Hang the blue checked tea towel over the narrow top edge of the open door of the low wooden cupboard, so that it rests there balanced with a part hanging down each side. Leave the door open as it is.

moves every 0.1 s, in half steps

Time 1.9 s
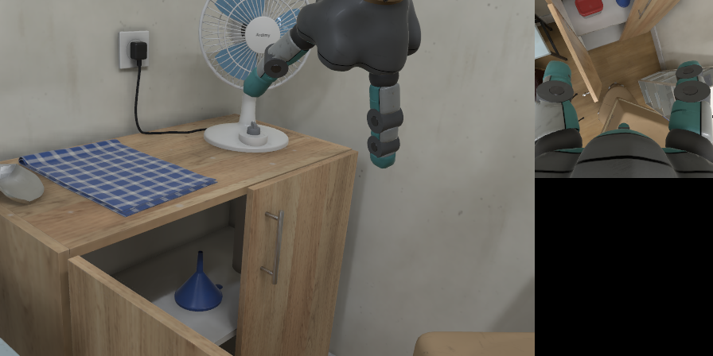C521 R521524382492585552600506506133t500420620i570540620m430540620e619452305

hold
R492498491t500504500i497498500m503498500
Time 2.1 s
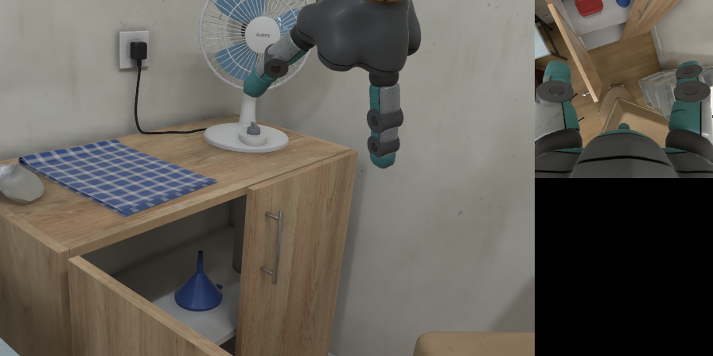C521 R521524382492585552600506506133t500420620i570540620m430540620e619452305

R479498476t500505500i496498500m504498500
R460498463502496499500i496498500m504498500
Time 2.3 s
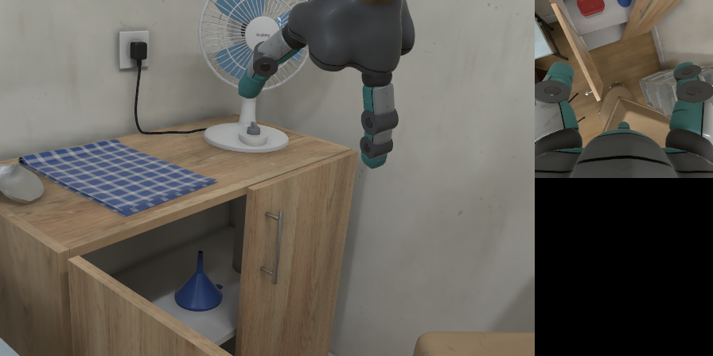C521 R518524378492585552600506506132t500424620i566538620m434538620e619452307

R441498456502488496500t500504499i497498499m503498499
R422500459502484496500t500503501i496498501m504498501
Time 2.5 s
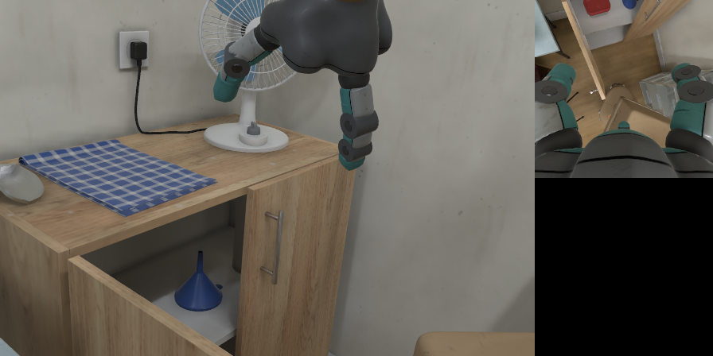C521 R511524374491585552599504511127t500426620i564537620m436537620e617450312

R406504467502482496500t500512502i484491503m516491503
R401508495503480495500t500502500i499499500m501499500
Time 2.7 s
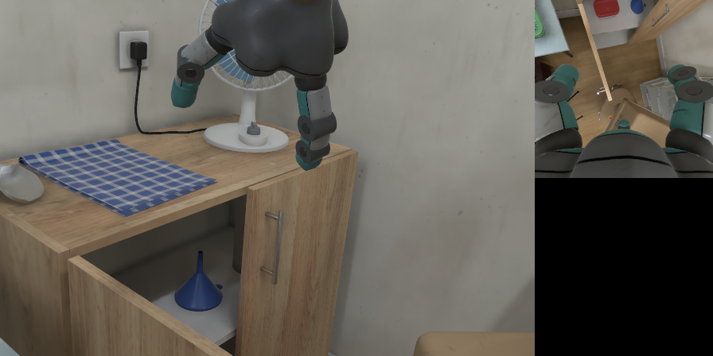C521 R501524371489584553598502518114t500431621i558533622m442533622e609447317

R405512531503478495500t500508501i491495502m509495502
R417514563503478495500t500495499i506504498m494504498
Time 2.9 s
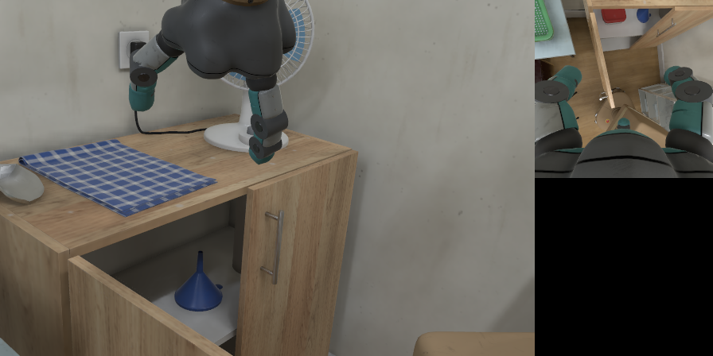C521 R491526375486584553597499526112t500433621i557533622m443533622e598444320

R430514581503478495500
R441514590505478496500
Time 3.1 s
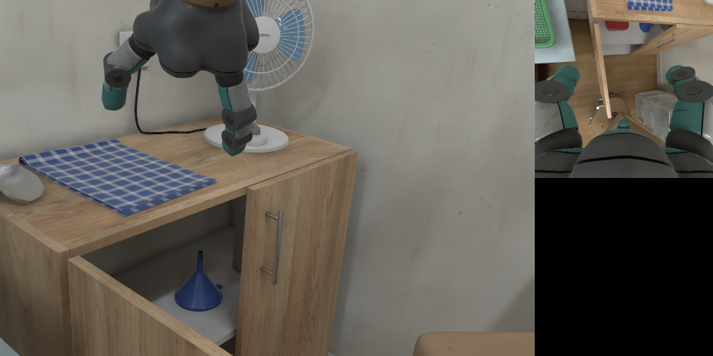C521 R483528384484584553594497534120t500429620i561535621m439535621e588443322

R449512597505478496500
R454512600505478496500t500499499i502501499m498501499
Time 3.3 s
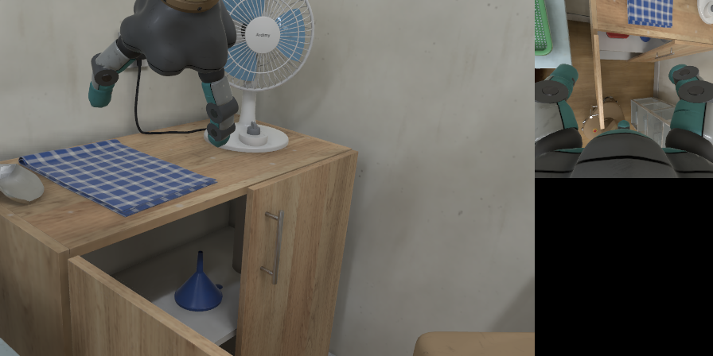C521 R478529395481583553591494541124t500427620i562536620m438536620e580443325

R458512602505478496500
R461512605505478496500
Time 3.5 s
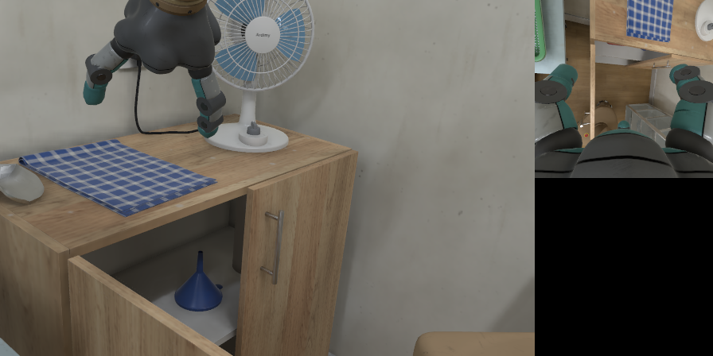C521 R474530403479583552588493547124t500427620i563536620m437536620e573444329

R464514605505478496500
R466516605506478495500
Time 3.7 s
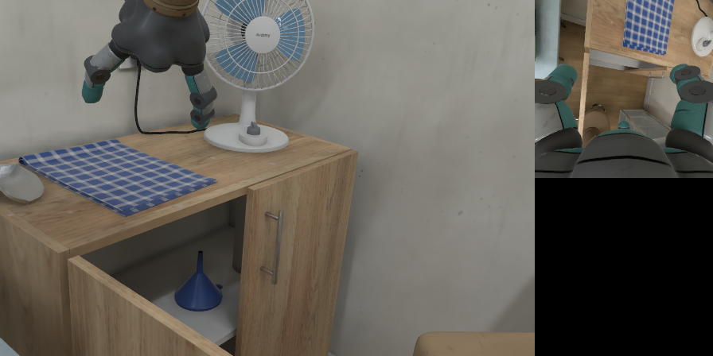C521 R469533417476582551583490555125t500427619i563536620m437536620e566446334

R469516605505476493500
R470518607505476493500
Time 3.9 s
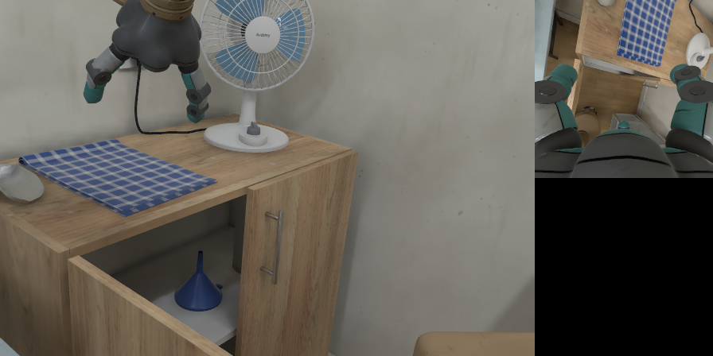C521 R466535428474582550577486562125t500427619i563536620m437536620e560448340

R472522606505478496500
R475526603505478496500
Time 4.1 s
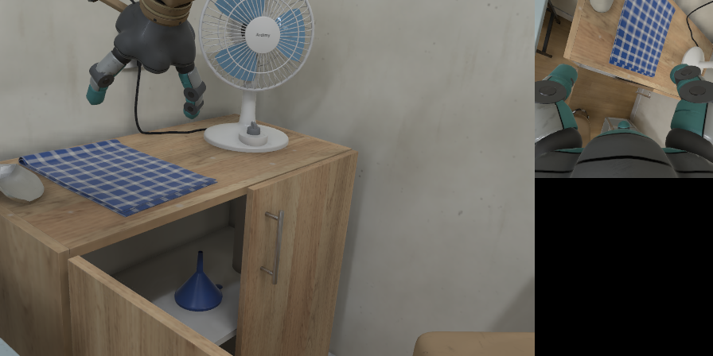C521 R462537439471582549571484568125t500427619i563536620m437536620e555451347

R478528603506476495500
R483534604506476495500
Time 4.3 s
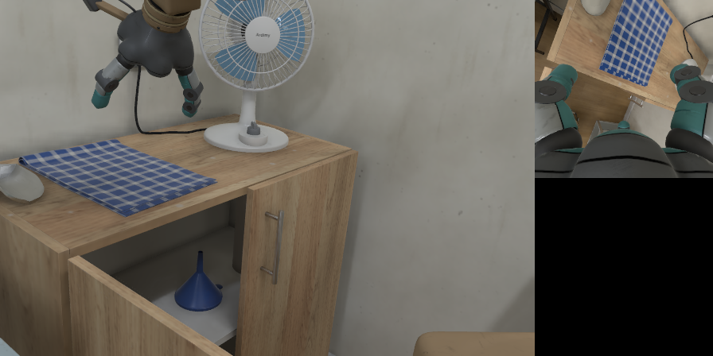C521 R460541450469582548564481574125t500427619i563536620m437536620e550455354

R487542601506476495500
R490550596505476493500
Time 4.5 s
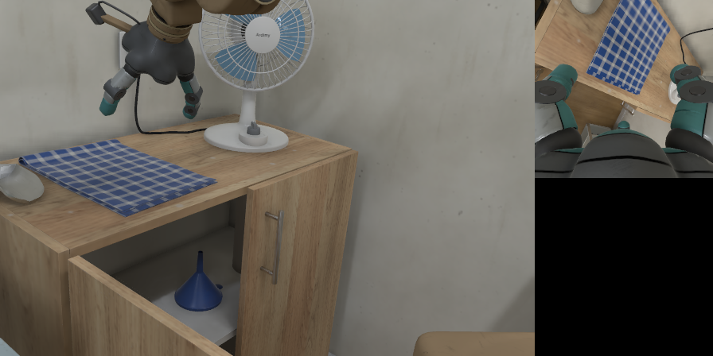C521 R458546461466582547557478579125t500427619i563536620m437536620e546461362

R494558592505476493500
R498566584505478496500
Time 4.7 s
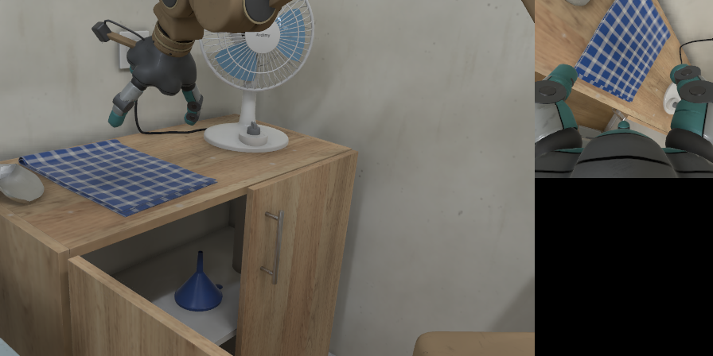C521 R458553471464582545549475584125t500427619i563536620m437536620e543467370

R503574574505478496500
R505576559505480493500
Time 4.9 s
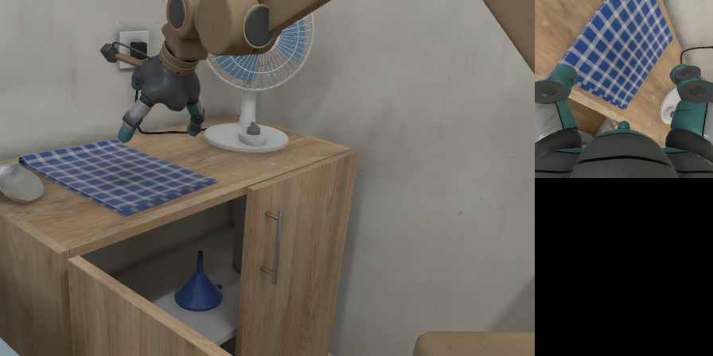C521 R458561479462582543542473587125t500427619i563536620m437536620e541474377

R507572542503482495500
R508560525503488497500
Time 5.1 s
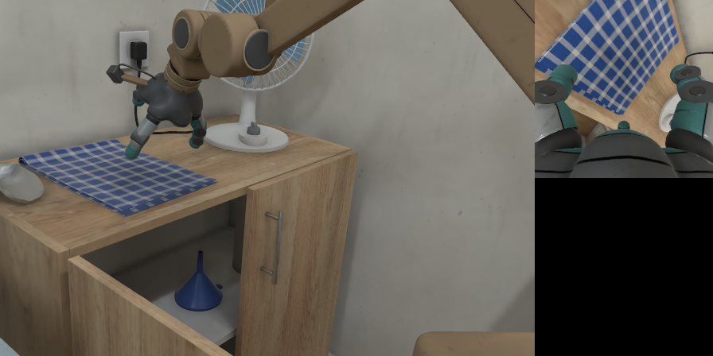C521 R459569483461582542536471589125t500427619i563536620m437536620e539480382

R506546513
R504526507500500500500
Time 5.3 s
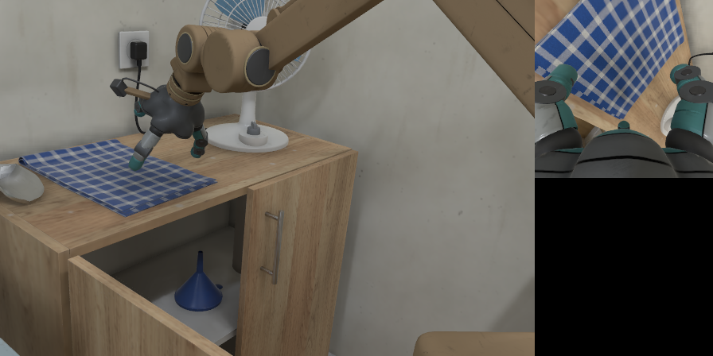C521 R459573484461582542535471589125t500427619i563536620m437536620e538483384

R503510503
hold
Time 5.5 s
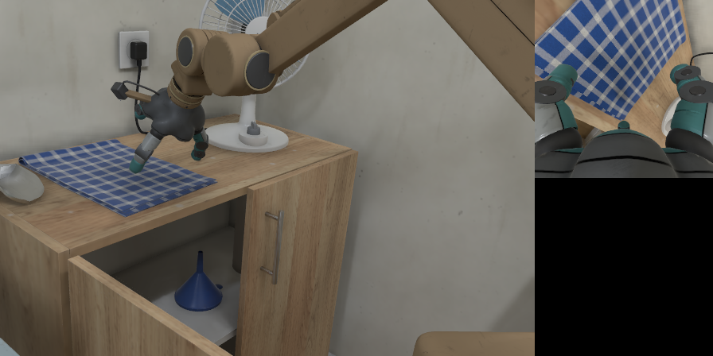C521 R460574484461582542535471589125t500427619i563536620m437536620e538484384

hold
R498500501
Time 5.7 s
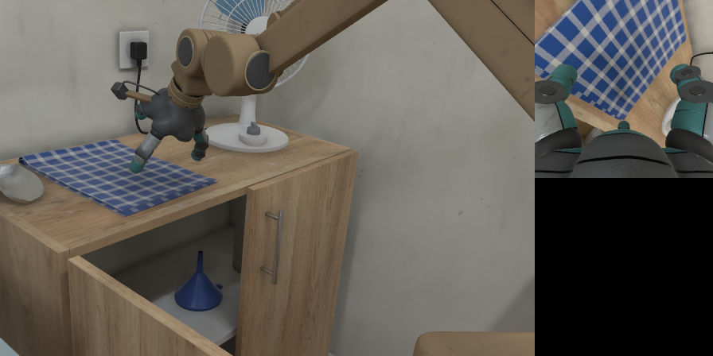C521 R460574484461582542535471589125t500427619i563536620m437536620e538484384

R492510507
R486520515500498500500
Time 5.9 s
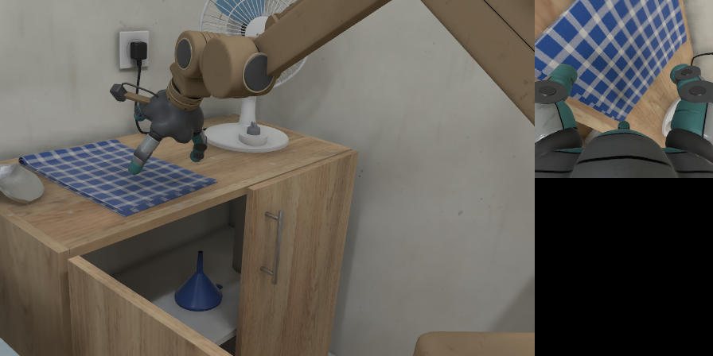C521 R458576485461582542535471589125t500427619i563536620m437536620e538485385

R481532521500496500500
R480540523500494500500
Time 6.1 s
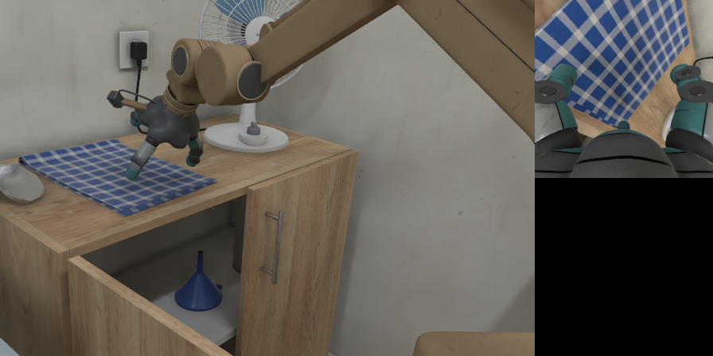C521 R456579487460582541533471590125t500427619i563536620m437536620e536490387

R483542520
R487540516500496500500
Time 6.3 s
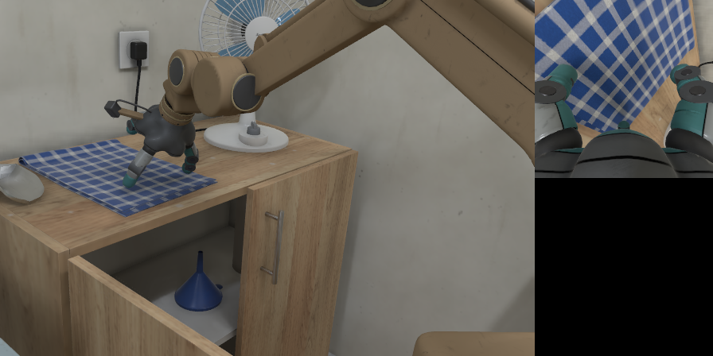C521 R454584490460582540532471590125t500427619i563536620m437536620e535495389

R494534508
R497526503t500502500i499499500m501499500
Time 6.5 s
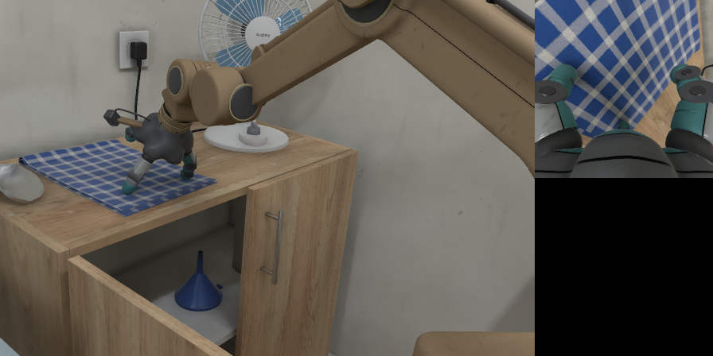C521 R454588490459582540531471591125t500427619i563536620m437536620e534499391

R502516499t500503501i497498501m503498501
R502514499t500512502i486492503m514492503
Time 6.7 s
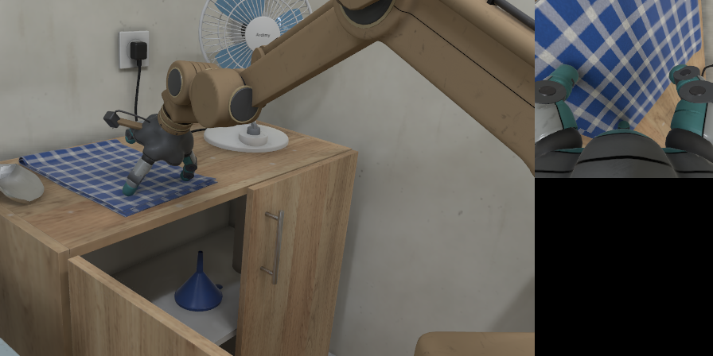C521 R454588490460582540531471591122t500429619i561535620m438536620e534499391

R503516497t500522502i473484501m527484501
R503518497t500530499i464479495m537478496
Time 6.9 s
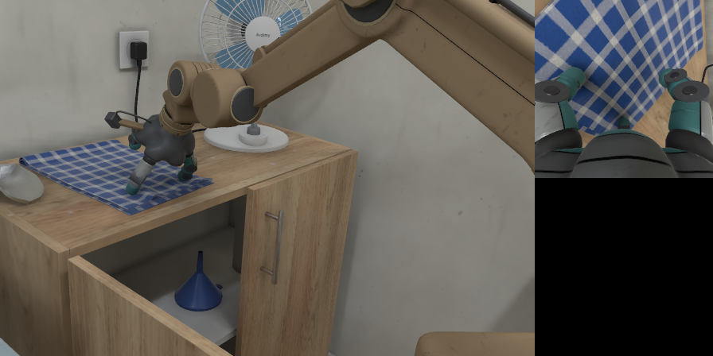C521 R455588489460583540531471591094t500440621i547527622m450529622e534499391

R500518500t500526497i470482492m534480493
R501516502t500528491i474485486m528484486
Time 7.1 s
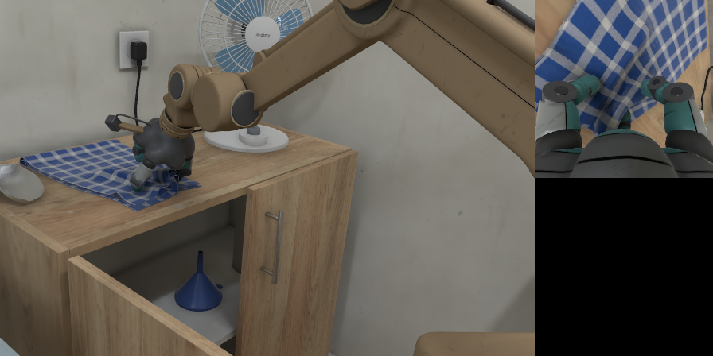C521 R455590489459583539531472591051t500458619i528516617m471517617e534499391

R504510499t500522493i484491491m517490491
R503506497t500513496i494496496m507496496
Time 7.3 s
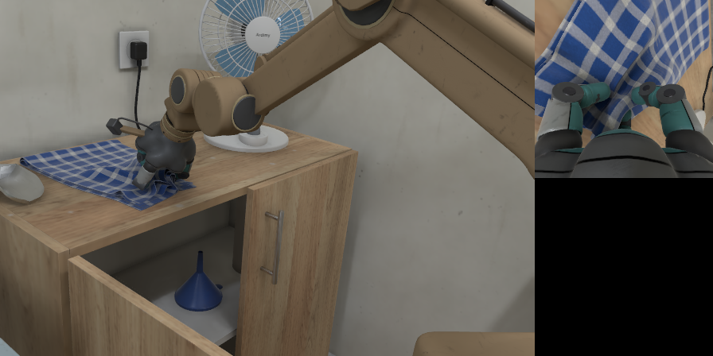C521 R455591489459582540531472591027t500471614i518511611m481511611e534499391

R503500497t500498502i506503504m495503504
R503500497t500493504i510506506m491505506
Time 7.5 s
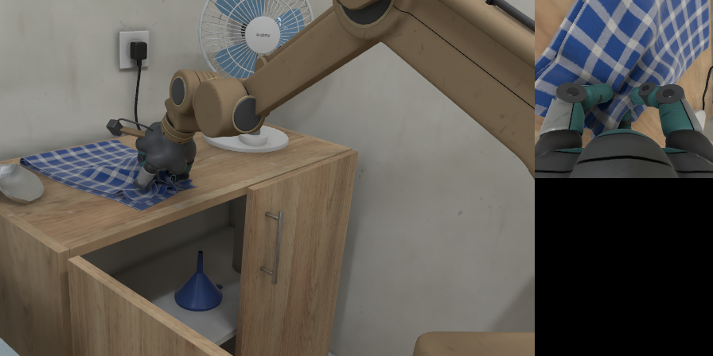C521 R455591489459582540531471591031t500471615i520512613m479512613e534499391

R503502497t500486505i517510507m484509507
Rt500492504i511506505m490506505
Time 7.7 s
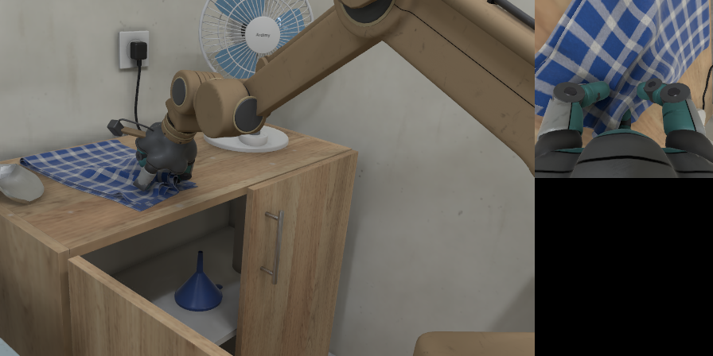C521 R456591489459582540531471591045t500467617i529517617m472516617e534499391

R503502497t500488503i510506503m490506503
R502506499t500490503i504502501m493504502
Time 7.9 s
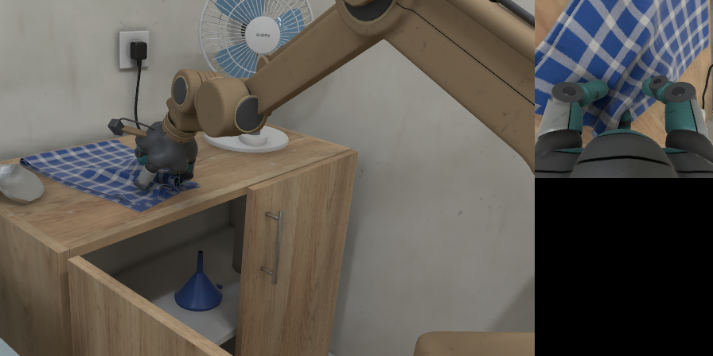C521 R456590488459582540531471591052t500465618i533519619m469518618e534498391

R502508499t500485503i505503501m489506502
R500510497t500487503i502501501m491505502
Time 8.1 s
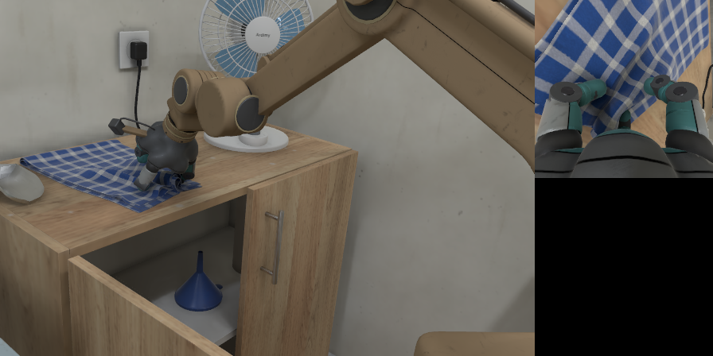C521 R456590488459582540531471591057t500463618i535520619m467519618e534498391

R500512497t500483503i504502501m488507502
R500514497t500485503i501501500m490506502
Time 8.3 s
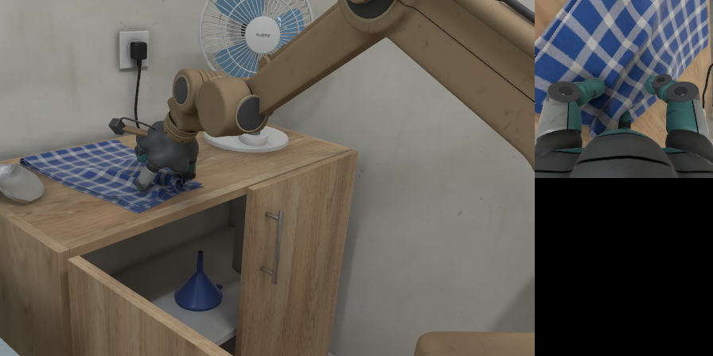C521 R457590488459582540531471591060t500461618i537521620m466520619e534498391

Rt500482503i503501500m488507502
R500516500t500485503i499500500m490506502
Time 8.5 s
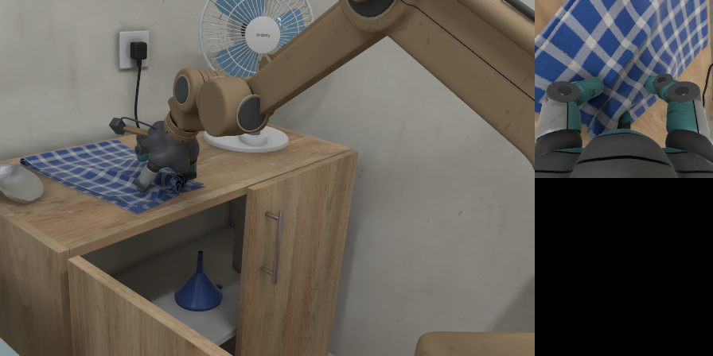C521 R457590488459582540531472591063t500459619i538522620m464521619e534498391

R500518500
R500520497t500494502m496502502
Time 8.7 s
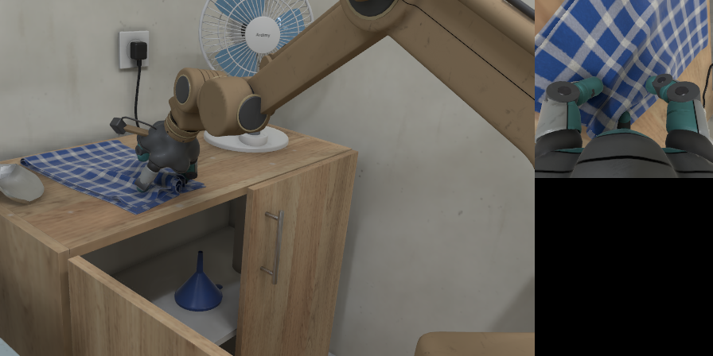C521 R457590488459582540531472591063t500459619i537521620m464521619e535497391

Rt500498501m498501501
R500522500t500508498i488493496m510494497
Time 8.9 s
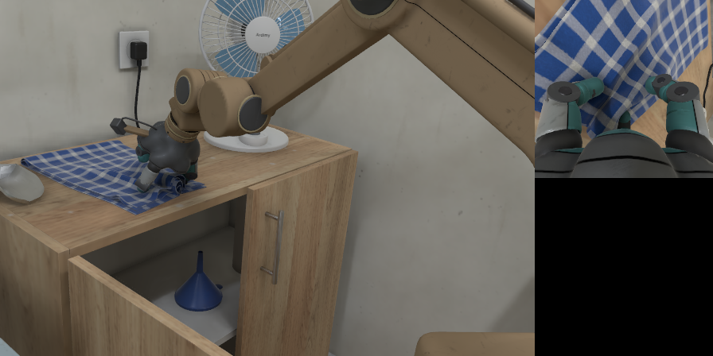C521 R457590487459582540531472591061t500461619i536521620m465520618e535497390

R500522500t500516493i477487488m521488490
Rt500521490i472484481m526485484
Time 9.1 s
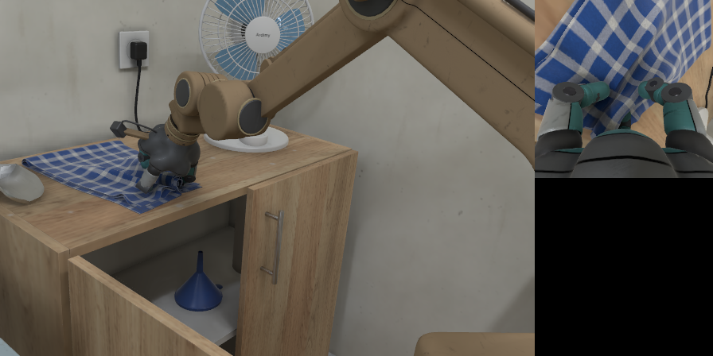C521 R457592487459582539531472591035t500471614i523514615m476514614e535497391

R501514502t500516492i478487484m521488486
R502508499t500511496i487492492m513492492
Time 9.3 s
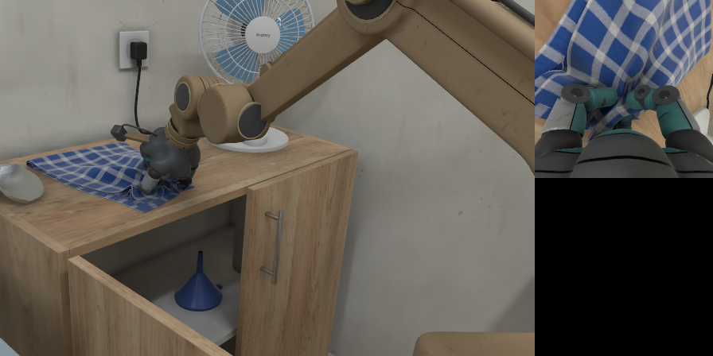C521 R458593487459582540531471591013t500480610i513507607m485508608e534498391

Ri493496499m508495497
R500504497t500506499i494496498
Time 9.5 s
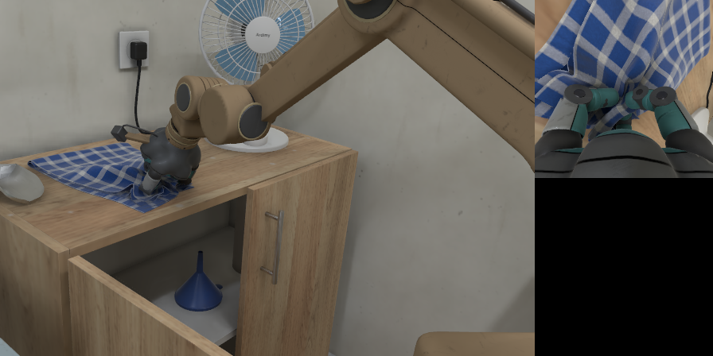C521 R458593487459582540531471591012t500481611i512507609m486508610e534498391

Rt500507497i492496495m510494494
R502506499t500508497i491495494m510494493
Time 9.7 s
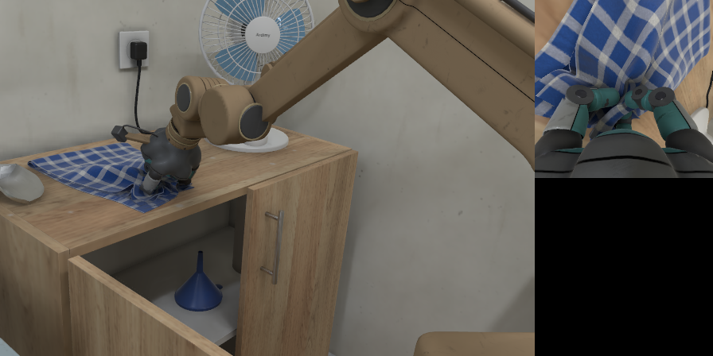C521 R458593487459582540531471591010t500482612i511506610m486508611e535498391

R502508499t500508496i491495493m511494492
Rt500509496i490495492m512493491
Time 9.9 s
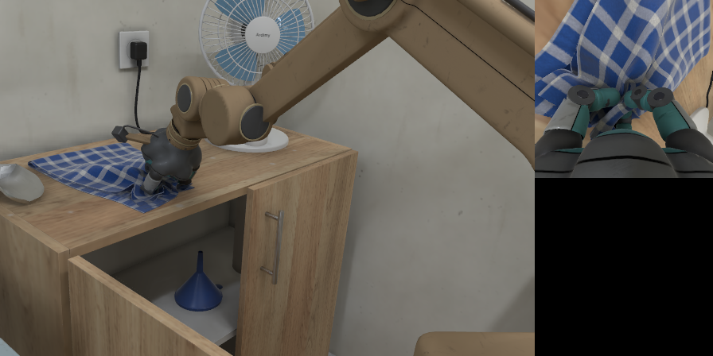C521 R458593486459582540531471591009t500483613i510506611m486508611e535497391

R500508500t500509495i490494491m512493490
Rt500509494i490494490m513493489
R498506501t500510493i489494489
R498502501m514492489
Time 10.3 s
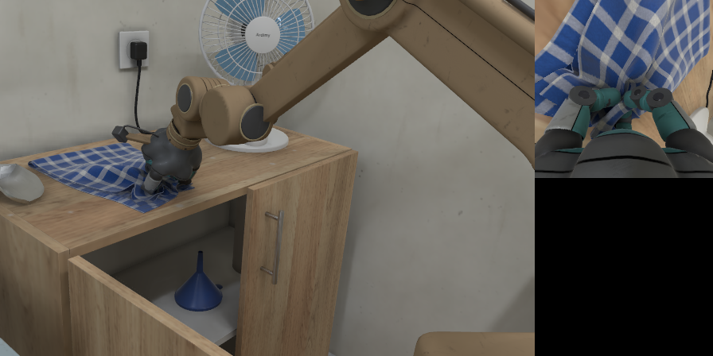C521 R458593486459582540531471591008t500484613i510506611m486508612e535497391

R498498501m514492488
R500492500
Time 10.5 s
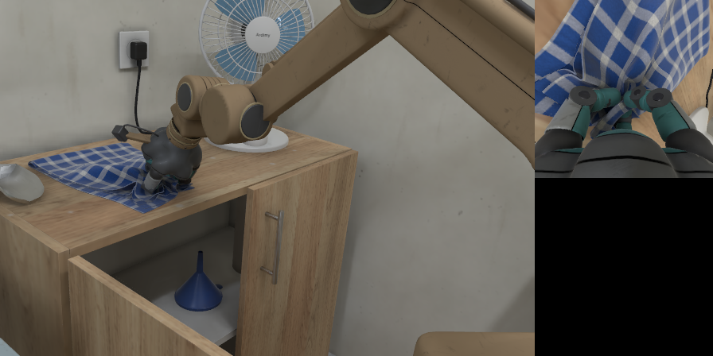C521 R458592486459582540531471591008t500484613i510506611m486508613e535497390

R500478500t500510493i489493488
R500462497t500510493m515492486
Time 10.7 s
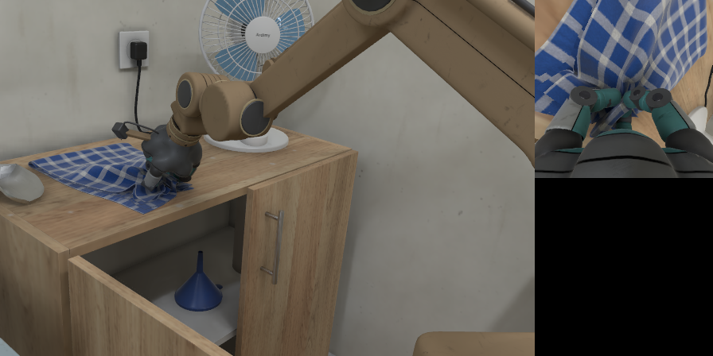C521 R458590486459582540531471591007t500485613i509505611m486508613e535495390

R506442495
R509430492
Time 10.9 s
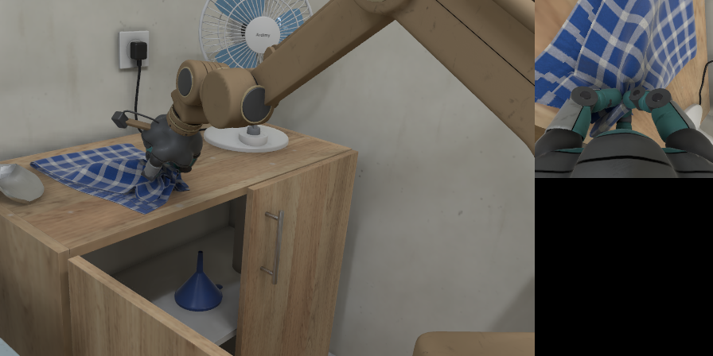C521 R458586486459582540531471591007t500485613i509505611m486508613e536492388

R515428490t500510493
R518436487
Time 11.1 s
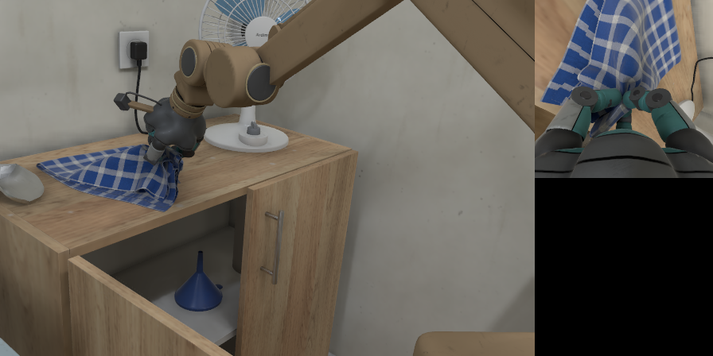C521 R460577485459582540531471591007t500485613i509505611m486508613e538486386

R516450489m515491485
R512464490i489494488
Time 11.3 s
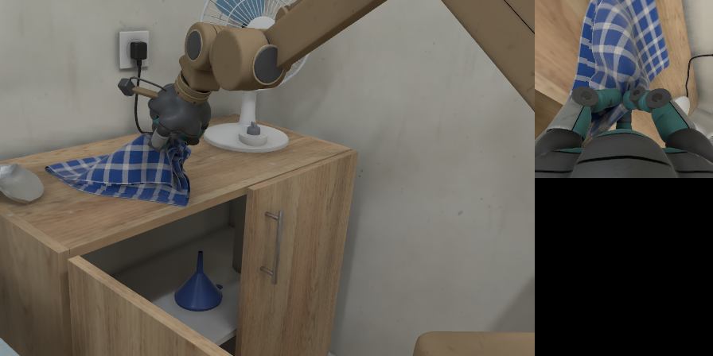C521 R462571483459582540531471591007t500485613i509505611m486508613e540482384

R506482495m516491485
hold
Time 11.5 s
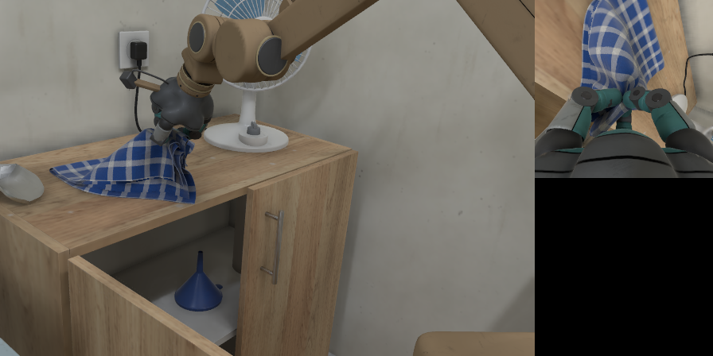C521 R463569483459582540531471591007t500485613i509505611m486508613e541480383

hold
Rt500511492
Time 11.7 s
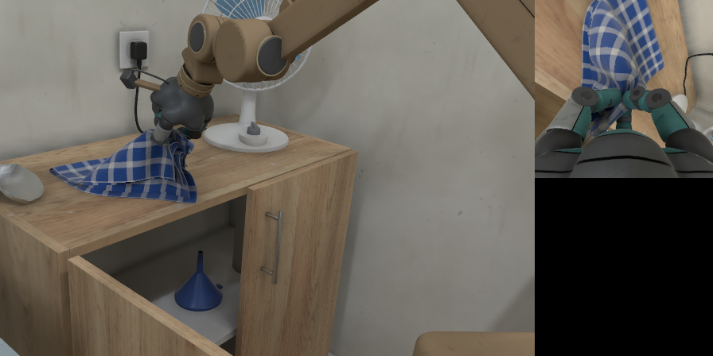C521 R463569483459582540531471591007t500485614i509505611m487508614e541480383

Ri488493487m516491484
hold
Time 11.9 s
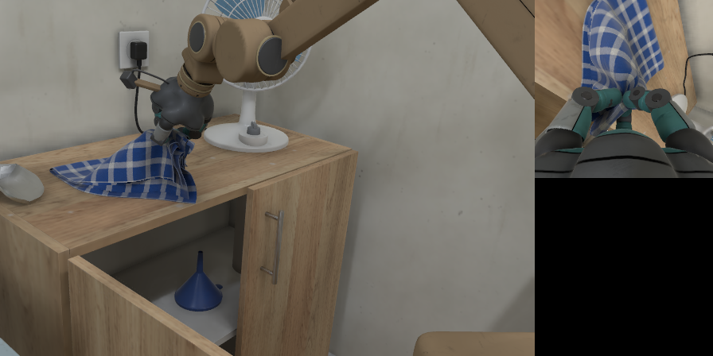C521 R463569483459582540531471591006t500485614i509505612m487508614e541480383

hold
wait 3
R502496499
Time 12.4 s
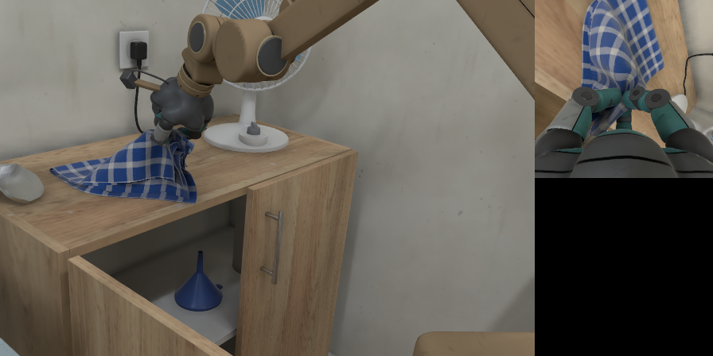C521 R463569483459582540531471591006t500485614i509505612m487508614e541480383

R508480493
R515462487
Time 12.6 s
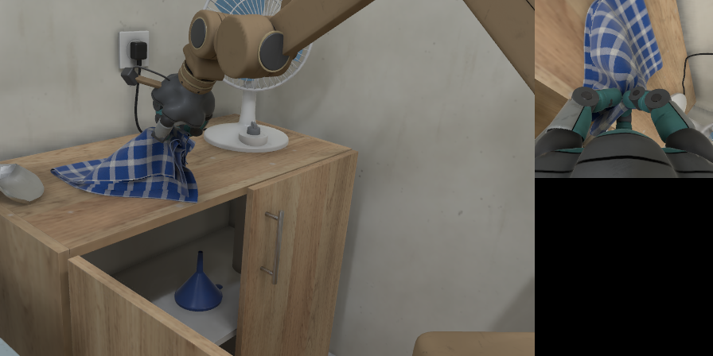C521 R464566482459582540531471591006t500485614i509505612m487508614e542479382

R526444475
R533434464
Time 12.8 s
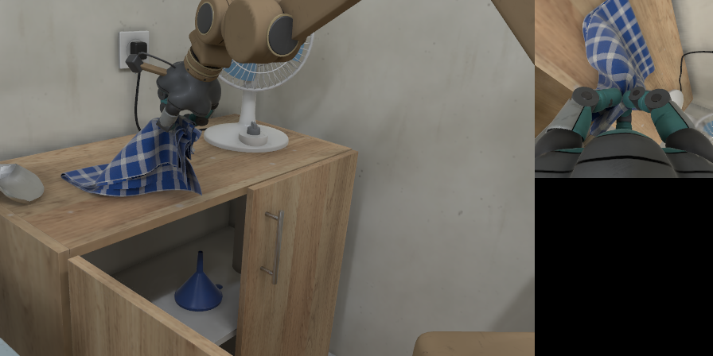C521 R467560479459582540531471591006t500485614i509505612m487508614e544474379

R539428451498494501500
R544428441498488501500
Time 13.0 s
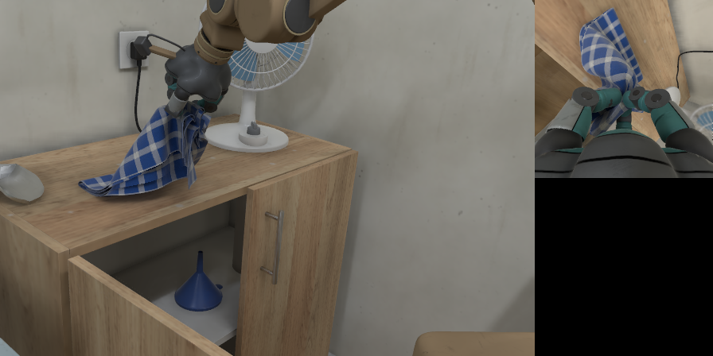C521 R471552473458582538528472592006t500485614i509505612m487508614e549467374

R548432430497478500500
R547438423496468498500
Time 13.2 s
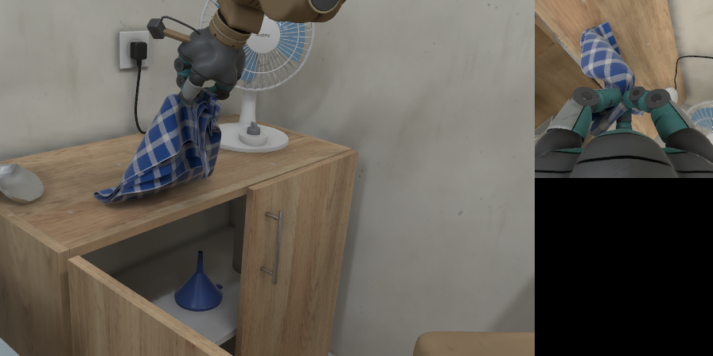C521 R476545465455583533520473594006t500485614i509505612m487508614e554460367

R545448417494462500500
R542456414493462501500
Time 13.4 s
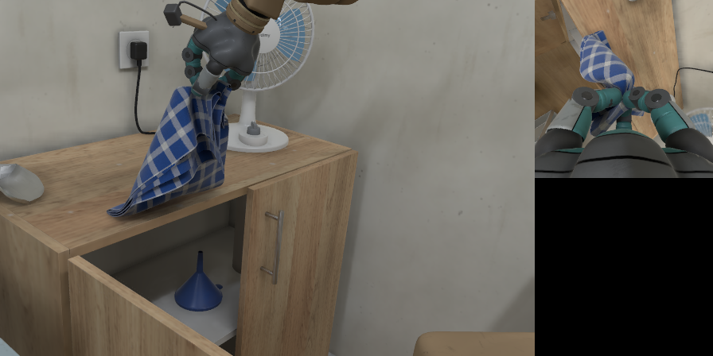C521 R481540456450583525506475597006t500485614i509505612m487508614e560455361

R538462409494462500500
R534466405494462500500
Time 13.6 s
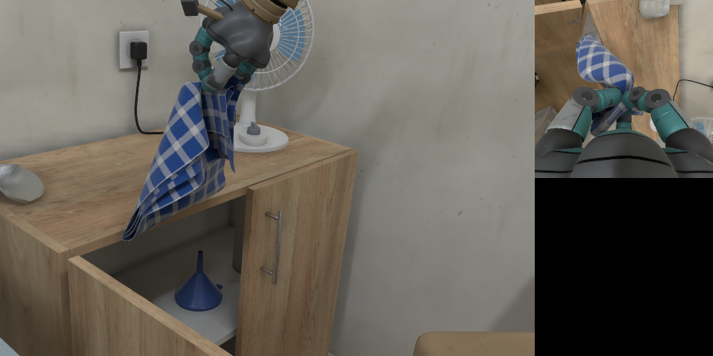C521 R485536446448584517493476597006t500485614i509505612m487508614e564451355

R529470399493462501500
R523474398493462501500
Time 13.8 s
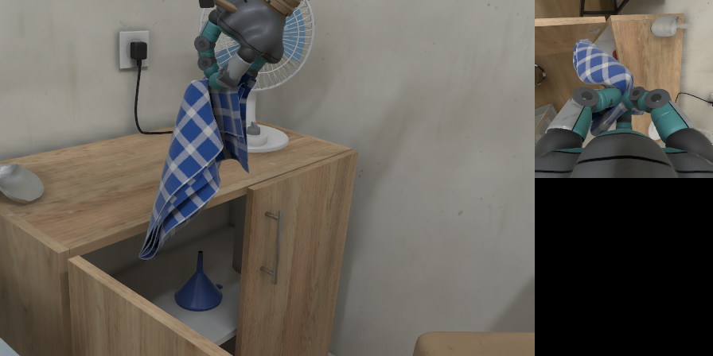C521 R488533435446584507480478595006t500485614i509505612m487508614e569448348

R514478396494462500500
R504482394494462500500t500511491
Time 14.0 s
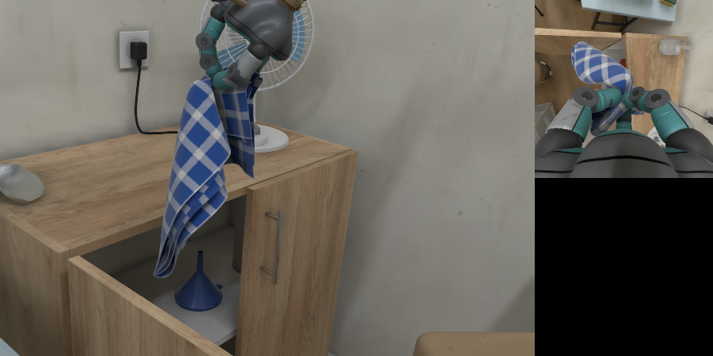C521 R489530424446584499467480592006t500485614i509505611m487508614e572446342

R493488393494460500500
R486492394493460501500
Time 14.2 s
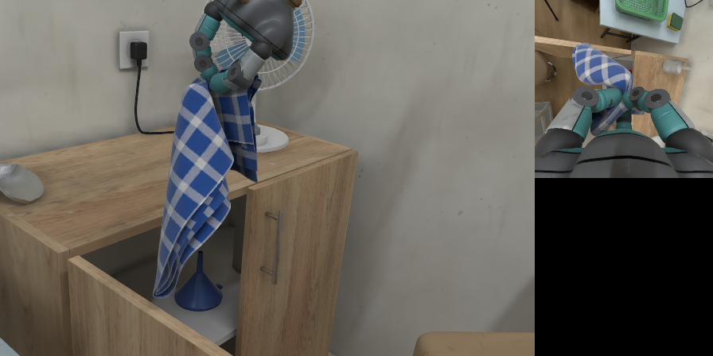C521 R488529412446584489454481587006t500485614i508505611m487508614e574445338

R474500396492462499500
R468510398493464498500
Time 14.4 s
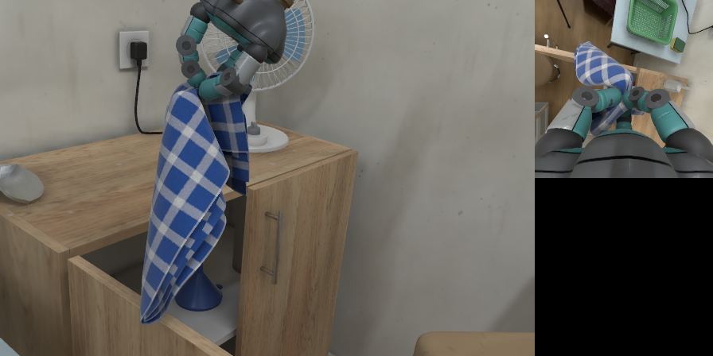C521 R486530401449584480442484580006t500486614i508505611m487508614e575444335

R463528405494468500500
R464548415496474501500
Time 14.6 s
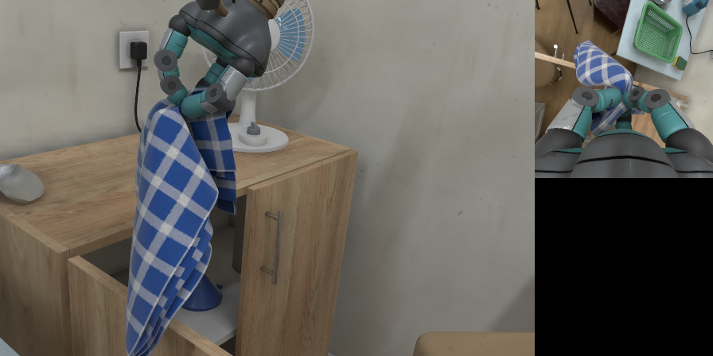C521 R482533391451583474434485574006t500486614i508505611m487508614e574444334

R473572441497484500500
R490592469
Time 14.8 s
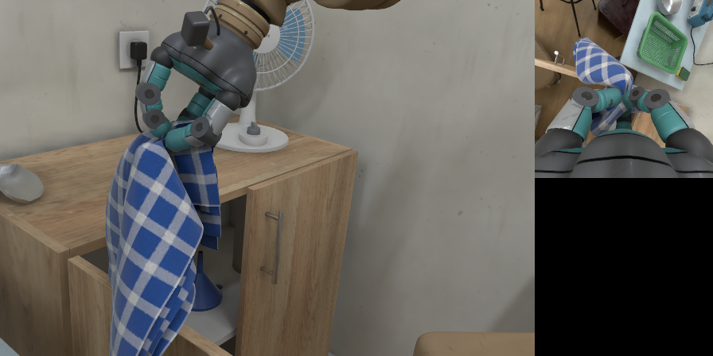C521 R479542385453583471431485571006t500486614i508505611m487508614e571445336

R510600502
R524598525
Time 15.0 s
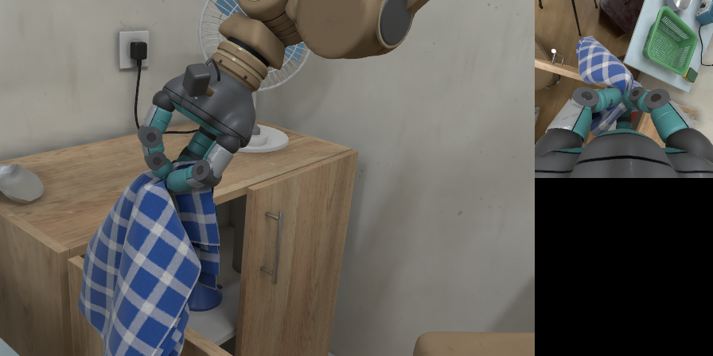C521 R480551386452583471431485571006t500486614i508505611m487508614e566447341

R533592538
R536584543
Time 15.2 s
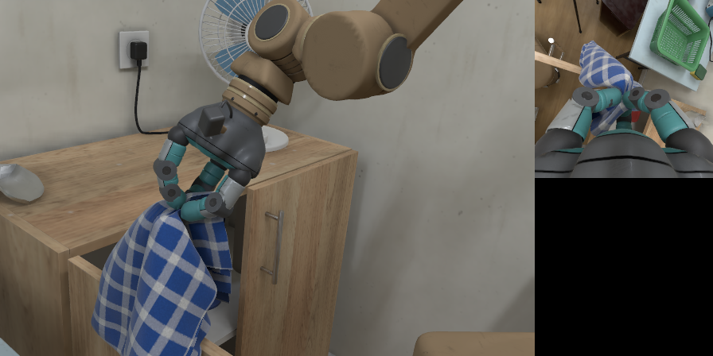C521 R485563391452583471431485571006t500486614i508505611m487508614e561450348

R535576541
R533572538
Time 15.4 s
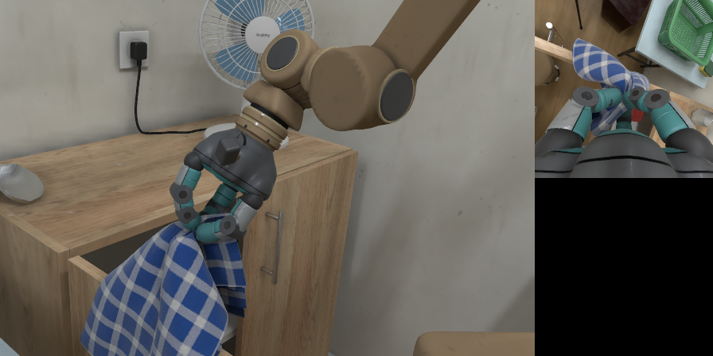C521 R488569394452583471431485571006t500486614i508505611m487508614e558453356

R527568532
R522566526
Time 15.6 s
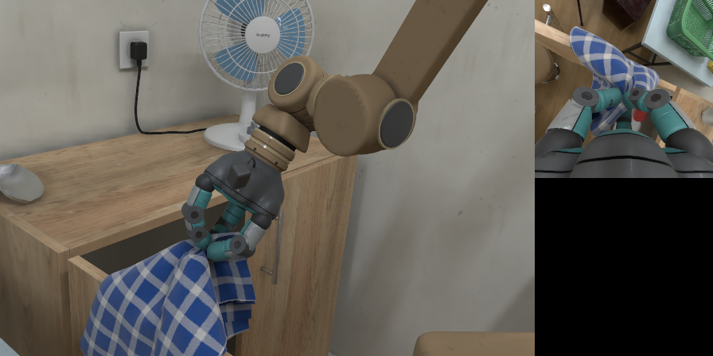C521 R491579398452583471431485571006t500486614i508505611m487508614e555457363

R514564520
R509562513
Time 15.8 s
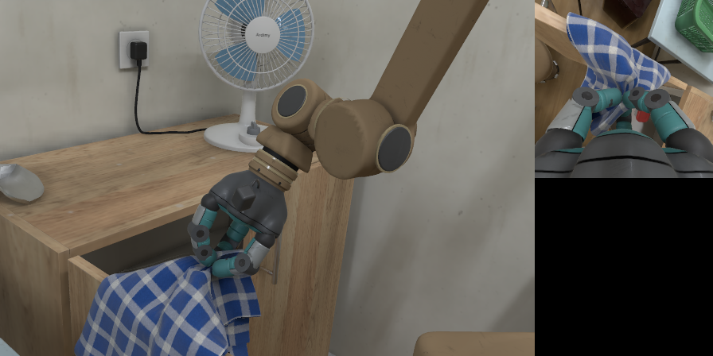C521 R493586400452583471431485571006t500486614i508505611m487508614e552462369

R505552506
R504538502
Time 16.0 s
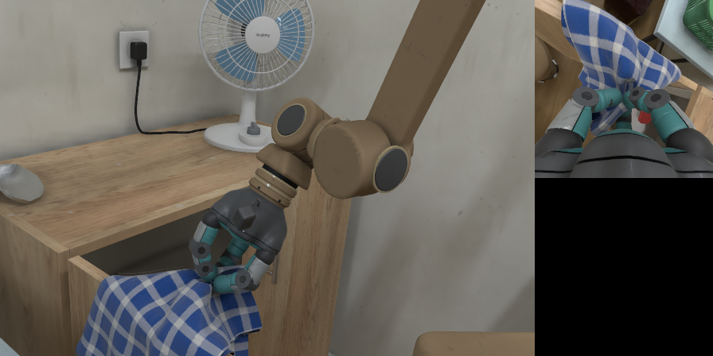C521 R493591401452583471431485571006t500486614i508505611m487508614e549466373

R503520500
hold
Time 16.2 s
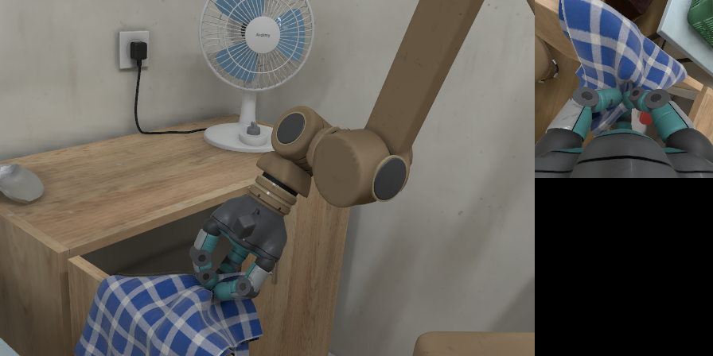C521 R493593401453583471431485571006t500486614i508505611m487508614e548468375

hold
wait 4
Rt500506495i493496492m512493489
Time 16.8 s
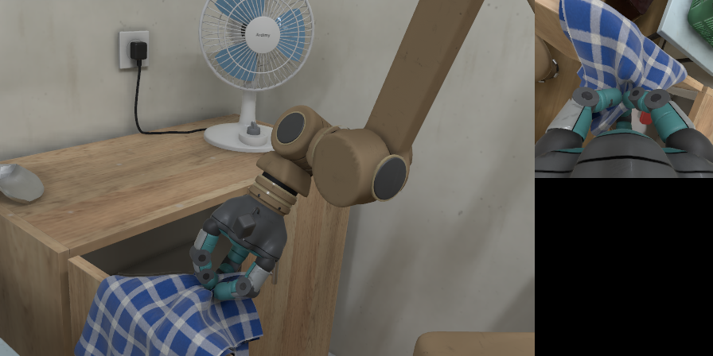C521 R493593401453583471431486571006t500486614i508505611m487508614e548468375

Rt500488503i511506504m494503501
Rt500470506i529517509m474515506
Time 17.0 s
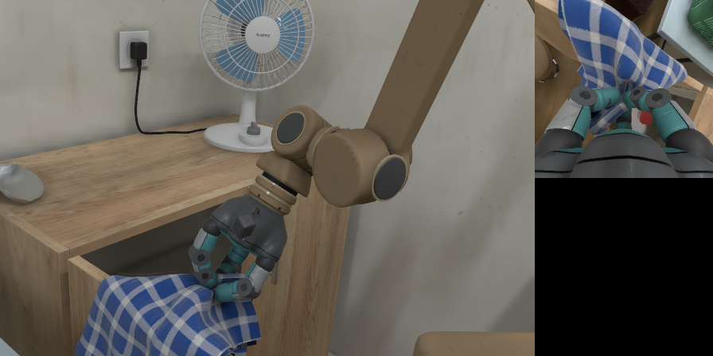C521 R493593401453583471431486571013t500480616i512507612m485509614e548468375

Rt500467505i533519508m469518505
Rt500474503i532518505m471517504
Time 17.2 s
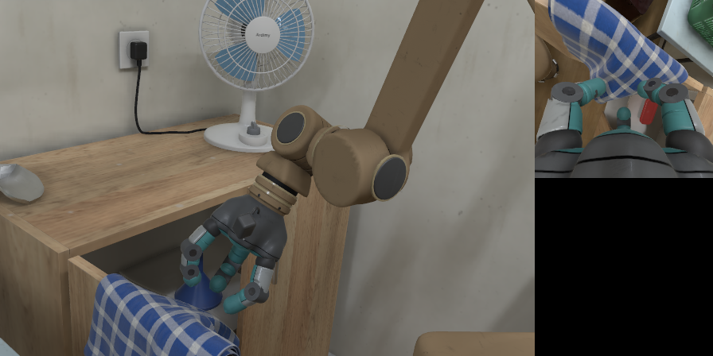C521 R493593401453583471431486571058t500458620i532518619m466520619e548468375

Rt500484500i519511501m483510501
hold
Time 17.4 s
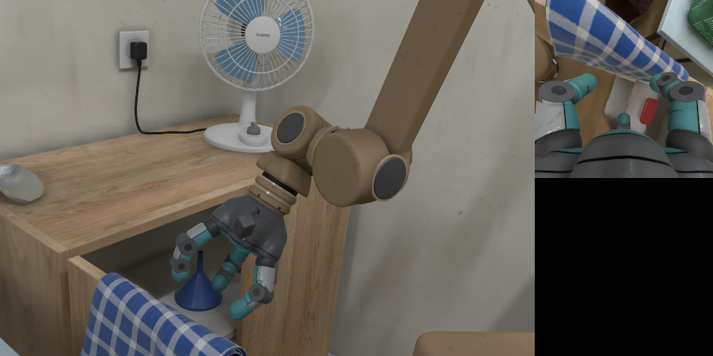C521 R493593401453583471431486571077t500451620i542524620m457525620e548468375

Rm497502500
Rt500499500
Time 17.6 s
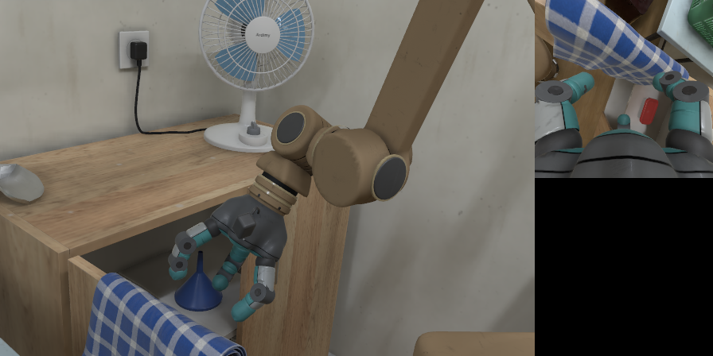C521 R493593401453583471431486571085t500447620i545526620m454526620e548468375

hold
R504492505t500497500i503502500m497502500
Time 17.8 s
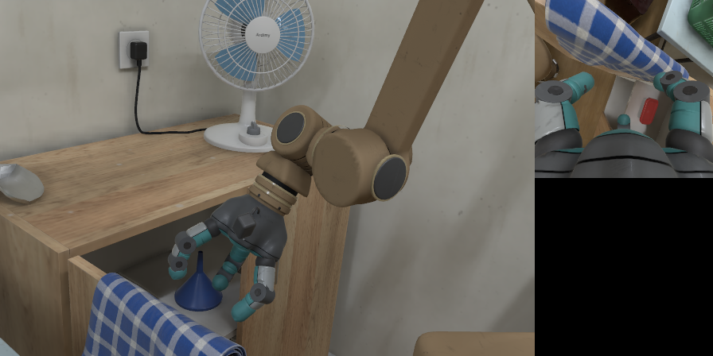C521 R493593401453583471431486571085t500447620i546526620m454526620e548468375

R512480514t500493500i506504500m494504500
R518466524t500490500i509505500m491505500
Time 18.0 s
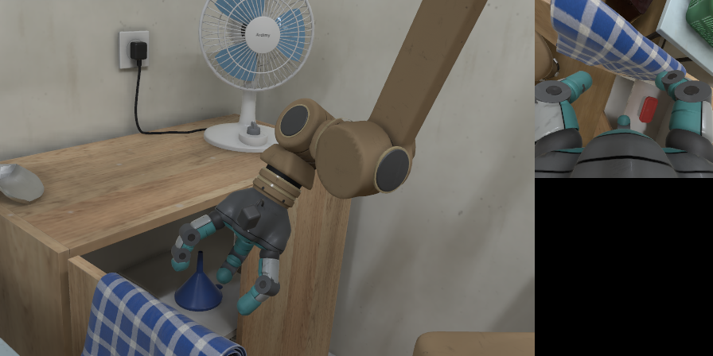C521 R495590403453583471431486571093t500443620i549528620m451528620e550467374

R522456531t500490500i509505500m491505500
R527446540
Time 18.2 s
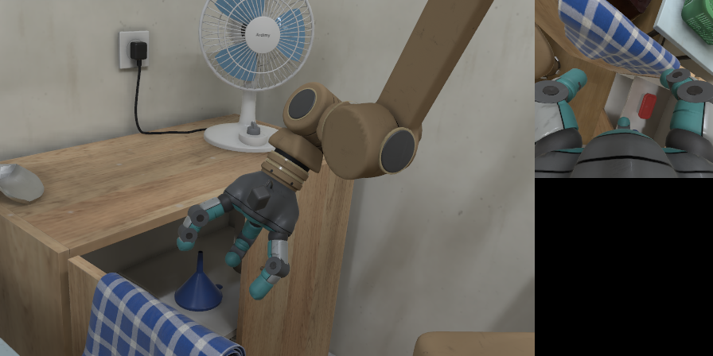C521 R497585407453583470431486570105t500437620i554531620m446531620e553464372

R529438549
R530434553
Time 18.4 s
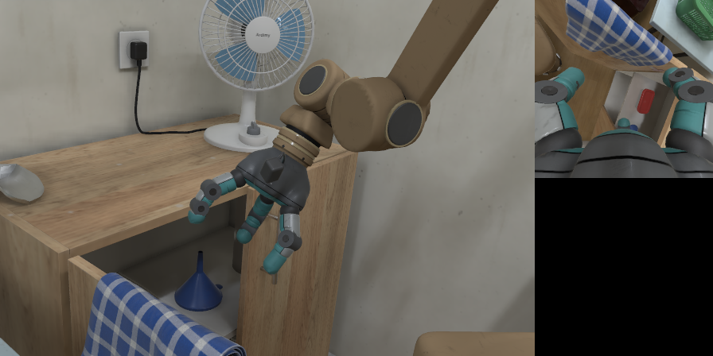C521 R501578412453583470431486570109t500435620i556532620m444532620e557461370

R530434553
R526440549
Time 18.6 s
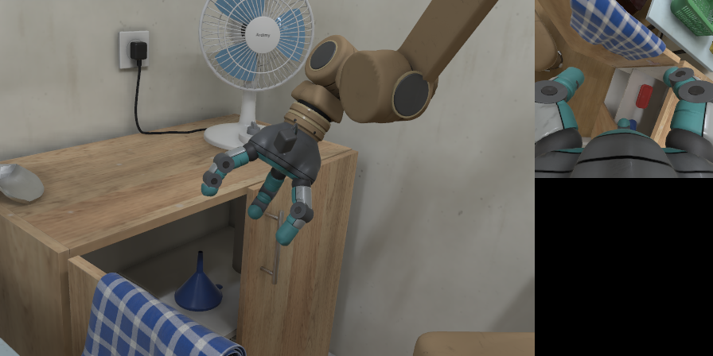C521 R504571418453583470431486571109t500435620i556532620m444533620e561458368

R521450543
R514462535
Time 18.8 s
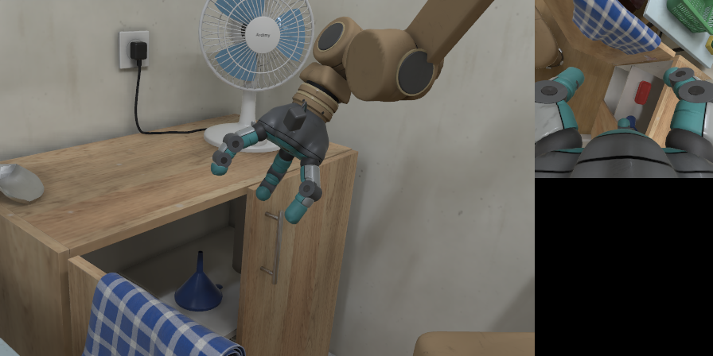C521 R506566422453583470431486571109t500435620i556532620m444533620e564456367

R511472525
R507484515
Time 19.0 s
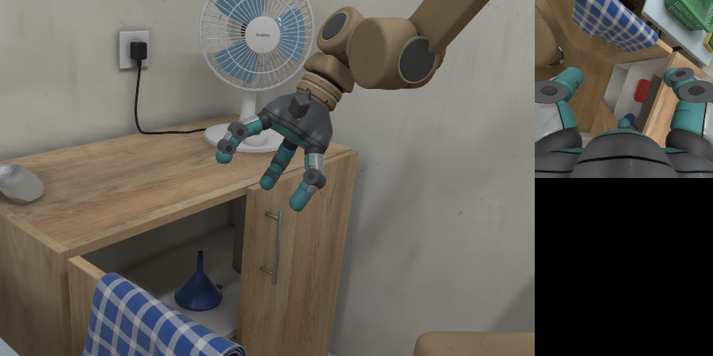C521 R507563425453583470431486570109t500435620i556532620m444533620e565456366

R502494506
hold
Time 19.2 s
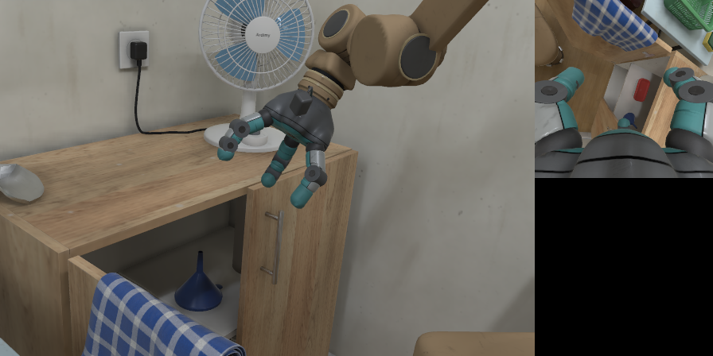C521 R507563425453583471431486571109t500435620i556532620m444533620e565456366

hold
hold
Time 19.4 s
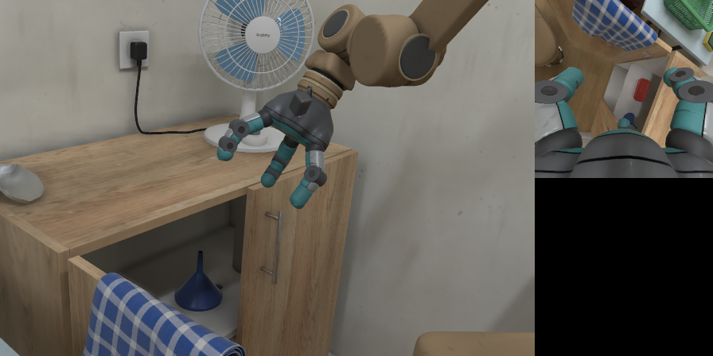C521 R507563425453583471431486571109t500435620i556532620m444533620e565456366

hold
hold
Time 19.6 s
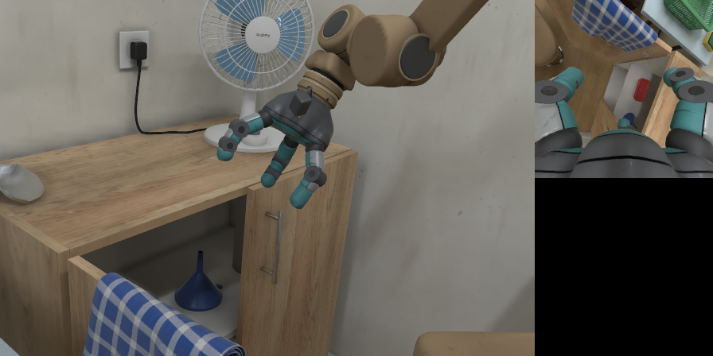C521 R507563425453583471431486571109t500435620i556532620m444533620e565456366

hold
hold
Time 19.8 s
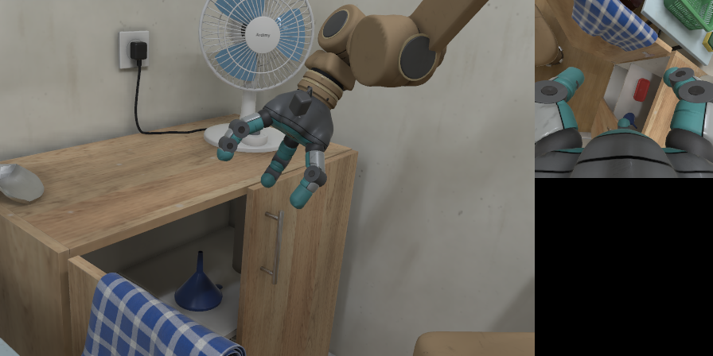C521 R507563425453583471431486571109t500435620i556532620m444533620e565456366

done
